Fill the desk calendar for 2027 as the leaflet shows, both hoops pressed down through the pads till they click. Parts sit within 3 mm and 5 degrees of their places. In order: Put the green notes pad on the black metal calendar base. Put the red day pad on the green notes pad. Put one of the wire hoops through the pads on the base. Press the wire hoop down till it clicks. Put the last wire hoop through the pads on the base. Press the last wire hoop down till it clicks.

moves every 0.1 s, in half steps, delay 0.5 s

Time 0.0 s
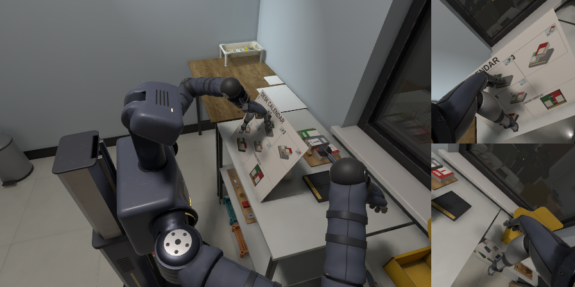C541 R594655354500600500595500530096t515488623i521606624m504606625r487607622l472604602e549645279 L537660452500600500405500470096t515512623i521394624m504394625r487393622l472396602e467642504

hold
R500496500 L500496500
R500488500e500488500 L500488500e500488500
R500476500e500474500 L500476500e500474500
R498464500e500464500 L500464500e500464500
R498456500e500458500 L498454500e500458500
R500448500e501456504 L498448500e504458499
R500450500e501456504 L500450500e502454500
R500456500e500456500 L500458500e500456500
R500456500e500454500 L500456500e500456500
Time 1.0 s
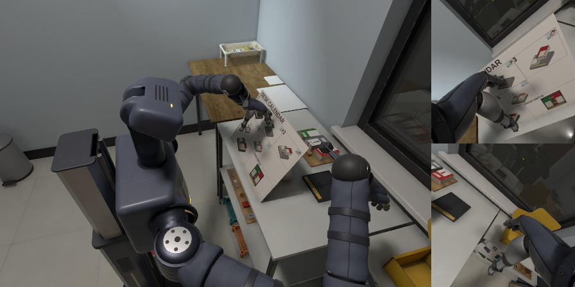C541 R594651354500600500595500530096t515488623i521606624m504606625r487607622l472604602e550643279 L537656452500600500405500470096t515512623i521394624m504394625r487393622l472396602e468639504

R500456500e500456500 L500456500e500456500
R500456500e500458500 L500456500e500456500
R500458500e500458500 L500458500e500456500
R500456500e500454500 L500456500e500456500
R498456500e500454498 L500456500e500456500
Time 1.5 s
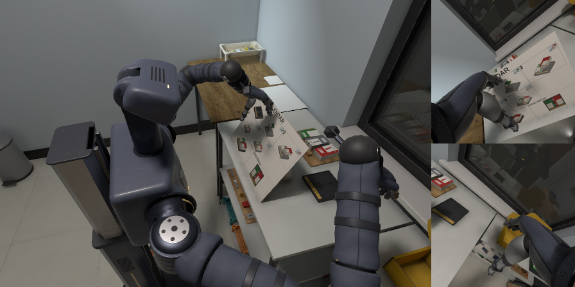C541 R594638354500600500595500530096t515488623i521606624m504606625r487607622l472604602e550631279 L537643452500600500405500470096t515512623i521394624m504394625r487393622l472396602e468627504

R498456500e500456498 L500456500e500456500
R500456500e500456500 L498456500e500454500
R500454500e500454500 L500454500e500454500
R500454500e500454500 L500454500e500454500
R500460500e498458498 L500460500e498458502
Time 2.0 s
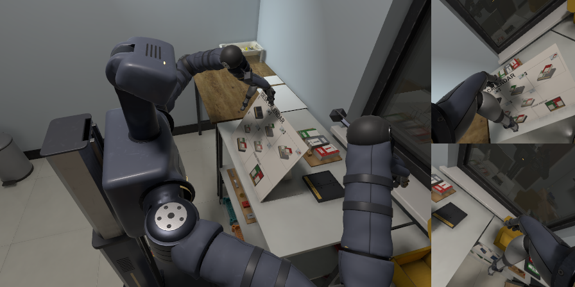C541 R594626354500600500595500530096t515488623i521606624m504606625r487607622l472604602e550619279 L537631452500600500405500470096t515512623i521394624m504394625r487393622l472396602e468615504

R500472500e499466496 L500472500e496464501
R500486500e498480498 L500486500e498478500
hold
hold
R500498500 L500498500
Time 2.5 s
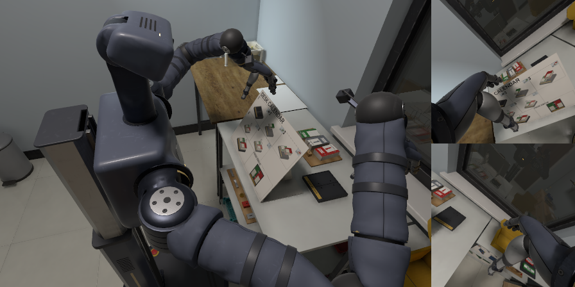C541 R594614354500600500595500530096t515488623i521606624m504606625r487607622l472604602e550606279 L537619452500600500405500470096t515512623i521394624m504394625r487393622l472396602e468603504

hold
hold
B500500501
B501500506
B502500514
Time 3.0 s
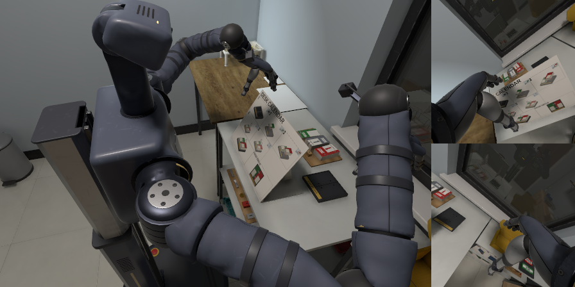C541 R594611354500600500595500530096t515488623i521606624m504606625r487607622l472604602e549602279 L537616452500600500405500470096t515512623i521394624m504394625r487393622l472396602e467598504

B503500523
L499500504 B504500530
R499498504 B505500537
B505500543
R499500502 B506500550
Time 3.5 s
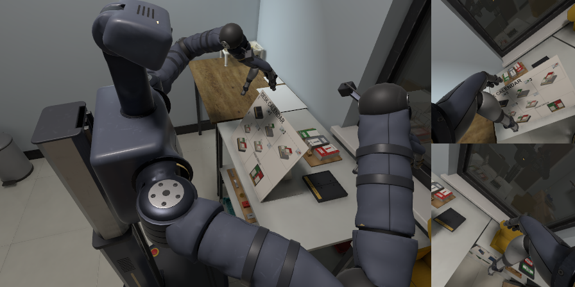C541 R594611355500600500595500531096t515488623i521606624m504606625r487607622l472604602e550602279 L536616453500600500405500469096t515512623i521394624m504394625r487393622l472396602e467598504

L498500501 B507500556
R499500502 B508501562
B509501567
B509501571
R499498502 B510501575
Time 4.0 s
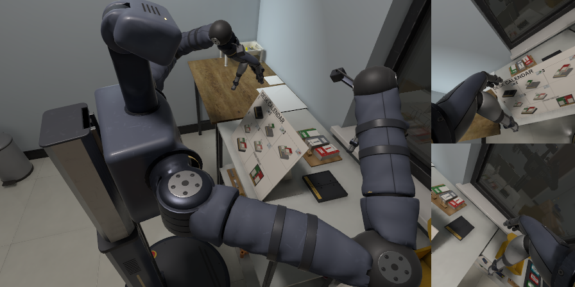C541 R597611377500600500590500543096t515488623i521606624m504606625r487607622l472604602e562602294 L526616465500600500410500457096t515512623i521394624m504394625r487393622l472396602e452598507

B510501578
L497498501 B510501580
R499500502 B510501582
B511501584
B511501584
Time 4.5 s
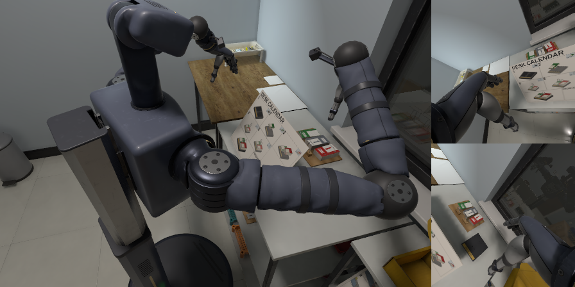C541 R594611416500600500577500564096t515488623i521606624m504606625r487607622l472604602e580602325 L503616485500600500423500436096t515512623i521394624m504394625r487393622l472396602e422598507

B511501583
B511501582
B510501580
B510501578
B510501574
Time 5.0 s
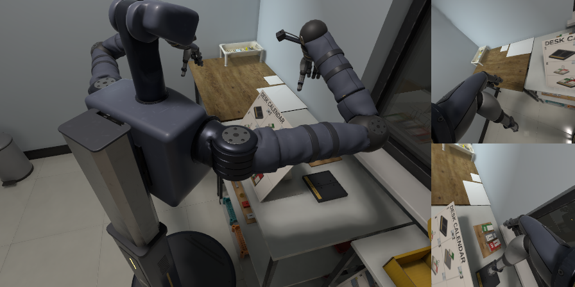C541 R576611462500600500554500584096t515488623i521606624m504606625r487607622l472604602e591602371 L469616500500600500446500416096t515512623i521394624m504394625r487393622l472396602e386598496

B509501571
L502500499 B508501566
B508501561
R501498496 B507501555
B506501549
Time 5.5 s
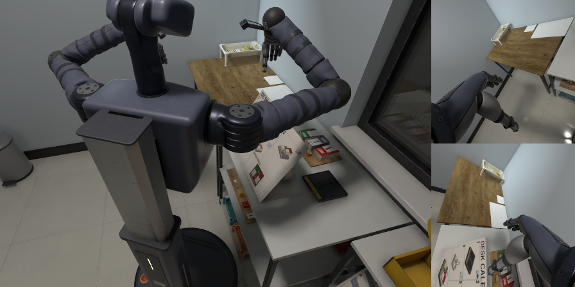C541 R547611500500600500526500597096t515488623i521606624m504606625r487607622l472604602e587602418 L433616504500600500474500403096t515512623i521394624m504394625r487393622l472396602e354598475

B505501543
R502500500 B505501536
L502500500 B504501528
R504500500 B502500520
B501500513
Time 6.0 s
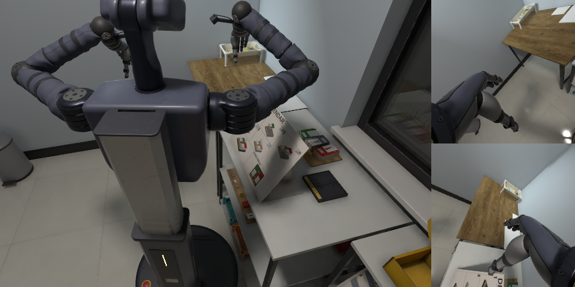C541 R519611521500600500505500600096t515488623i521606624m504606625r487607622l472604602e575602453 L408616500500600500495500400096t515512623i521394624m504394625r487393622l472396602e335598453

R504500496 L504498500 B501500507
hold
hold
L500500500
hold
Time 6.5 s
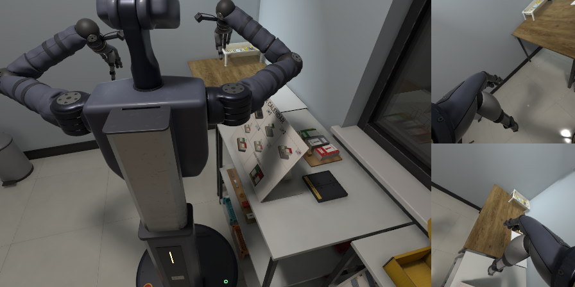C541 R501611530500600500492500600096t515488623i521606624m504606625r487607622l472604602e565602470 L393616496500600500508500400096t515512623i521394624m504394625r487393622l472396602e327598440

hold
E494501
E475504
E445509
E411514
E382519
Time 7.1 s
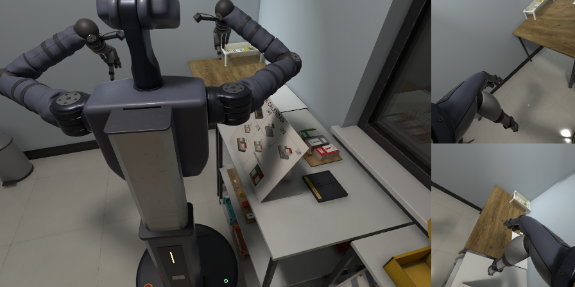C541 R500611530500600500491500600096t515488623i521606624m504606625r487607622l472604602e565602471 L393616495500600500509500400096t515512623i521394624m504394625r487393622l472396602e327598439

E361523
E353524
E357523
E374520
E401516
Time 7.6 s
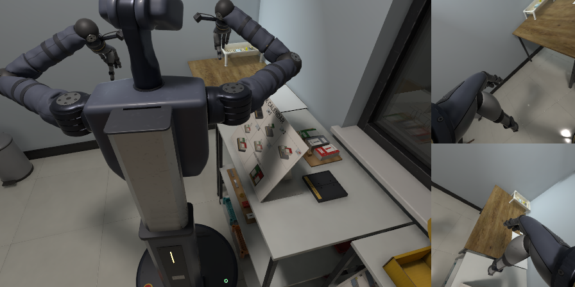C541 R501611530500600500491500600096t515488623i521606624m504606625r487607622l472604602e565602471 L393616495500600500509500400096t515512623i521394624m504394625r487393622l472396602e327598439

E436511
hold
hold
hold
hold
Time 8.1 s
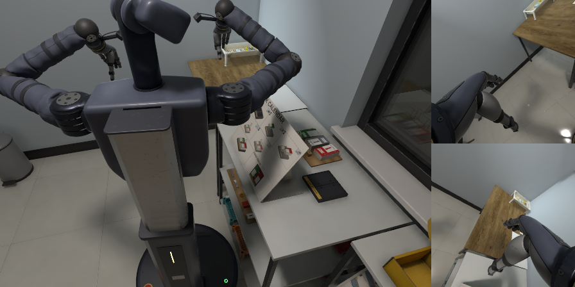C541 R501611530500600500491500600096t515488623i521606624m504606625r487607622l472604602e565602471 L393616495500600500509500400096t515512623i521394624m504394625r487393622l472396602e327598439

hold
hold
hold
Rt500498500i500503499m500501500
Rt500492496i500510495m500506497r500503499l500501499
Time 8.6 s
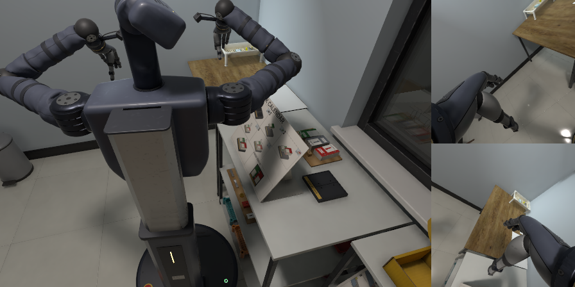C541 R501611530500600500491500600096t515488623i521606624m504606625r487607622l472604602e565602471 L393616495500600500509500400096t515512623i521394624m504394625r487393622l472396602e327598439

Rt499485491i500518489m500514491r500509495l499506496
Rt501480487i500519487m500516488r500518488l498513490
Rt501483487i500517486m500517487r500519486l498516486
Rt504490491l498515485
Rt502496495m500507494r500508493
Rt499499498l499506493
Rt497501501i500497502m500498501r500498502l501499501
R517504496500506500500t498508508i500489509m500489509r500488510l502489511
R538510491500514500500t499512510i500488510m500489510r500488510l502488511
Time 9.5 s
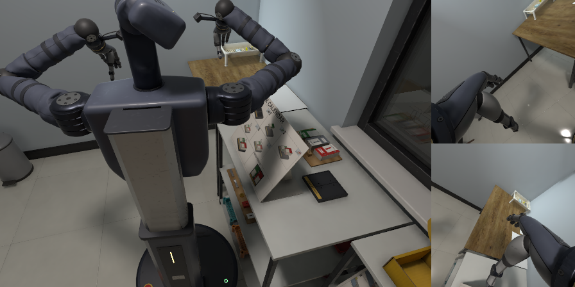C541 R501611530500600500491500600096t515468611i521625613m504623614r487623611l470615594e565602471 L393616495500600500509500400096t515512623i521394624m504394625r487393622l472396602e327598439

R564518484500522500500t500511509i500488509m500489509r500487509l501490509
R587522480500530500500t500508505i500490506m500489508r500494504
R599526476500536500500t500505503m500495504r500494503
R601526477500536500500t500504502i500495503m500495503r500496503
R599526476500536500500t500505503
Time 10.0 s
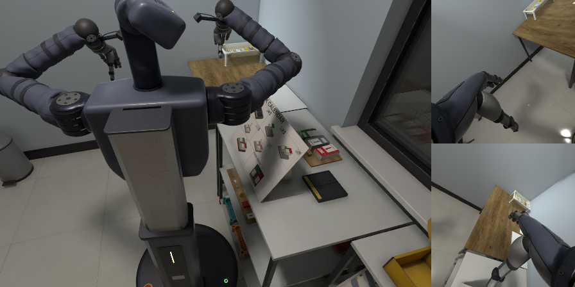C541 R502611530500600500493500600096t515466608i521626610m504627611r487627609l471618591e565602470 L392616495500600500509500400096t515512623i521394624m504394625r487393622l472396602e327598439

R599526478500536500500t500504502i500498501m500496501
R599528478498536499500t500496497m500499500r500499500
R601528477499536497500t500502500
R599530476501536498500t500502501
R597534477500534500500t502503502
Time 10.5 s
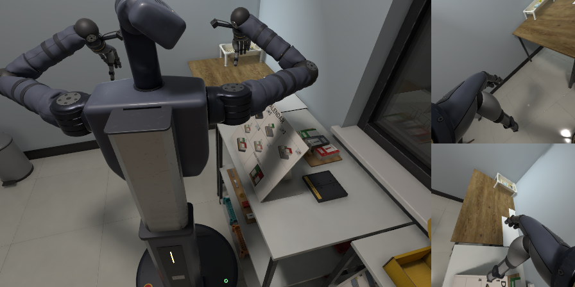C541 R524618525500600500520500598096t515479619i521611621m504613622r487613618l472608600e578605457 L393616495500600500509500400096t515512623i521394624m504394625r487393622l472396602e327598439

R596540479500534500500t500501501
R594546479501534498500
R590552479501532498500
R587556480500532500500
R583560481500530500500
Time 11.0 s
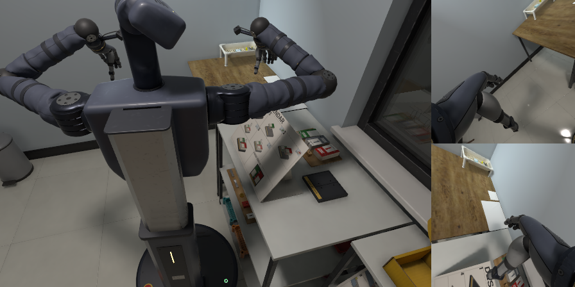C541 R549624520500600500549500587096t515481619i521609622m504610623r488611619l472608600e587605439 L393616495500600500509500400096t515512623i521394624m504394625r487393622l472396602e327598439

R580566482498530499500
R576572482500528500500
R573576483501526498500
R569578484501524498500
R563582486501522498500
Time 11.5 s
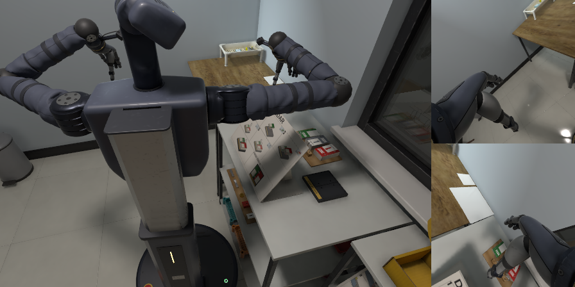C541 R576638514500600500576500566096t515483621i521609622m504611623r488611619l472608600e592603424 L393616495500600500509500400096t515512623i521394624m504394625r487393622l472396602e327598439

R559586486500522500500
R557588486500522500500
R557586486501522498500
R557584486501520498500
R547570488500516500500
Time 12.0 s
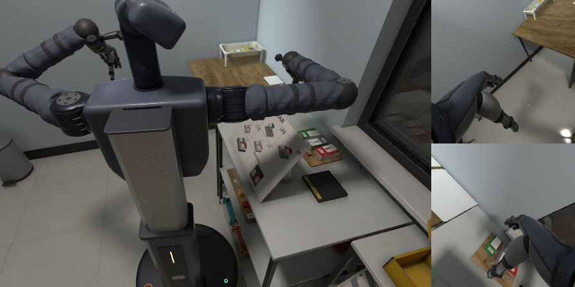C541 R597658509500600500590500544096t515483621i521609622m504611623r488611619l472608600e593602419 L393616495500600500509500400096t515512623i521394624m504394625r487393622l472396602e327598439

R535550492500512500500
R519526496501508498500
R505510498
hold
hold
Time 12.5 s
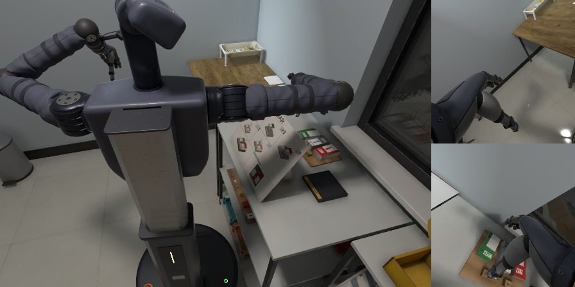C541 R613682506500600500597500526096t515483621i521609622m504611623r488611619l472608600e592606422 L393616495500600500509500400096t515512623i521394624m504394625r487393622l472396602e327598439

R498526499
R496554499
R498570499
R500572500
R500560500
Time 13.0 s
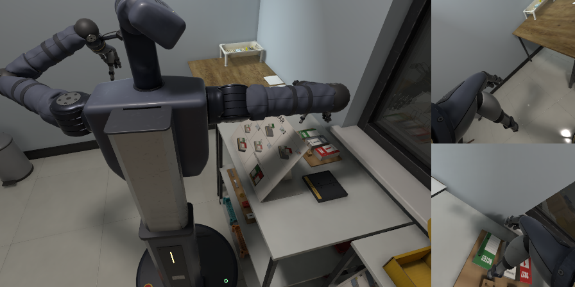C541 R618689504501600500598499519096t515483621i521609622m504611623r488611619l472608600e592609425 L393616495500600500509500400096t515512623i521394624m504394625r487393622l472396602e327598439

R498542499
R498522499
hold
hold
Rt500504502i500498502m500496502r500496502l500495503
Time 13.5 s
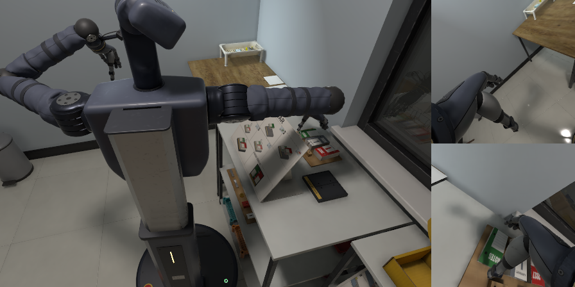C541 R617702504501600500598499519096t515483621i521609622m504611623r488611619l472608600e590614429 L393616495500600500509500400096t515512623i521394624m504394625r487393622l472396602e327598439

Rt500512504i500491504m500489503r500489502l500490506
Rt500513503i500488503m500489502r500489502
Rt500505501i500494501m500501500r500496501l500498501
Rt500506501i500500501m500503499
Rt500518504i500496502m500501500
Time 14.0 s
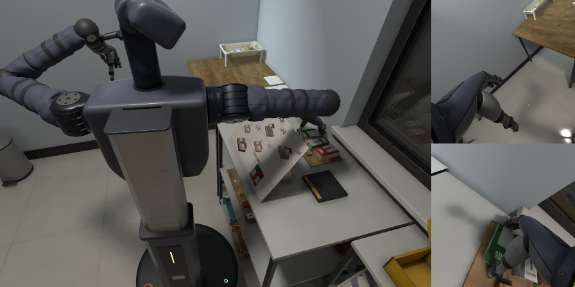C541 R617708504501600500598499520096t515483621i521609622m504611623r488611619l472608600e589617431 L393616495500600500509500400096t515512623i521394624m504394625r487393622l472396602e327598439

Rt500529504i500488504m500494501r500496501
Rt500526503i500485504
Rt500529503i499479504m500489501r500494501l499499500
hold
hold
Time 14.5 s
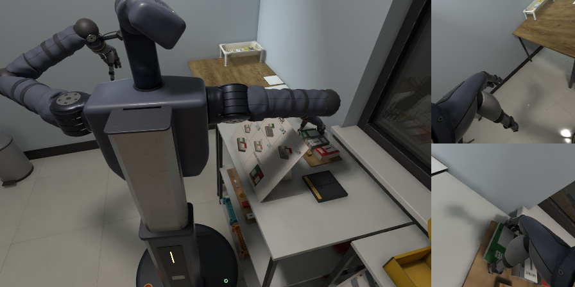C541 R617708504501600500598499520096t515491623i521604624m504605625r487603621l473599605e589617430 L393616495500600500509500400096t515512623i521394624m504394625r487393622l472396602e327598439

Rt500531503m500492501
hold
R500498500
R500476500
R500448500
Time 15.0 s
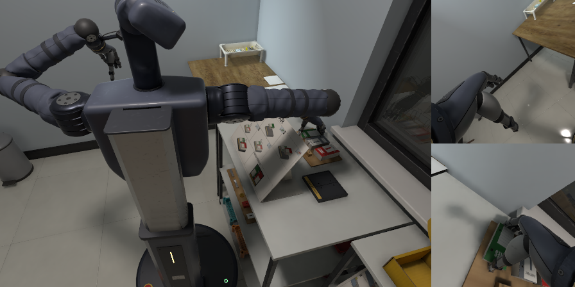C541 R617708504501600500598499519095t515492624i520603625m504603625r487603622l473595607e589617430 L393616495500600500509500400096t515512623i521394624m504394625r487393622l472396602e327598439

R500426500
R500420494500498500500
R498434473500482500500
R497456447500462500500
R494478427500446500500
R492492415499438502500
R489498412499436502500e492424426
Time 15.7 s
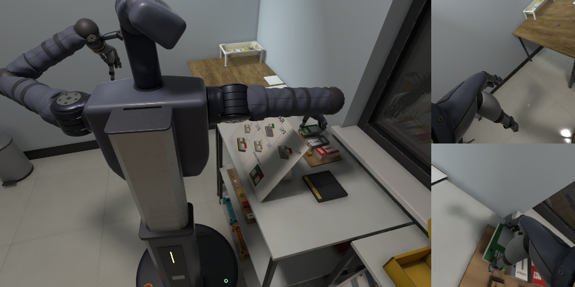C541 R617699504501600500598499519095t515492624i520603625m504603625r487603622l473594607e591613427 L393616495500600500509500400096t515512623i521394624m504394625r487393622l472396602e327598439

R491498413500436500500t499531503i500482504r501495501
R491500413500436500500
R492502411497436501500
R490502410499436502500
R491500413499436502500
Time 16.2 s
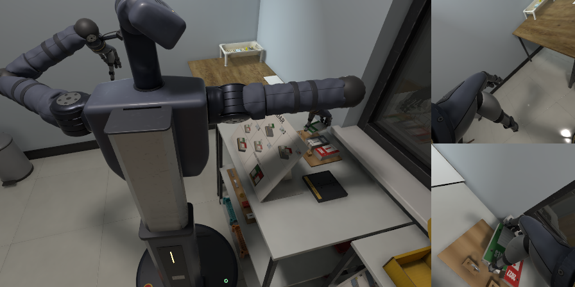C541 R616688492501600500588499548095t515492624i520603625m504603625r487603622l473594607e593594410 L393616495500600500509500400096t515512623i521394624m504394625r487393622l472396602e327598439

R493500418499436502500
R494500427497434501500
R495500436498434499500
R495502440500436500500
R497500447499436502500
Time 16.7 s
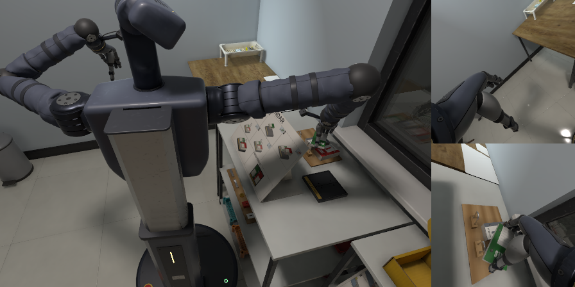C541 R614688466501600500539499592095t514492624i521602625m504602626r488602622l473595607e589580394 L393616495500600500509500400096t515512623i521394624m504394625r487393622l472396602e327598439

R498500454497436501500
R498502461498436499500
R497502464500436500500
R497500469500436500500
R498500473498436499500
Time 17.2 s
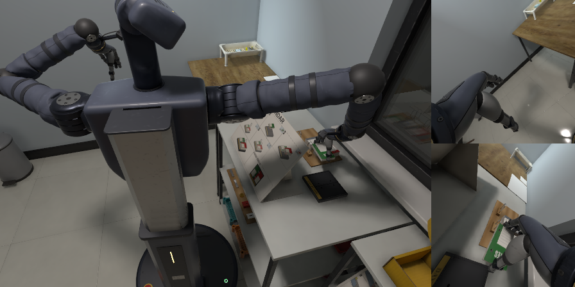C541 R612688447501600501480500598095t514492624i521602625m504602626r488602622l472595607e587577389 L393616495500600500509500400096t515512623i521394624m504394625r487393622l472396602e327598439

R499500476498436499500
R498500478497436501500
R497500480497436501500
R497502480498436499500
R498508478500438500500t501532503m501493500e506516513
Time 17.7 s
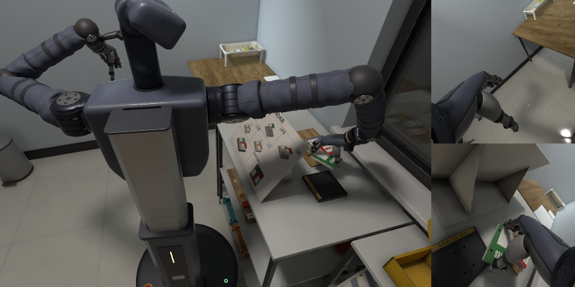C541 R611688437501600501432500573095t514492624i521602625m504602626r488602622l472595607e589580393 L393616495500600500509500400096t515512623i521394624m504394625r487393622l472396602e327598439

R498514478500440500500
R498534484500450500500
R497554490498464499500
R500560496498482499500
R501554498
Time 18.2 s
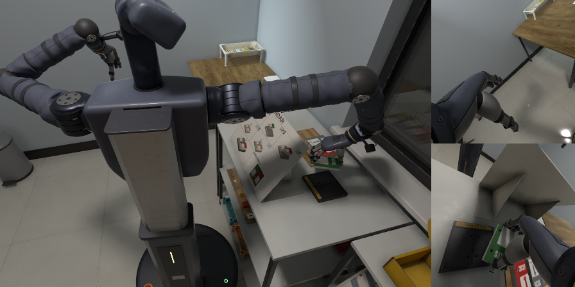C541 R610688430501600500401501515095t514492624i521602625m504602626r488602622l472595607e591584400 L393616495500600500509500400096t515512623i521394624m504394625r487393622l472396602e327598439

R501532498
hold
hold
hold
hold
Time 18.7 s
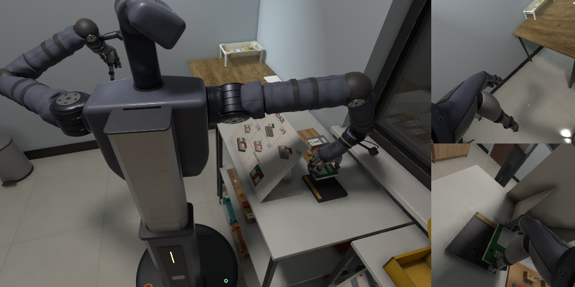C541 R610699426501600500403501476095t515492624i521602625m504602625r488602622l472595607e593591406 L393616495500600500509500400096t515512623i521394624m504394625r487393622l472396602e327598439

Rt502532503i499483503r500495501l500502499
R502502501
R504506501498498499500
R504508501
R501510503
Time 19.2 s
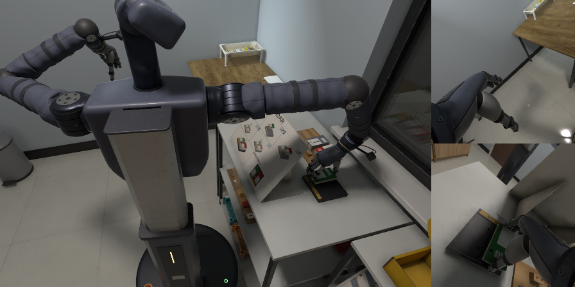C541 R610703426501600500403501476095t515492624i521602625m504602625r488602622l472596607e593594408 L392616495500600500509500400096t515512623i521394624m504394625r487393622l472396602e327598439

R499510497
R496504494
R496502494497500501500
R500504500493500502500
R501504503490500503500
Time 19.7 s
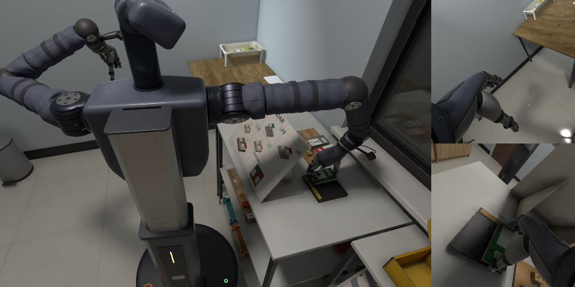C541 R610704426501600500403501475095t516491624i521601625m504602625r488601622l473596607e593595409 L393616495500600500509500400096t515512623i521394624m504394625r487393622l472396602e327598439

R501504503
R501502503
hold
hold
hold
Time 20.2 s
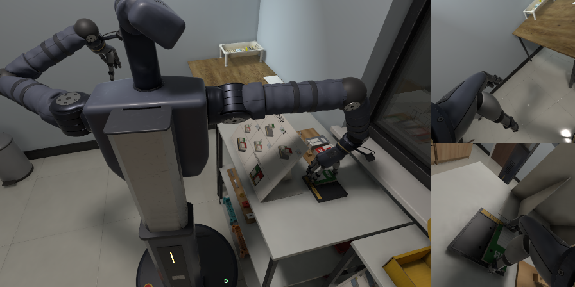C541 R610705426500600497403500475095t516491624i521601626m504601625r488601622l473596607e593597410 L392616495500600500509500400096t515512623i521394624m504394625r487393622l472396602e327598439

R502502501t500524504i500489503m500496501r500498500
Rt500508502i500496501m500499500r500499500l500501500
Rt500499500i500501500m500501500r500501500
R500502500t500498500i500502500m500502500r500502500l500502499
Rt500498499i500504499m500503500r500502500l500503499
Rt500497499i500504498m500504499r500504500l500504498
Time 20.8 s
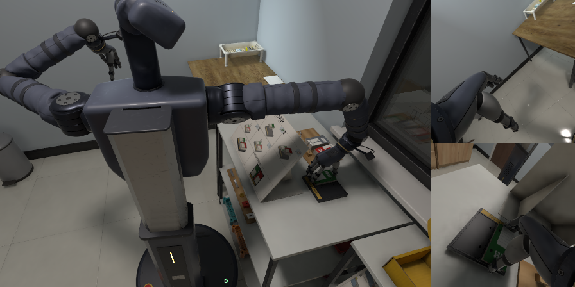C541 R610706426500600494403498475095t516491624i521601626m504601625r488601622l473596606e593598411 L392616495500600500509500400096t515512623i521394624m504394625r487393622l472396602e327598439

Rt500494497i500510495m500507498r500507498l500508495
Rt499495498i500505498
Rt499497499r500504498
Rt499500500
Ri500499500l499503498
Rt500501500
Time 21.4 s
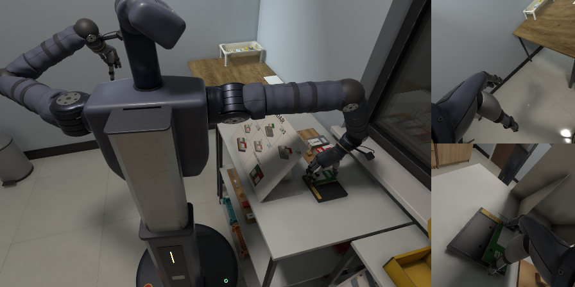C541 R610706426500600495403498475096t516487623i521605624m504605625r487604622l472599605e593598411 L393616495500600500509500400096t515512623i521394624m504394625r487393622l472396602e327598439

hold
hold
R500494500
R500470500
R501444503500504500500
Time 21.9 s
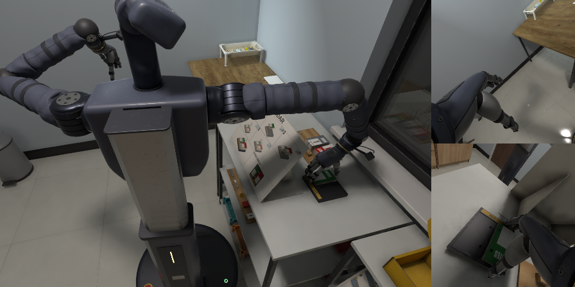C541 R610706426500600495403498475096t515483621i521610622m504610624r487610620l473603603e593598411 L393616495500600500509500400096t515512623i521394624m504394625r487393622l472396602e327598439

R503430508501518498500
R507430516501536498500
R510450523500552500500
R512474530500562500500e496490481
R514490531501566498500e498496482
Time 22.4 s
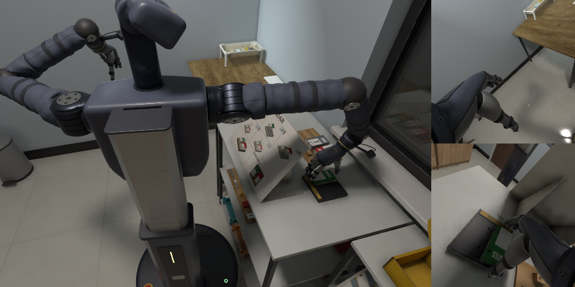C541 R610702426500600494403498475096t515484621i521610622m504610624r487611620l473603603e593597410 L393616496500600500509500400096t515512623i521394624m504394625r487393622l472396602e327598439

R514496531501566498500e498494484
R514498531501566498500e498494484
R512498530501566498500
R513498528501566498500
R514500529501566498500
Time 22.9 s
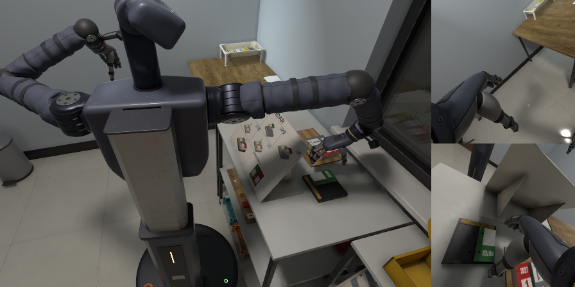C541 R613689432499600495402500517096t515484621i521610622m504610624r487611620l473603603e592588403 L393616495500600500509500400096t515512623i521394624m504394625r487393622l472396602e327598439

R512500530501564498500
R512500530501564496500
R512500530501566496500
R513498528501566498500
R513498528501564498500
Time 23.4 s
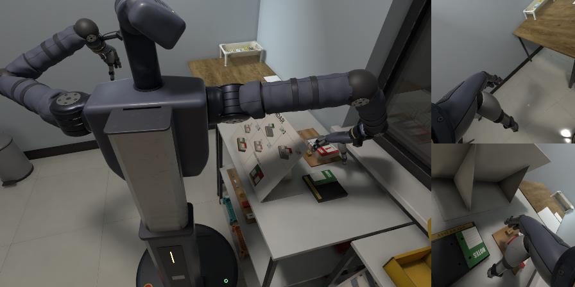C541 R616688441497600496431501572096t515484621i521610622m504610624r487611620l473603603e591585399 L393616495500600500509500400096t515512623i521394624m504394625r487393622l472396602e327598439

R512500530501564496500
R511500532501566496500
R512498530501566498500
R512500530501564498500
R514500531499564497500
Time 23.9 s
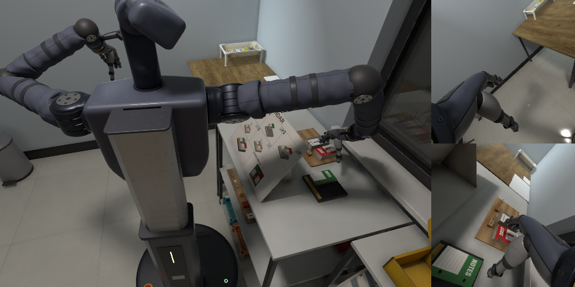C541 R620688449497600498485502599096t515484621i521610622m504610624r487611620l473603603e589581394 L393616495500600500509500400096t515512623i521394624m504394625r487393622l472396602e327598439

R513500533499566497500
R512500530500566496500e507514516
R514498531501566496500e509520521
R514498531501564498500e510526523
R511500528499554497500
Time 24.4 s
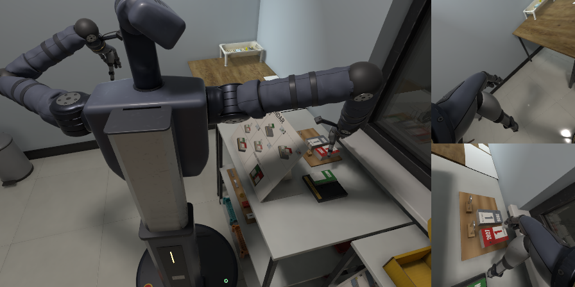C541 R623688457498600500545501589096t515484621i521610622m504610624r487611620l473603603e588578393 L392616495500600500509500400096t515512623i521394624m504394625r487393622l472396602e327598439

R507502520499542497500
R505500510499524497500
hold
R500498500500500500500
hold
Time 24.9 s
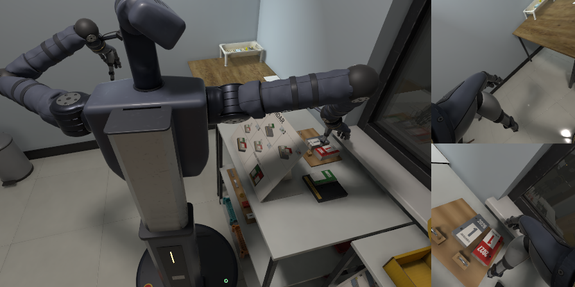C541 R626688465499600501586500552096t515484621i521610622m504610624r487611620l473603603e590582398 L392616495500600500509500400096t515512623i521394624m504394625r487393622l472396602e327598439

hold
R501524498
R501550498
R500564500
R500564500
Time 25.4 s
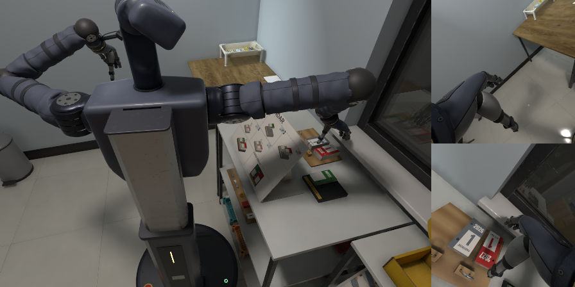C541 R627688468500600500594500533096t515484621i521610622m504610624r487611620l473603603e591586401 L393616495500600500509500400096t515512623i521394624m504394625r487393622l472396602e327598439

R500552500
R500536500
R500518500
hold
hold
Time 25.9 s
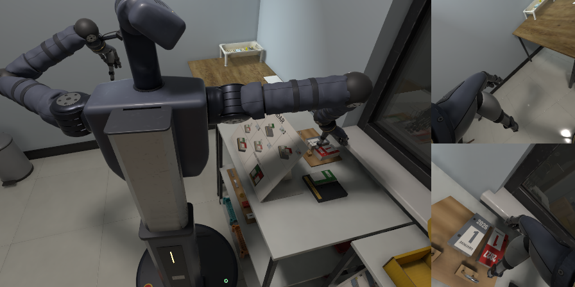C541 R627699467500600500594500534096t515484621i521610622m504611624r487611620l473603603e592590405 L393616495500600500509500400096t515512623i521394624m504394625r487393622l472396602e327598439

Rt500504502i500496503m500495502r500496502l499496502
Rt500513503i500488504m500487502r500488502l499495503
Rm500487501
Rt500499500i500492502m500495500r500494500
Rt500504501i500494501m500500501r500499500
Rt500522504i500488502m500497501r500498501
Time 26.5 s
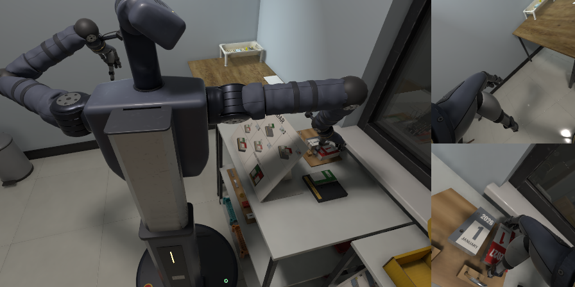C541 R627706467500600500594500534096t515484621i521610622m504611624r487611620l473603603e593595409 L393616495500600500509500400096t515512623i521394624m504394625r487393622l472396602e327598439

Rt501541504i499482503m500491501r500494501l500499500
Rt501543503i499480503m500490500
Rt501541502i499477502m500488500
Rt501542502i500474501m500485499l500498501
Ri500475502m500486500
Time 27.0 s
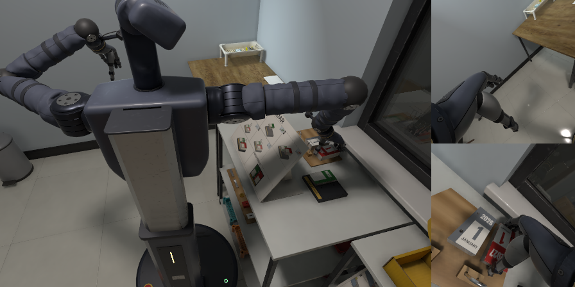C541 R627706467500600500594500533096t515486622i521600625m504601625r487600621l472598606e593595409 L393616495500600500509500400096t515512623i521394624m504394625r487393622l472396602e327598439

Rt500541503i500477502m500487500
Rt500538503i500479502m500488500
R500496500t500536504i500480502m500489500
R500474500t500535504i500481502
R500448500t499535504
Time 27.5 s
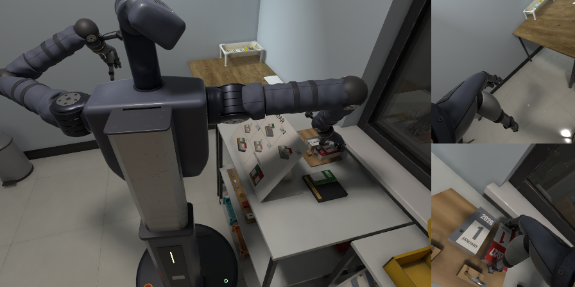C541 R627705467500600500594500534095t515490624i521600625m504601626r487601621l472596606e593595409 L393616495500600500509500400096t515512623i521394624m504394625r487393622l472396602e327598439

R498426499t499540503i500479502m501488500r501494501
R497418497500496500500t500543503i500477502m501487500
R497434490500474500500t500544503
R498458484500452500500m500487500
R497478480500440500500t499541503i499478502
R495492479500436500500t499542503i499477502
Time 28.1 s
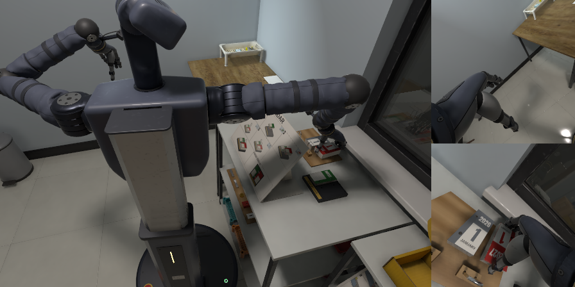C541 R628700468500600500594500533096t515489624i521600625m504600625r487600621l472594607e593592406 L393616496500600500509500400096t515512623i521394624m504394625r487393622l472396602e327598439

R495498479500434500500
R493500478499434502500
R494498476500436500500
R494498476500436500500
R493498474500436500500
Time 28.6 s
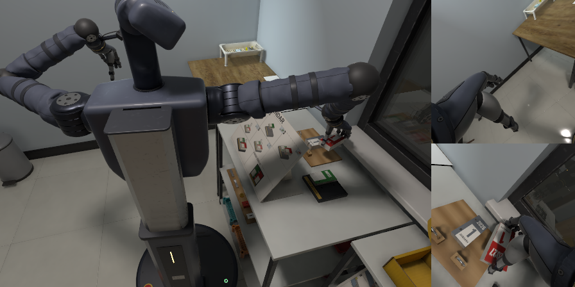C541 R627686465501600500580499560095t515490624i521600625m504600625r488600621l472594607e589580397 L393616495500600500509500400096t515512623i521394624m504394625r487393622l472396602e327598439

R493500469499436502500
R491500469499436502500
R490500464500434500500
R489500461500434500500
R489500457497436501500
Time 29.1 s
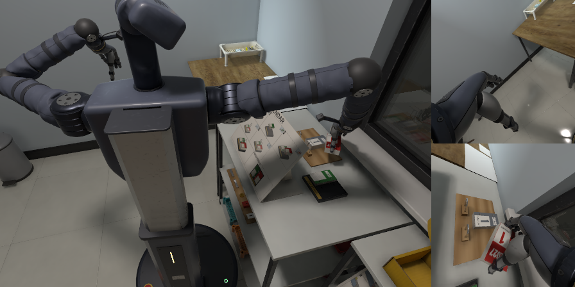C541 R625685459501600500531499595095t515490624i521600625m504600625r488600621l472594607e588576396 L393616495500600500509500400096t515512623i521394624m504394625r487393622l472396602e327598439

R488498453497436501500
R489498451500436500500
R486500447500436500500
R485500445497436501500
R485500440497436501500
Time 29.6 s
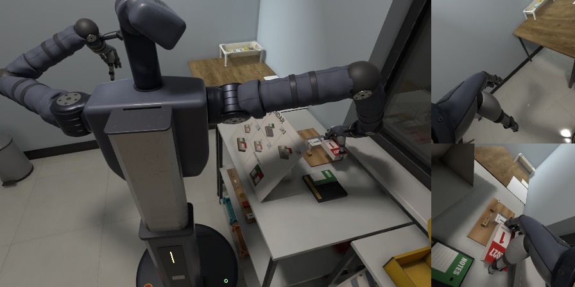C541 R623686449501600501470500595095t515490624i521600625m504600625r488600621l472594607e589580397 L393616495500600500509500400096t515512623i521394624m504394625r487393622l472396602e327598439

R485500440499436502500
R485498438500434500500
R485498438498434499500
R484500436498436499500
R483506440498438499500
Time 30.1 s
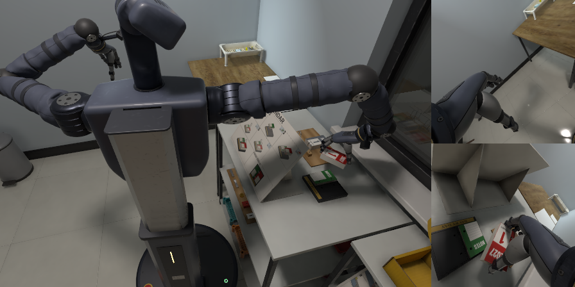C541 R620685435501600500421501561095t515490624i521600625m504600625r488600621l472594607e590583400 L393616495500600500509500400096t515512623i521394624m504394625r487393622l472396602e327598439

R487526450498450499500
R492548465499464502500
R496560483499480502500
R500554496
R500532500
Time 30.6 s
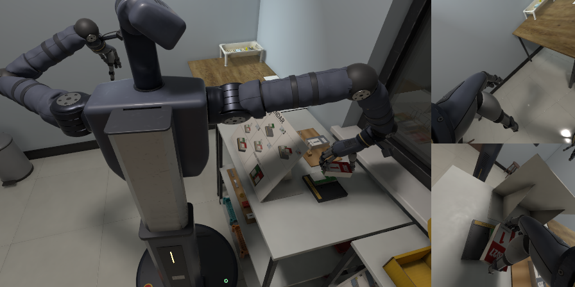C541 R616686419501600501400501504095t515490624i521600625m504600625r488600621l472594607e590582401 L393616495500600500509500400096t515512623i521394624m504394625r487393622l472396602e327598439

hold
Rt499541503i500478502r500494501
hold
R500500500499500497500
R500510500495498496500
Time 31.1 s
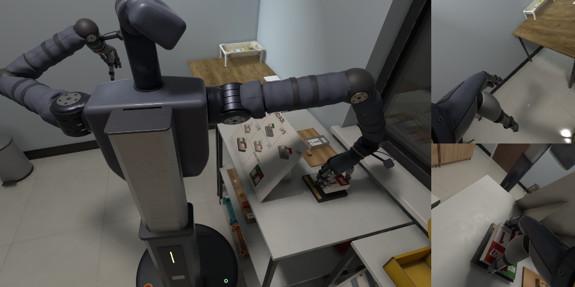C541 R614697410500600500403500475095t515490624i521600625m504600625r488600621l472594607e592588405 L393616495500600500509500400096t515512623i521394624m504394625r487393622l472396602e327598439

R498518499493498495500
R498518499495498496500
R500514500
R497508501
R495502502
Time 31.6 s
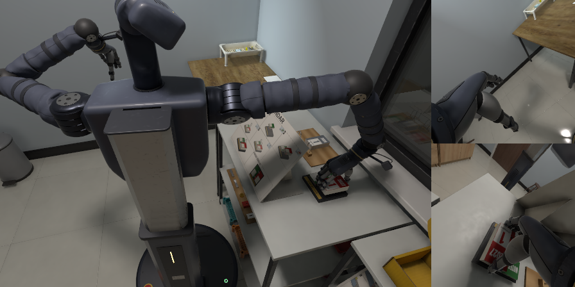C541 R614699410501600500403501475095t515490624i521600625m504600625r487600621l472594607e592589405 L392616495500600500509500400096t515512623i521394624m504394625r487393622l472396602e327598439

R496502500503500503500
R498504499508500507500
R501506498506500507500
hold
R500502500
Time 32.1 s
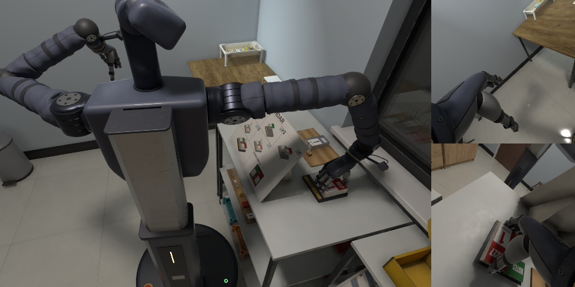C541 R614703410504600497404503474095t515490624i521600625m504600625r487600621l472594607e593591407 L393616495500600500509500400096t515512623i521394624m504394625r487393622l472396602e327598439

hold
hold
R498494499497500497500
R497488501496500494500e499486485
R499494502
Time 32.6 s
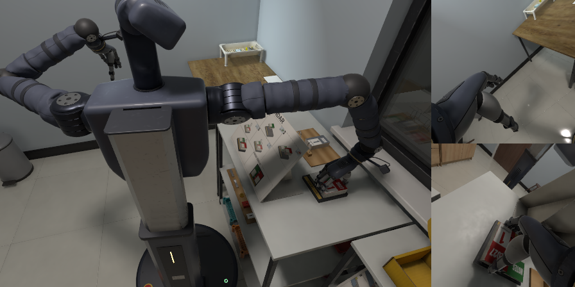C541 R614703410501600500403501474095t515490624i521600625m504600625r487600621l472594607e593593407 L392616495500600500509500400096t515512623i521394624m504394625r487393622l472396602e327598439

R500504500498500499500
R496506500
R495502502
R495502502505500504500
R497504501508500507500
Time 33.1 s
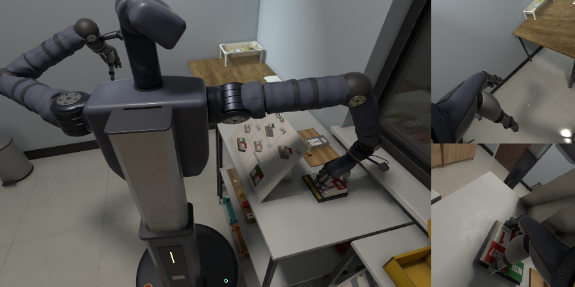C541 R614702411503600498403503474095t515490624i521600625m504600625r487600621l472594607e593591406 L393616496500600500509500400096t515512623i521394624m504394625r487393622l472396602e327598439

R498504499
R498504499
hold
hold
hold
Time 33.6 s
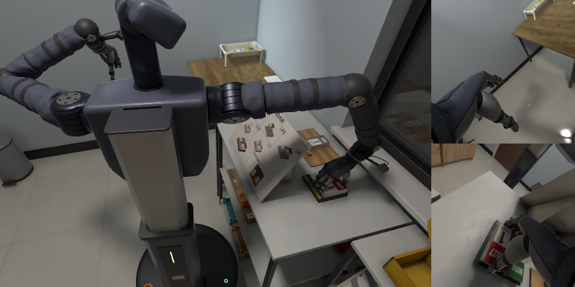C541 R614703410502600500403502474095t515489624i521600625m504600625r487600621l472594607e593592406 L393616495500600500509500400096t515512623i521394624m504394625r487393622l472396602e327598439

R497496501498498499500
R497490501497498497500
R497494501497500497500
R497502501
R495504502
R493504502
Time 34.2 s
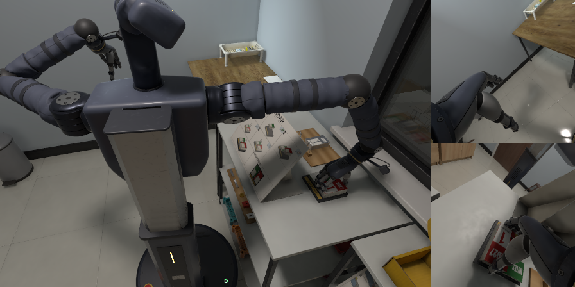C541 R614703410501600501403501474096t515489624i521600625m504600625r487600621l472594607e593593406 L392616495500600500509500400096t515512623i521394624m504394625r487393622l472396602e327598438

R495504502505498504500
R496506500508498507500
R497506501506500507500
R497504501t497541503i500479502m500487501
R497506501
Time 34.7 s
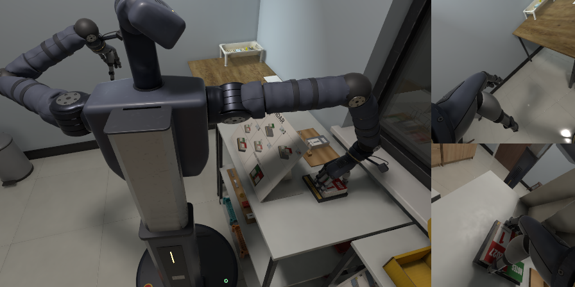C541 R613703411503600499403503474095t516489624i521600625m504600625r487600621l472594607e593591406 L393616495500600500509500400096t515512623i521394624m504394625r487393622l472396602e327598439

hold
Rt497542503
hold
R497504501
R497498501498498499500
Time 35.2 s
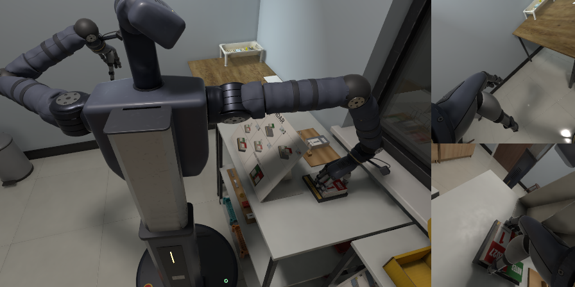C541 R614703410500600503403501474096t516489623i521600625m504600626r487600622l472594607e593593406 L392616495500600500509500400096t515512623i521394624m504394625r487393622l472396602e327598439

R495492502497498497500
R497496503496498499500t497543502
R497502501
R495504502
R492502503
R492504503505498504500
R493506502508498507500
R495506502
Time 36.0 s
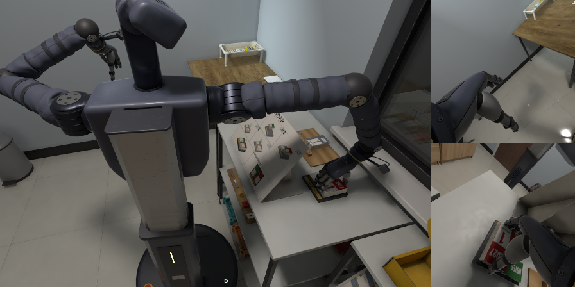C541 R613703411502600501403502474095t515489623i521600625m504600626r487600622l472594607e593591406 L393616495500600500509500400096t515512623i521394624m504394625r487393622l472396602e327598439

R496506500503500503500
Rt495543503
R497506503
hold
hold
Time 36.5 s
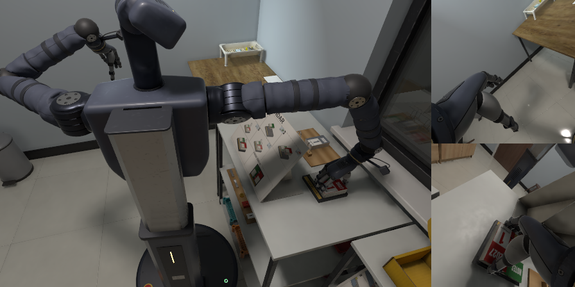C541 R613703410500600503404500474095t516489623i521599625m504599626r487599622l472594607e593592406 L393616495500600500509500400096t515512623i521394624m504394625r487393622l472396602e327598439

R494498504498498499500
R494492504494498498500
R495496502
R495502502
R492504503
R490502505
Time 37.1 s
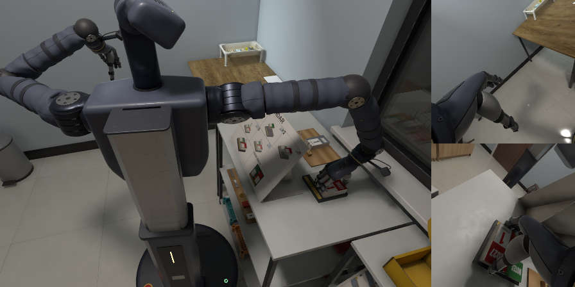C541 R613703410499600504403501474096t515489623i521599625m504599626r487599622l472594607e593593406 L392616495500600500509500400096t515512623i521394624m504394625r487393622l472396602e327598438

R490504505504498506500
R492508503508498507500
R495508502506498507500
hold
hold
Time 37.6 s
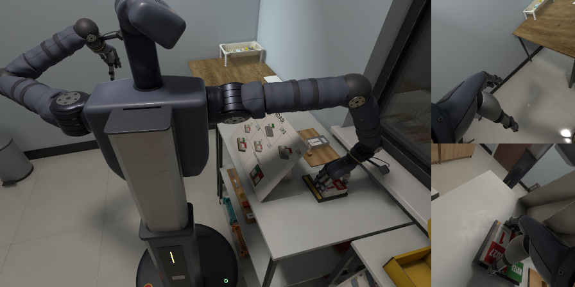C541 R613703410501600502403501474096t515488623i521599625m504599626r487599622l472594607e593592406 L393616495500600500509500400096t515512623i521394624m504394625r487393622l472396602e327598439

hold
R494508504t498522504i500490501m500494500r500498500
Rt500499500i500499500m500499500r500499500
Rt500499499i500502500m500502500r500502500l500502500
Rt499498499i500503500m500504500r500504500
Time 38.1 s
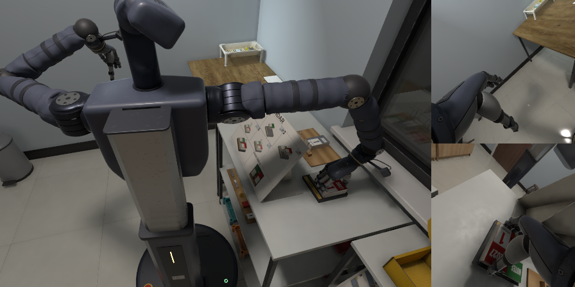C541 R613703410498600505403500474096t515488623i521598625m504599626r487599622l472594607e593593407 L392616495500600500509500400096t515512623i521394624m504394625r487393622l472396602e327598439

Rt499498498i500504500m500505500r500505500l500504498
Rt499495497i500509498m500508498r500510498l500507497
Rt499495497i500508497m500507498l500510495
Rt500499499m500506497r500506498l500510494
R501492498t500504502
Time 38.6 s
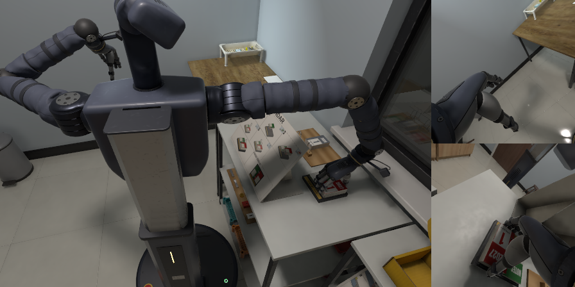C541 R613704411498600505403499474096t516484621i521600625m504599626r487600622l472596607e593593407 L392616495500600500509500400096t515512623i521394624m504394625r487393622l472396602e327598438

R501480498i500504498
R500472500i500504498l500502499
R499470502
R500478500
R500490500l499504498
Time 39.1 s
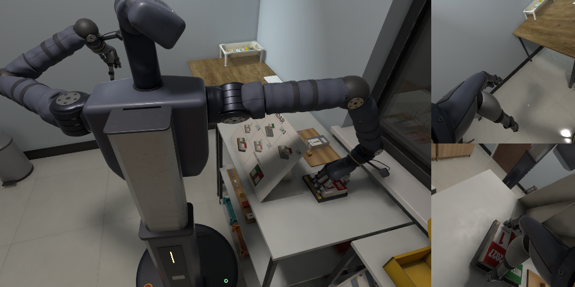C541 R612704411497600505404498473096t515479618i521606624m504609624r487610620l473604602e593594407 L392616495500600500509500400096t515512623i521394624m504394625r487393622l472396602e327598438

hold
Rl499503498
Rl499502499
Ri500504498m500499500
Rt500501501i498503499m500484500r500492502l500499500
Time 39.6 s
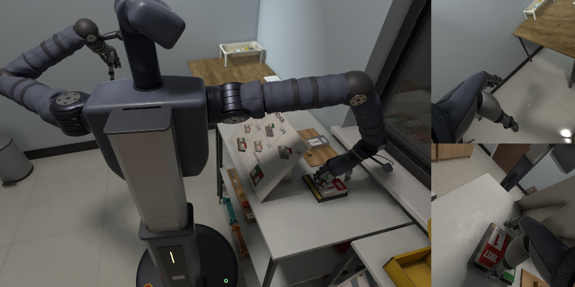C541 R612698411497600505404498474096t515483621i521606624m504610623r487611620l473605601e592589404 L392616495500600500509500400096t515512623i521394624m504394625r487393622l472396602e327598439

Rt500503501i496501499m500453489r500466499l502479507
Rt500504502i495500500m501440466r501438476l505446500
Ri496499500m502455457r502441451l507435472
Rm502479466r505467450l505456456
Rm501495485r503491471
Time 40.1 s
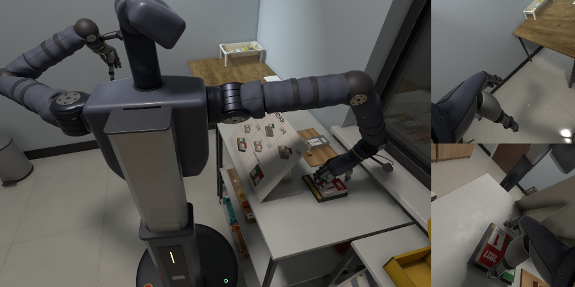C541 R613698411497600505404498474096t515483621i521606624m504609623r487611620l472608600e592589404 L393616495500600500509500400096t515512623i521394624m504394625r487393622l472396602e327598439

Rm500498493r500499490l501499485
Rr500500497l501500494
R500486500t501509502i500492502m500500497l501500496
R500462500t501512502i500488502
R497450514503512499500t500512501i500488501e490464470
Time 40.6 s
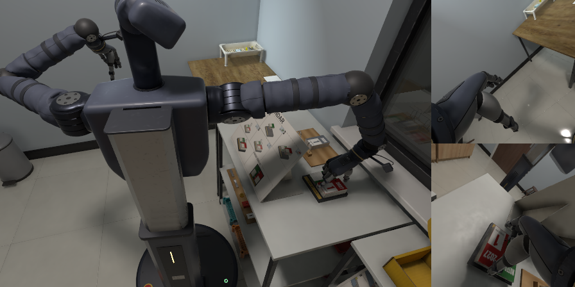C541 R613698411497600505404498474073t515487623i515606624m506544580r490541572l478538571e592589404 L393616495500600500509500400096t515512623i521394624m504394625r487393622l472396602e327598439

R494454538503532497500t500511500i500488500
R492470559503548497500t500510500i500489500
R490486569505556498500t500511500i500488500
R489498573508560497500t500511500i500489500
R489500573506560496500t500510500i500495500
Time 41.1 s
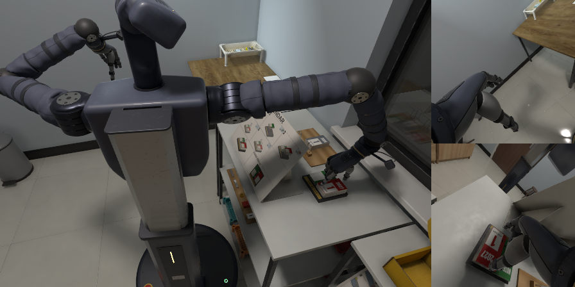C541 R613693411497600505403498474058t515497625i515596626m506544574r490540567l479539560e592586403 L393616495500600500509500400096t515512623i521394624m504394625r487393622l472396602e327598439

R489500573506560496500t500508500i500495500
R489500573508560495500t500500499i500496500r500500499l500500499
R489500573508560495500t500504499i500490499m500500497r500500497l500500498
R489500573506558496500t500499500i500499500m500499500r499500500l500500499
R490500575506558496500t500505500i500496499m500499500r499500500
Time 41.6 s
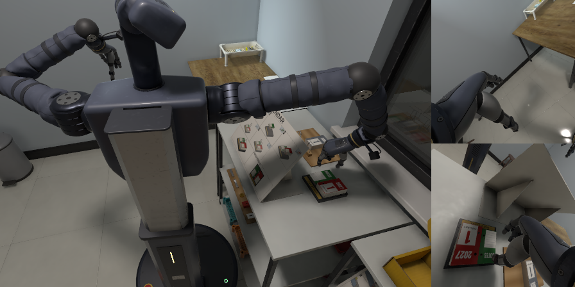C541 R611688426503600509401502516036t515511625i515580626m506544574r490540567l479539560e590580397 L393616496500600500509500400096t515512623i521394624m504394625r487393622l472396602e327598439

R490500575507560494500t500501500i500503500m500500502r500500501l500500501
R489500573507560494500
R490500571508556497500
R490500558506546496500
R493500540503532497500
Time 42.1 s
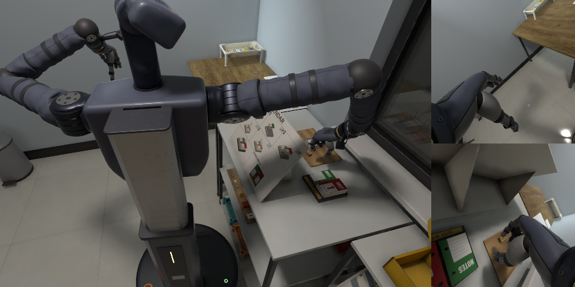C541 R608688446513599510425503566024t515518624i515571625m506544573r490540565l479539559e588577395 L393616495500600500509500400096t515512623i521394624m504394625r487393622l472396602e327598439

R498500523503518497500
hold
R499500502
R499498502500500500500
hold
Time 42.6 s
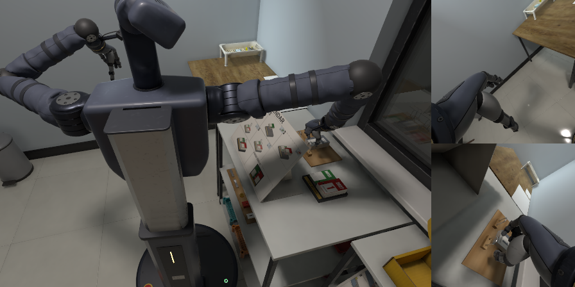C541 R605688465520598506468501595024t515519624i515574625m506544574r490540566l479539559e588578395 L392616495500600500509500400096t515512623i521394624m504394625r487393622l472396602e327598439

R500500500
R501512498
R501532498500498500500
R500544500500496500500
R500544500
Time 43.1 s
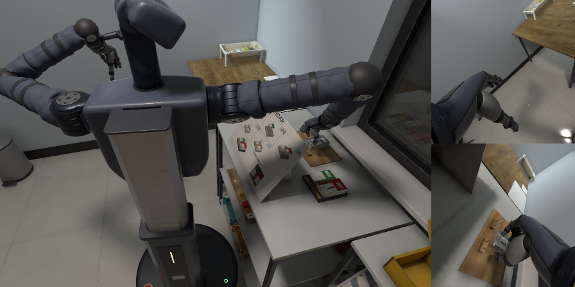C541 R605688468522597506476500597024t515519624i515574625m506544574r490540566l479539559e589579395 L393616495500600500509500400096t515512623i521394624m504394625r487393622l472396602e327598439

R500534500
hold
hold
hold
Rt500508500i500492500
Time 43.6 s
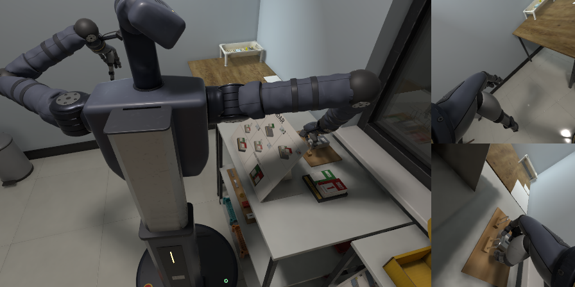C541 R605693468522597506474500597024t515519624i515574625m506544574r490540566l479539559e590584395 L392616495500600500509500400096t515512623i521394624m504394625r487393622l472396602e327598438

R500500500t500511500i500489500
Rt500511500i500489500
Rt500502500i500497500m500500499
Rt500503499i500496498m500500497r500500497l500500498
Ri501496498l501500497
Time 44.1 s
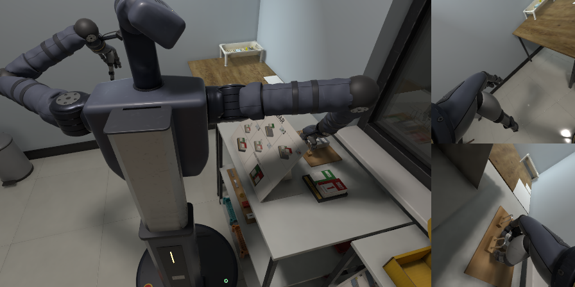C541 R605698468522597506474500597024t515519624i515574625m506544574r490540566l479539559e591588395 L392616495500600500509500400096t515512623i521394624m504394625r487393622l472396602e327598438

Rt501508499i501493499m500500497r500500497
Rm500500497r500500497l501501497
Rm500500497
Rm500500497r500501498
Rm500500497r500501498l500501498
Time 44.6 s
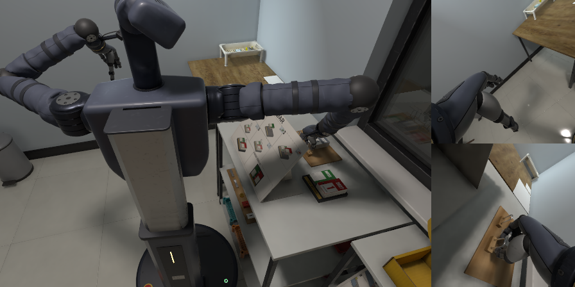C541 R605698468522597506474500597014t515526624i515566625m506544573r490540564l478539558e591588395 L392616495500600500509500400096t515512623i521394624m504394625r487393622l472396602e327598439

R500492500
R500476500
R499458497
R500442496
R508448475
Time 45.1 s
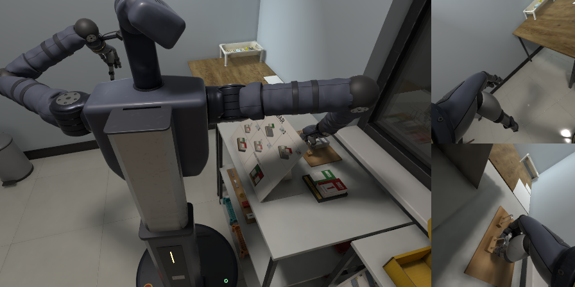C541 R605698468522597506474500597013t515527625i515566626m506544568r490541560l479540555e591588395 L392616495500600500509500400096t515512623i521394624m504394625r487393622l472396602e327598439

R517468440
R524486415499502502500
R529496404e479494438
R529500402499500502500
R528500401
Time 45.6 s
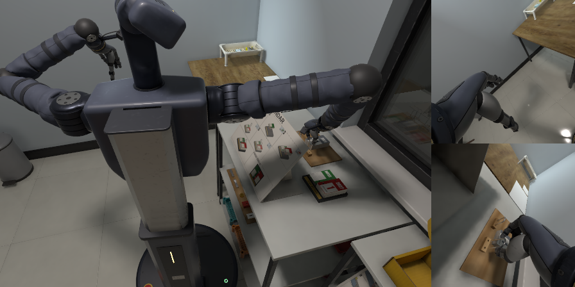C541 R605688467522597506474500597012t515527625i515566626m506544567r490541559l479541553e589580395 L393616495500600500509500400096t515512623i521394624m504394625r487393622l472396602e327598439

R528500401499500502500
R527500403499502504500
R524506415
R518514438
R510514463
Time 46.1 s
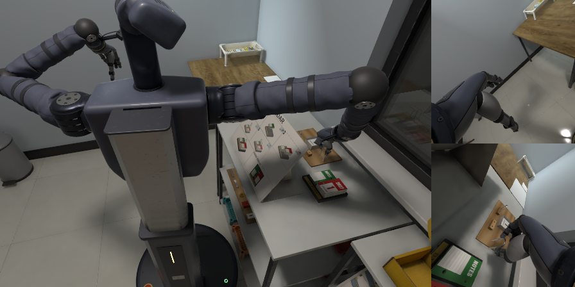C541 R612685443521598506475500597012t515527625i515566626m506544567r490541559l479541553e584575380 L393616495500600500509500400096t515512623i521394624m504394625r487393622l472396602e327598439

R503508486
R501502498
hold
hold
hold
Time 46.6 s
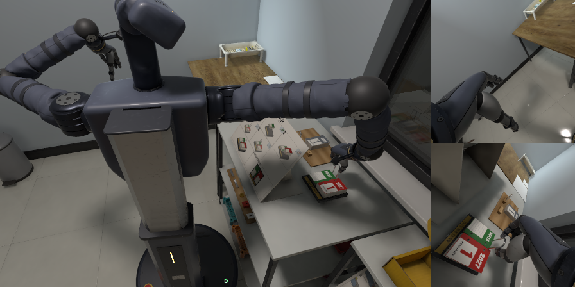C541 R618686423520598505475500597012t515527625i515566626m506544566r490541559l479541553e579576371 L393616495500600500509500400096t515512623i521394624m504394625r487393622l472396602e327598439

R500508500501502503500
R499516502503504503500
R499522502
R501528498
R501530498
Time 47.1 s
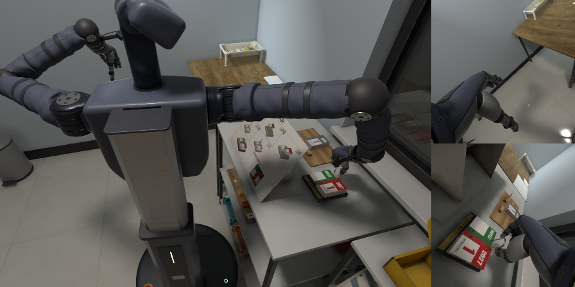C541 R619687421519598505475500597012t515527625i515566626m506544566r490541559l479541553e579577370 L393616495500600500509500400096t515512623i521394624m504394625r487393622l472396602e327598439

R500528500
R500524500
R500520500
R500512500
hold
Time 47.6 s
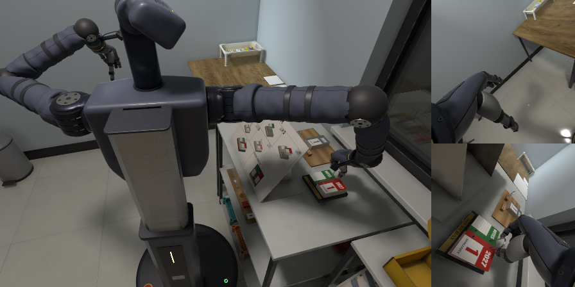C541 R619692421518598506477499597012t515527625i515566626m506544566r490541559l479541553e581581370 L393616495500600500509500400096t515512623i521394624m504394625r487393622l472396602e327598439

hold
Rt500503499i500496499
Rt501500500i500499500
Rt500498500i500502500
Rt500497500i500503500
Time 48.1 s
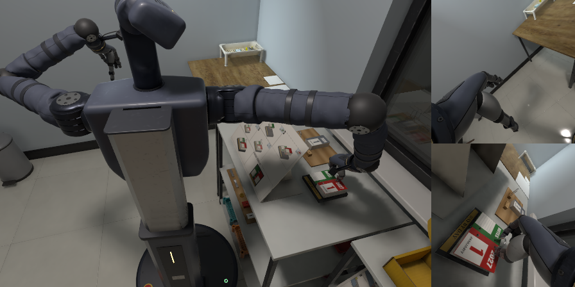C541 R619698421518598506477498597012t515527625i515566626m506544566r490541559l479541553e582586370 L393616495500600500509500400096t515512623i521394624m504394625r487393622l472396602e327598439

Rt500496500i500504500
Rt500496500i500505500m500500502r500500502l500499501
Rt500498500m500499503r500499503
Ri500501500m500500506r500498503l500499502
Rm500500505r500499503
Ri500499499m500501504l500500502
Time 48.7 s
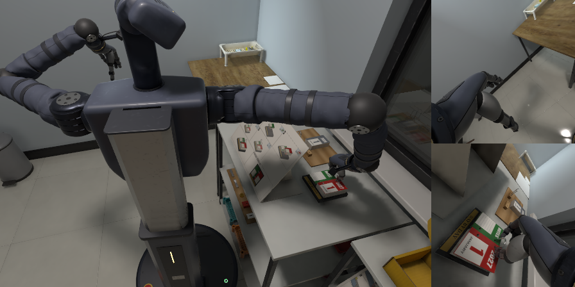C541 R619698421518598506477499597016t515525625i515568626m506544566r490541559l479541553e582586370 L393616495500600500509500400096t515512623i521394624m504394625r487393622l472396602e327598439

R500490500499500504500r500500502
R502474501496498511500r500500502l500500502
R504466501495498519500t500506500i500496500m500500501r500501502l501499503
R506470502492498527500
R506480502493498523500t500506499
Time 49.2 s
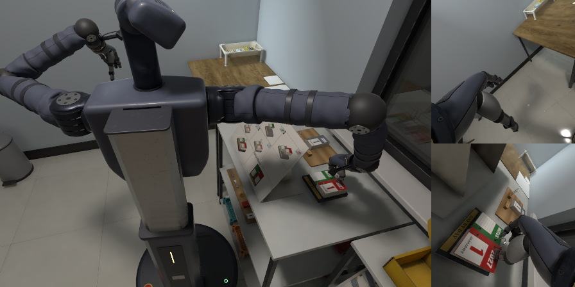C541 R619698421518598506477499597021t515522625i515572626m506543572r491539563l479540555e582586370 L393616495500600500509500400096t515512623i521394624m504394625r487393622l472396602e327598439

R502492501i500496500l500500501
R500498500t500507499i500494499m500500499
R498498499500500500500t499501500i499498500m499500500
Rt500502500i500496500
Rt500502501m500500501
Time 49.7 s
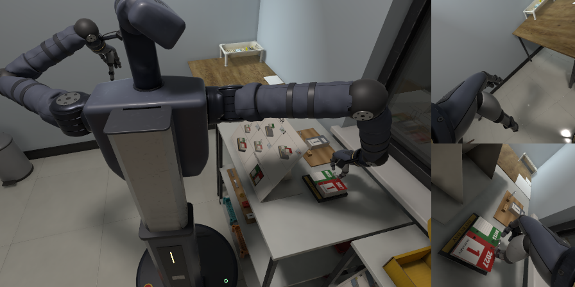C541 R619693421508600503476499597017t515524625i516570625m506544574r491540565l479539558e584580378 L392616495500600500509500400096t515512623i521394624m504394625r487393622l472396602e327598439

Ri500496500
Rt500504500i500496500
Rt500502499i500498499
Rt501510497i502491497m500500498r499500499l500500499
R500500500t500502500i500498500m499500500r499500500l500501500
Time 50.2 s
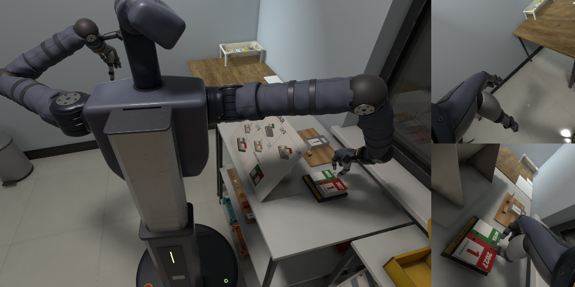C541 R619691421500600500476500597008t515531624i515564625m506544574r491540566l479539560e585580381 L392616495500600500509500400096t515512623i521394624m504394625r487393622l472396602e327598439

Rt500506498i500495499m500500499l500500499
Rt501514495i502487495m500500497r500500497l500500498
Rt499497501i499502501m500500501r500500501l500500501
R500504500t500498501i500502501m500500499r501500500l501500500
R500512500m500500499r500500499l501500499
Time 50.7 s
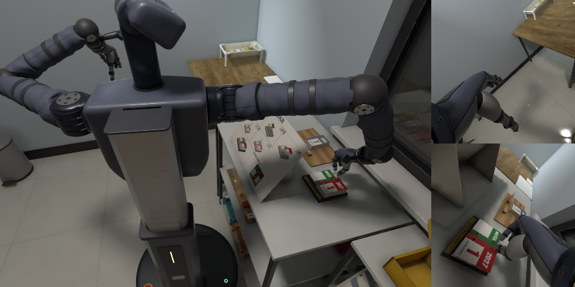C541 R619691421500600500475500597000t516536624i516557624m506544574r490540566l479539560e585580381 L393616495500600500509500400096t515512623i521394624m504394625r487393622l472396602e327598439

R501516498t500497501i500502501m500500501r500500501l500500501
R501514498l500500501
R500518496i499503501
R502522494t500497501i499504501
R504524495i499504501
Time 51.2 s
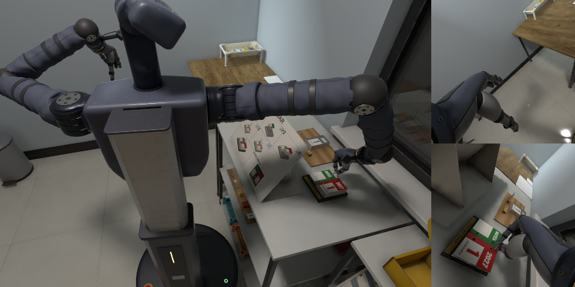C541 R619691421500600500475500597000t515539623i516555625m506543573r490540565l479539559e585580381 L393616495500600500509500400096t515512623i521394624m504394625r487393622l472396602e327598439

hold
hold
hold
R503504499t499497501
R502492501t500491501i499507501
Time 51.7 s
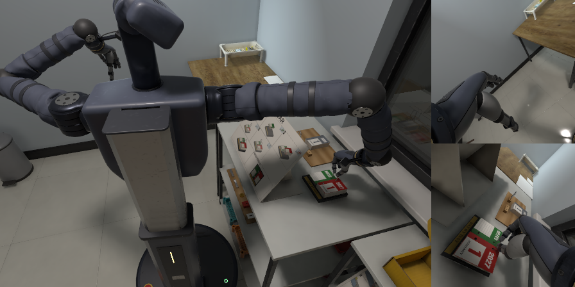C541 R619693421500600501476499597000t515537624i516557625m506544574r490540566l479539560e586582381 L392616495500600500509500400096t515512623i521394624m504394625r487393622l472396602e327598438

R502492501t499481501i498517501
R500494500t500482500i499518500
Rt500491499i500510499
Rt500499499i500501499
Rt500502500
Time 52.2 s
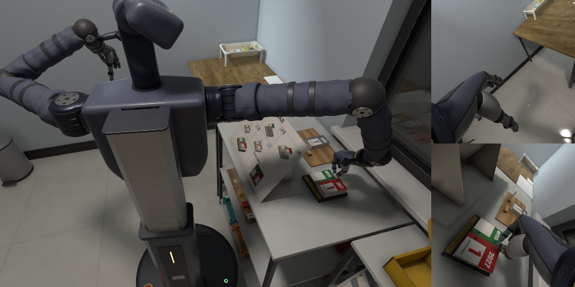C541 R619693421500600500475500597000t515537624i516558625m506544574r490540566l479539560e586582381 L392616495500600500509500400096t515512623i521394624m504394625r487393622l472396602e327598439

R502502501i500498500
R500512500501500492500
R496524499504500484500
R496528499505500482500
R498526499504500484500
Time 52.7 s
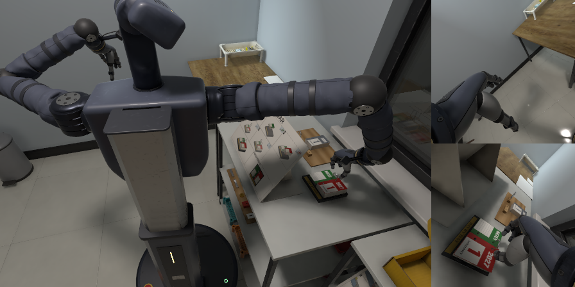C541 R619692421500600500475500597024t515520624i515574625m506544574r490540566l479539560e586581381 L392616495500600500509500400096t515512623i521394624m504394625r487393622l472396602e327598439

R498516499502500490500
hold
hold
Rt500505500i500496500
Rt500506500i500489500
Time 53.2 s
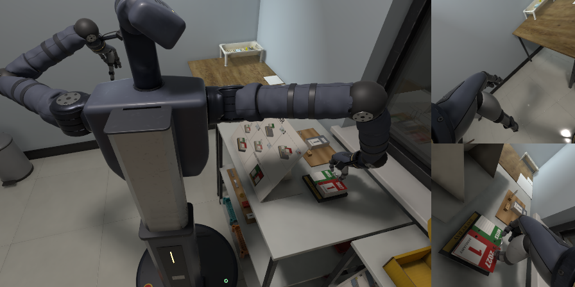C541 R619696421509600502476500597022t515521625i515573625m506543574r490540566l479539560e585583377 L392616495500600500509500400096t515512623i521394624m504394625r487393622l472396602e327598439

Rt500506500
Rt500506500i500495500
Rt500502499
Rt501504499i501495499m500500499r500500499l500500499
Rm500500498r500500498l500500498
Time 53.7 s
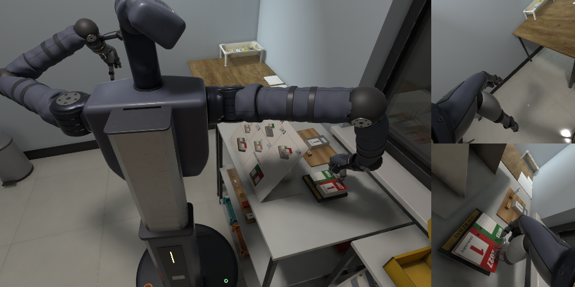C541 R619698421513599503476500597019t515523625i515571625m506543574r490540566l479539560e584585375 L392616495500600500509500400096t515512623i521394624m504394625r487393622l472396602e327598439

R500494500t500503499m500500497r500500497
R500490500l500500498
R500490500
hold
hold
hold
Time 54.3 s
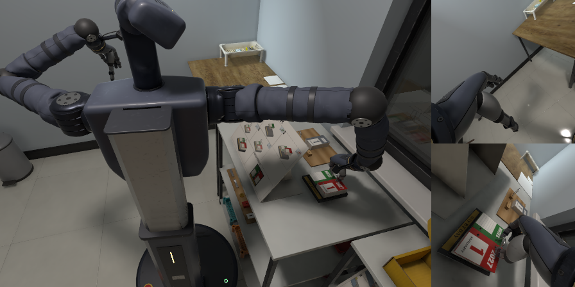C541 R619698421513599503476500597013t515527625i515566626m506544573r490540565l478539558e584585375 L393616495500600500509500400096t515512623i521394624m504394625r487393622l472396602e327598439

R499496497t500502500i500498500
R499488497t501500500i500499500
R500472500t500498500i500501500
R498458506t500496500i500503500
R488460536501498498500t500493500i500509500m500500501r500500501l500500501
R480472569t500494500i500509499m500500502r500500502l500500502
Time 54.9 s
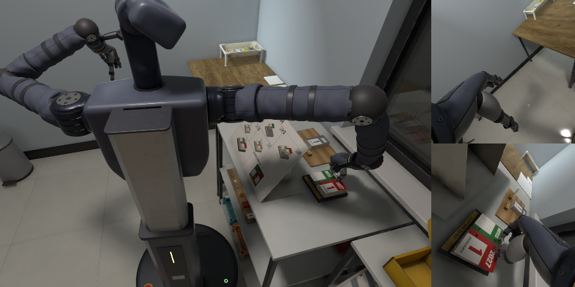C541 R619697421513599503476500597013t515526624i515566626m506544571r490540563l478539557e584583375 L393616495500600500509500400096t515512623i521394624m504394625r487393622l472396602e327598439

R473488592501498498500i500506499e508492524
R471498602501498496500i500502499m500500502r500500502
R470500604l501500501
R470500604501498496500i500499500
R470500604502498494500
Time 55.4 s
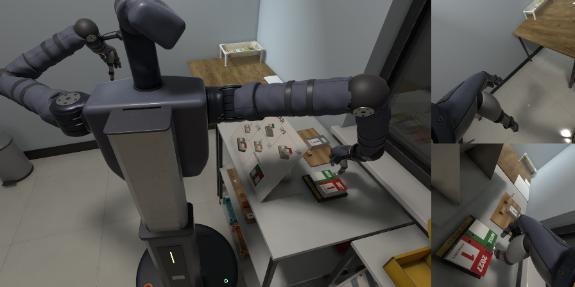C541 R617688426514599503475500597021t515522624i515571626m506543572r490540564l478539557e582577376 L392616495500600500509500400096t515512623i521394624m504394625r487393622l472396602e327598439

R468500604
R470498604501498496500
R470500604502498494500
R472500601
R473498592501498496500
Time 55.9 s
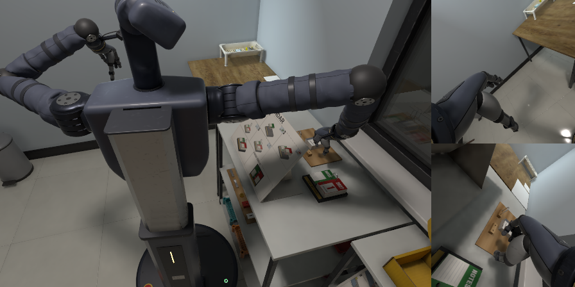C541 R609688454517598504473500596025t515519624i515575625m506543574r490540566l479539559e586577386 L393616495500600500509500400096t515512623i521394624m504394625r487393622l472396602e327598439

R480498569
R486498542
R495498519503500499500
hold
hold
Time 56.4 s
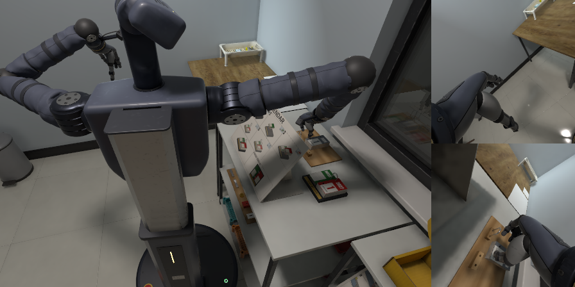C541 R601688481520598505472501596025t515519624i515574625m506543574r490540566l479539559e590579405 L393616495500600500509500400096t515512623i521394624m504394625r487393622l472396602e327598439

hold
R499520502
R499540502
R500548500500502500500
R500542500
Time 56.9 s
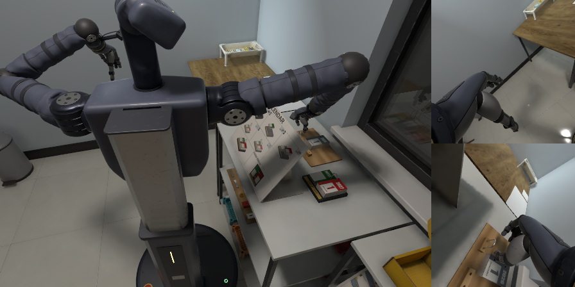C541 R599688489522597506472500596025t515519624i515574625m506543574r490540566l479539559e590580413 L393616495500600500509500400096t515512623i521394624m504394625r487393622l472396602e327598439

R500524500
hold
hold
Rt500504500i500496500
Rt500512500i500489500
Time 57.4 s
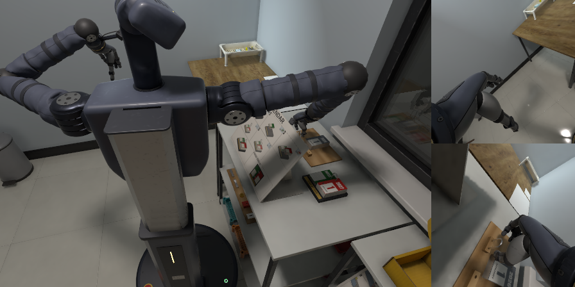C541 R599696489521597506472500596025t515519624i515574625m506543574r490540566l479539559e592586413 L393616495500600500509500400096t515512623i521394624m504394625r487393622l472396602e327598439

Ri500489500
Rt500502500i500498500
Rt500504499i500495499m500500498r500500498l500500498
Rm500500497r500500497
Rt501507499i501493499m500500497l501500497
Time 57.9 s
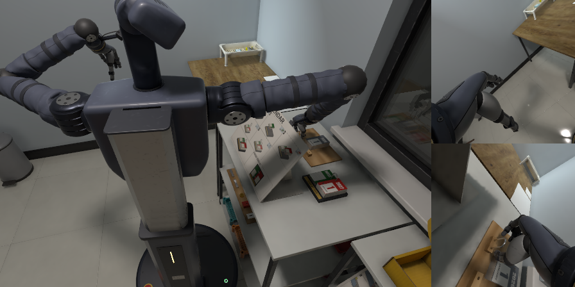C541 R599698489522597506472500596022t515521624i515572625m506543574r490540566l479539559e592589413 L392616495500600500509500400096t515512623i521394624m504394625r487393622l472396602e327598439

Rm500500497r500500497
Rm500500497r500500497l501500498
Ri500494498m500500497l500500498
Ri500495499m500500497r500501498l500501498
R500498500t500505499m500500499
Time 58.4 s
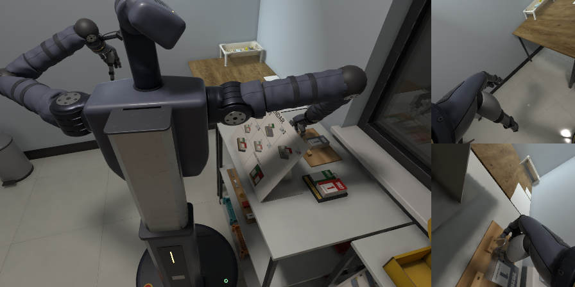C541 R599698489522597506472500596013t515527624i515566626m506544572r490540564l479539558e592589413 L392616495500600500509500400096t515512623i521394624m504394625r487393622l472396602e327598439

R500482500
R499464497
R500446494l500500501
R506440485
R516456455
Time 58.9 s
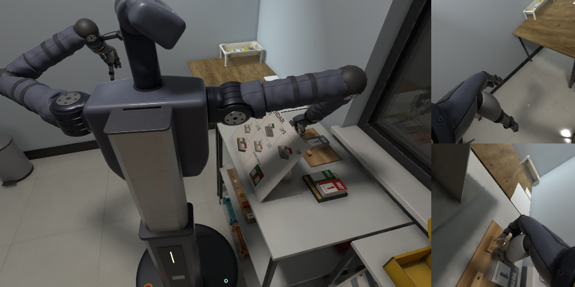C541 R599698489522597506472500596013t515527625i515566626m507544567r490540560l479540554e592589413 L393616495500600500509500400096t515512623i521394624m504394625r487393622l472396602e327598439

R527480420
R532496401499502502500
R532502396499502504500
R531502398
R528500399499502502500
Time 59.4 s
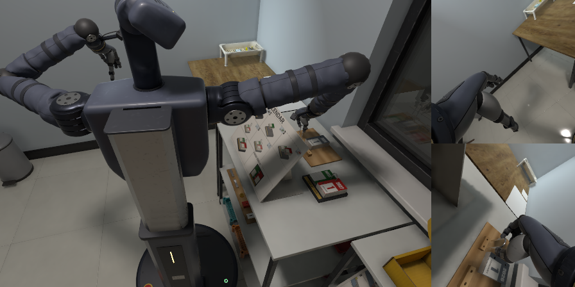C541 R600687488522597506472500596013t515527625i515566626m507544567r490541560l479540555e590580412 L393616495500600500509500400096t515512623i521394624m504394625r487393622l472396602e327598439

R523500397
R517500395e477498433
R508500396499500502500e472494433
R497500396e468492438
R482500398499502502500e464488439
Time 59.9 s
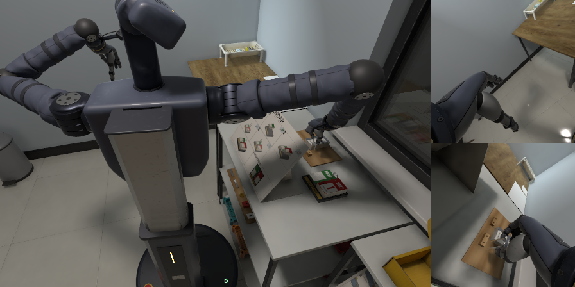C541 R608685460520598506474500596013t515527625i515566626m507544567r490541560l479540555e587576392 L393616495500600500509500400096t515512623i521394624m504394625r487393622l472396602e327598439

R470500405e459488439
R471508425e469496454
R480516447497500501500e483508472
R490512475
hold
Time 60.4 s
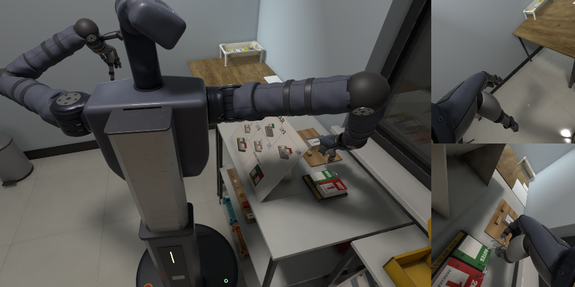C541 R611685435520598506474499597013t515527625i515566626m507544567r490541560l479540555e580575373 L393616495500600500509500400096t515512623i521394624m504394625r487393622l472396602e327598439

R499500502499500502500
hold
R500500500
R500508500500498500500
R500516500501496503500
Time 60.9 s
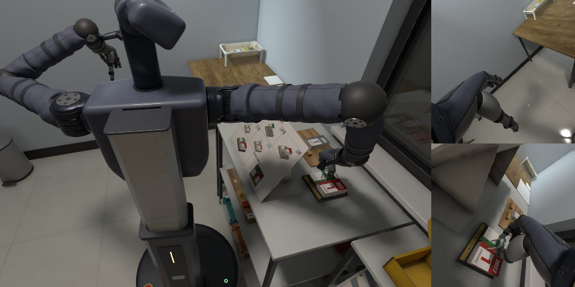C541 R605687417519598505475500597013t515527625i515566626m507544567r490541560l479540555e573574362 L393616495500600500509500400096t515512623i521394624m504394625r487393622l472396602e327598439

R499522502501496503500
R500528500
R500530500
R501530498
R502524501
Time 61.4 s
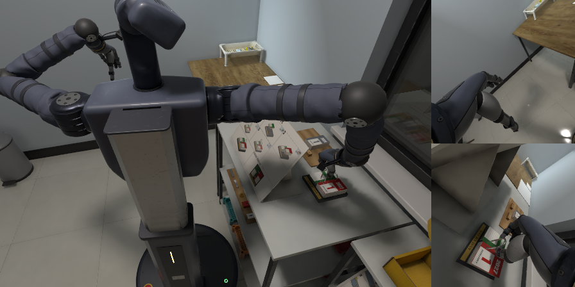C541 R605688417518598505475500597013t515527625i515566626m507544567r490541560l479540555e574575363 L392616495500600500509500400096t515512623i521394624m504394625r487393622l472396602e327598439

R500520500
hold
hold
R500500500
hold
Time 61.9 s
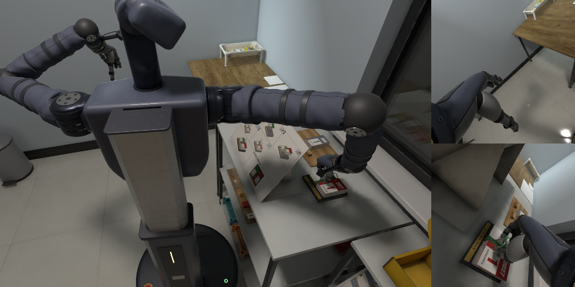C541 R605695418517598506473499596013t515527625i515566626m507544567r490541560l479540555e576581363 L393616495500600500509500400096t515512623i521394624m504394625r487393622l472396602e327598439

Rt500504499i501496499
Rt500501500i500499500
Rt500499500i500501500
Rt500498500i500502500
Rt500497500i500503500
Rt500496500i500505500
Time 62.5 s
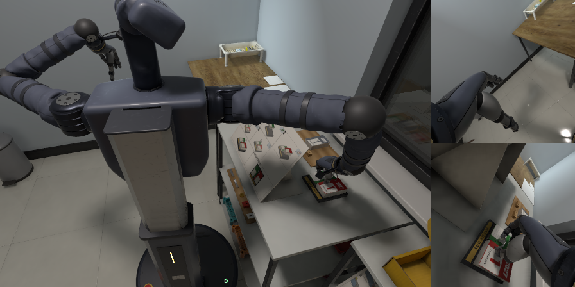C541 R605698418517598506473499596013t515527625i515566626m507544567r490541560l479540555e577584363 L392616495500600500509500400096t515512623i521394624m504394625r487393622l472396602e327598439

Rm500500502r500500502l500500502
Ri500502500m500500505r500499503
Rm500500505
Rm500500504r500499503l500500502
R500498500
R502484501497502507500
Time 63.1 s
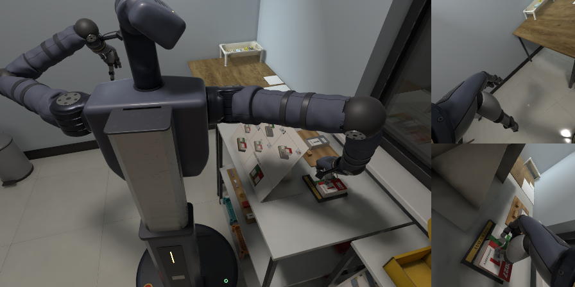C541 R605698418517598506473499596018t515524625i515570626m507544567r490541560l479540555e577584363 L393616495500600500509500400096t515512623i521394624m504394625r487393622l472396602e327598439

R504468501496502516500t501505500i500493500m500500501r500501502l501499502
R504468501494502521500t501506500
R503474503492502525500t500506499i500493499
R504486501493502517500i500495499
Rt500508498i501491497m500500498r500500498l500500498
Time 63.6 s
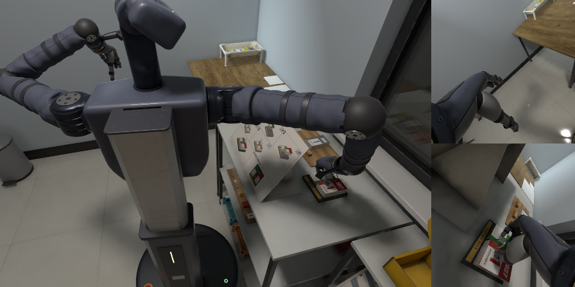C541 R605698418517598506473499596021t515522625i515572626m507543573r490540564l478540558e577583363 L393616495500600500509500400096t515512623i521394624m504394625r487393622l472396602e327598439

Rt500499500i500498500m499500500r499500500l500500499
R498498499t501505499i501494499m500500499r500500499l500500499
Rt500501501i500500501m500500501r500500501l500500501
Ri500498501
Rt499501501i499499501
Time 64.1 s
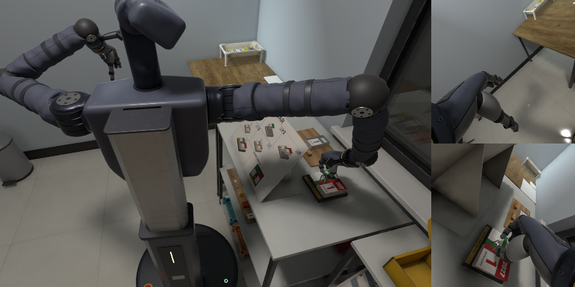C541 R605691418500600500475500597010t515528624i515564625m507543574r490540566l479539560e581576373 L393616496500600500509500400096t515512623i521394624m504394625r487393622l472396602e327598439

Rt500504500i500498500
Rt500509498i501491497r500500499l500500499
R500502500t502519494i503482493m500500497r500500497l500500497
R500508500t500501500i500499500m500500501r499500500l501500500
R501514498t500498501i500502501m500500498r500500498l500500499
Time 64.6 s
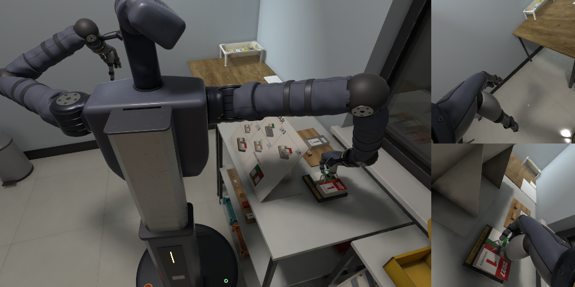C541 R605691418500600500475500597003t516532624i516559625m506543573r490540566l479539559e580576373 L392616495500600500509500400096t515512623i521394624m504394625r487393622l472396602e327598439

R501516496t500496502i499506502m500500502r500500502l500500502
R501514496
R501520496i499506502
R504524495t500498500i499507502
R504524495i499508502
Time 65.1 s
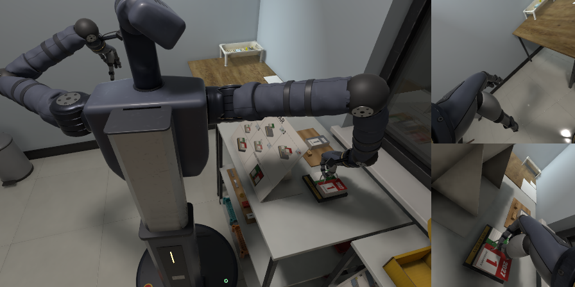C541 R605692418500600500475500597000t515540623i517551624m506543572r490540564l479539558e581576373 L392616495500600500509500400096t515512623i521394624m504394625r487393622l472396602e327598439

Rt499499500i498509503
Ri498510503
Ri498511503
R502520494i498512503
R501508496i498513504
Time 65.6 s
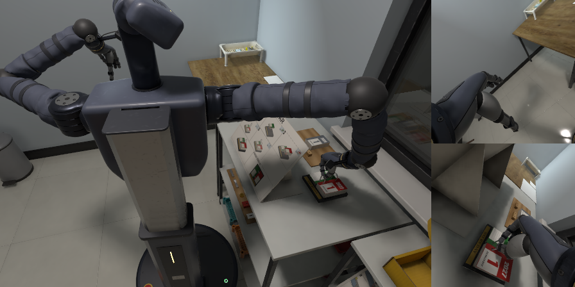C541 R605693418500600501475499597000t515537625i517552624m506543574r490540566l479539560e581578373 L392616495500600500509500400096t515512623i521394624m504394625r487393622l472396602e327598439

R501496498t500494500i497518503
R501494503t500486500i498524501
Rt501486500i500513499
Ri501503499
Rt500496500i500496499
Ri500495499
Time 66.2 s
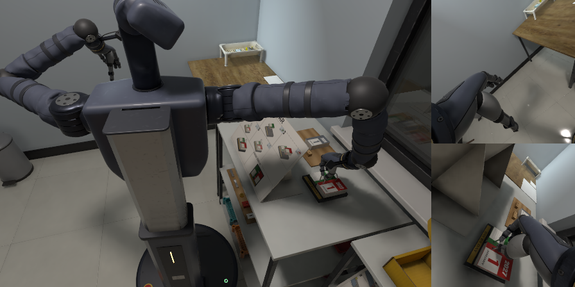C541 R605693417500600500475500597000t515536624i516557625m506543574r490540566l479539560e581578373 L392616495500600500509500400096t515512623i521394624m504394625r487393622l472396602e327598439

R501504498
R498514499503500493500
R498524499504500484500
R498526499505500482500
R498524499504500484500
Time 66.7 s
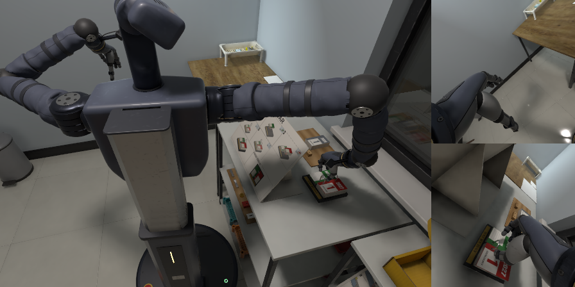C541 R605692418500600500475500597022t515521625i515574626m507543574r490540566l479539560e581576373 L392616495500600500509500400096t515512623i521394624m504394625r487393622l472396602e327598439

R498516499502500490500
hold
hold
Rt500505500i500496500
Rt500508500i500492500
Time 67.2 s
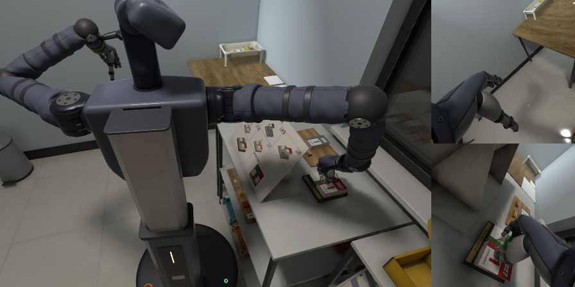C541 R605696418509600502475500597022t515521625i515572625m507543574r490540566l479539560e580580369 L392616495500600500509500400096t515512623i521394624m504394625r487393622l472396602e327598439

Rt500503500i500497500m500500499r500500499l500500499
Rt500502500i500498500m499500500r499500500l501500500
Rt500502499i500498499
Rt500504499i500496499m500500499r500500499l500500499
Rm500500498r500500498l500500498
R500494500m500500497r500500497
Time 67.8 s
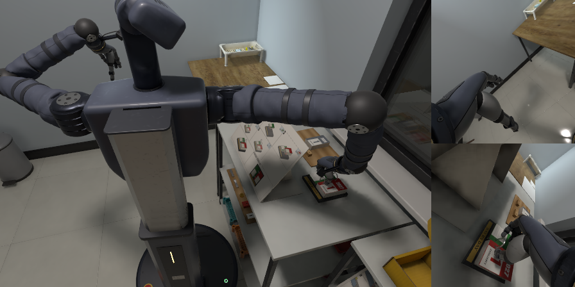C541 R605698418513599503475500597016t515525625i515569625m507543574r490540566l479539560e579582366 L393616495500600500509500400096t515512623i521394624m504394625r487393622l472396602e327598439

R500490500l501500498
R498492499m500500498
Rr500501499
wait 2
R500494500t500501500i500499500
R500490500t500499500i500499500r500499500
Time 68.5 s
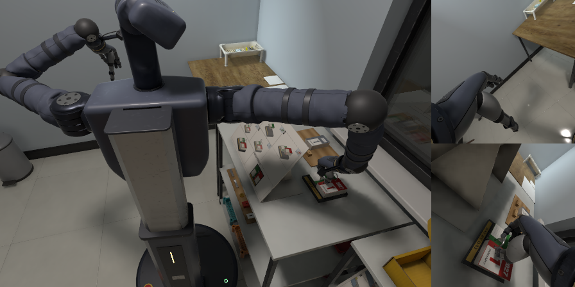C541 R605697418513599503475500597013t515527624i515567625m506543571r490540563l479539557e579581366 L393616495500600500509500400096t515512623i521394624m504394625r487393622l472396602e327598439

R500482500t500498500i500502500
R500472500t500497500i500504500
R501458496t500489500i500511500m500500502r500500502l500500501
R507446492t500489500i500511500l500500502
R521442478m500500502r500500502e477460493
R534444462m500500502r500500502l500500502e478468491
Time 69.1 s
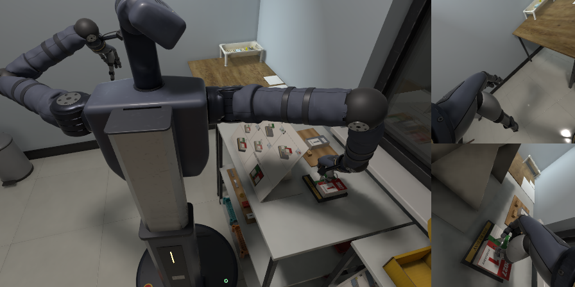C541 R605696418513599503475500597013t515527624i515567625m506543570r490541562l479539557e578580366 L393616495500600500509500400096t515512623i521394624m504394625r487393622l472396602e327598439

R545446451m500500502e482472495
R546450449t501499500e487478499
R539462459
R528472472
R514486486
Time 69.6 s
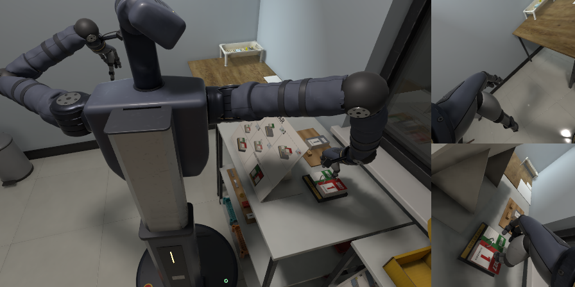C541 R607684415513599503475501597030t514516624i515578625m506543572r490540565l479539558e574571366 L392616495500600500509500400096t515512623i521394624m504394625r487393622l472396602e327598439

R504496495
hold
hold
hold
hold
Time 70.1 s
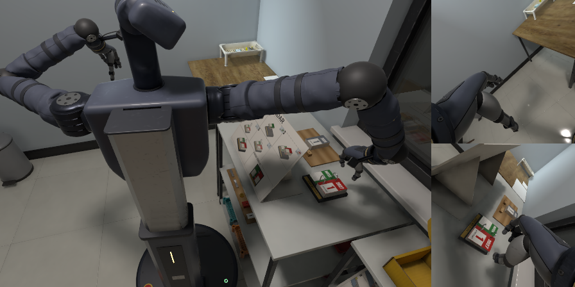C541 R618672404513599503475500597032t515514624i515579625m506543574r490540566l478539559e571566366 L393616495500600500509500400096t515512623i521394624m504394625r487393622l472396602e327598439

hold
hold
hold
hold
hold
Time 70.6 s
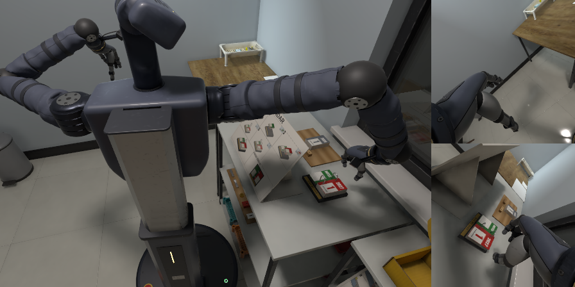C541 R618672404513599503475500597032t515514624i515579625m506543574r490540566l478539559e571566366 L393616495500600500509500400096t515512623i521394624m504394625r487393622l472396602e327598439

hold
hold
hold
hold
hold
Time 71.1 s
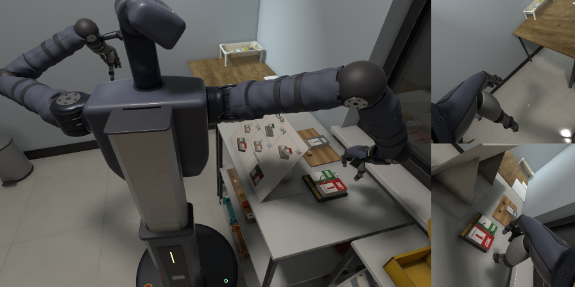C541 R618672404513599503475500597032t515514624i515579625m506543574r490540566l478539559e571566366 L393616495500600500509500400096t515512623i521394624m504394625r487393622l472396602e327598439

done
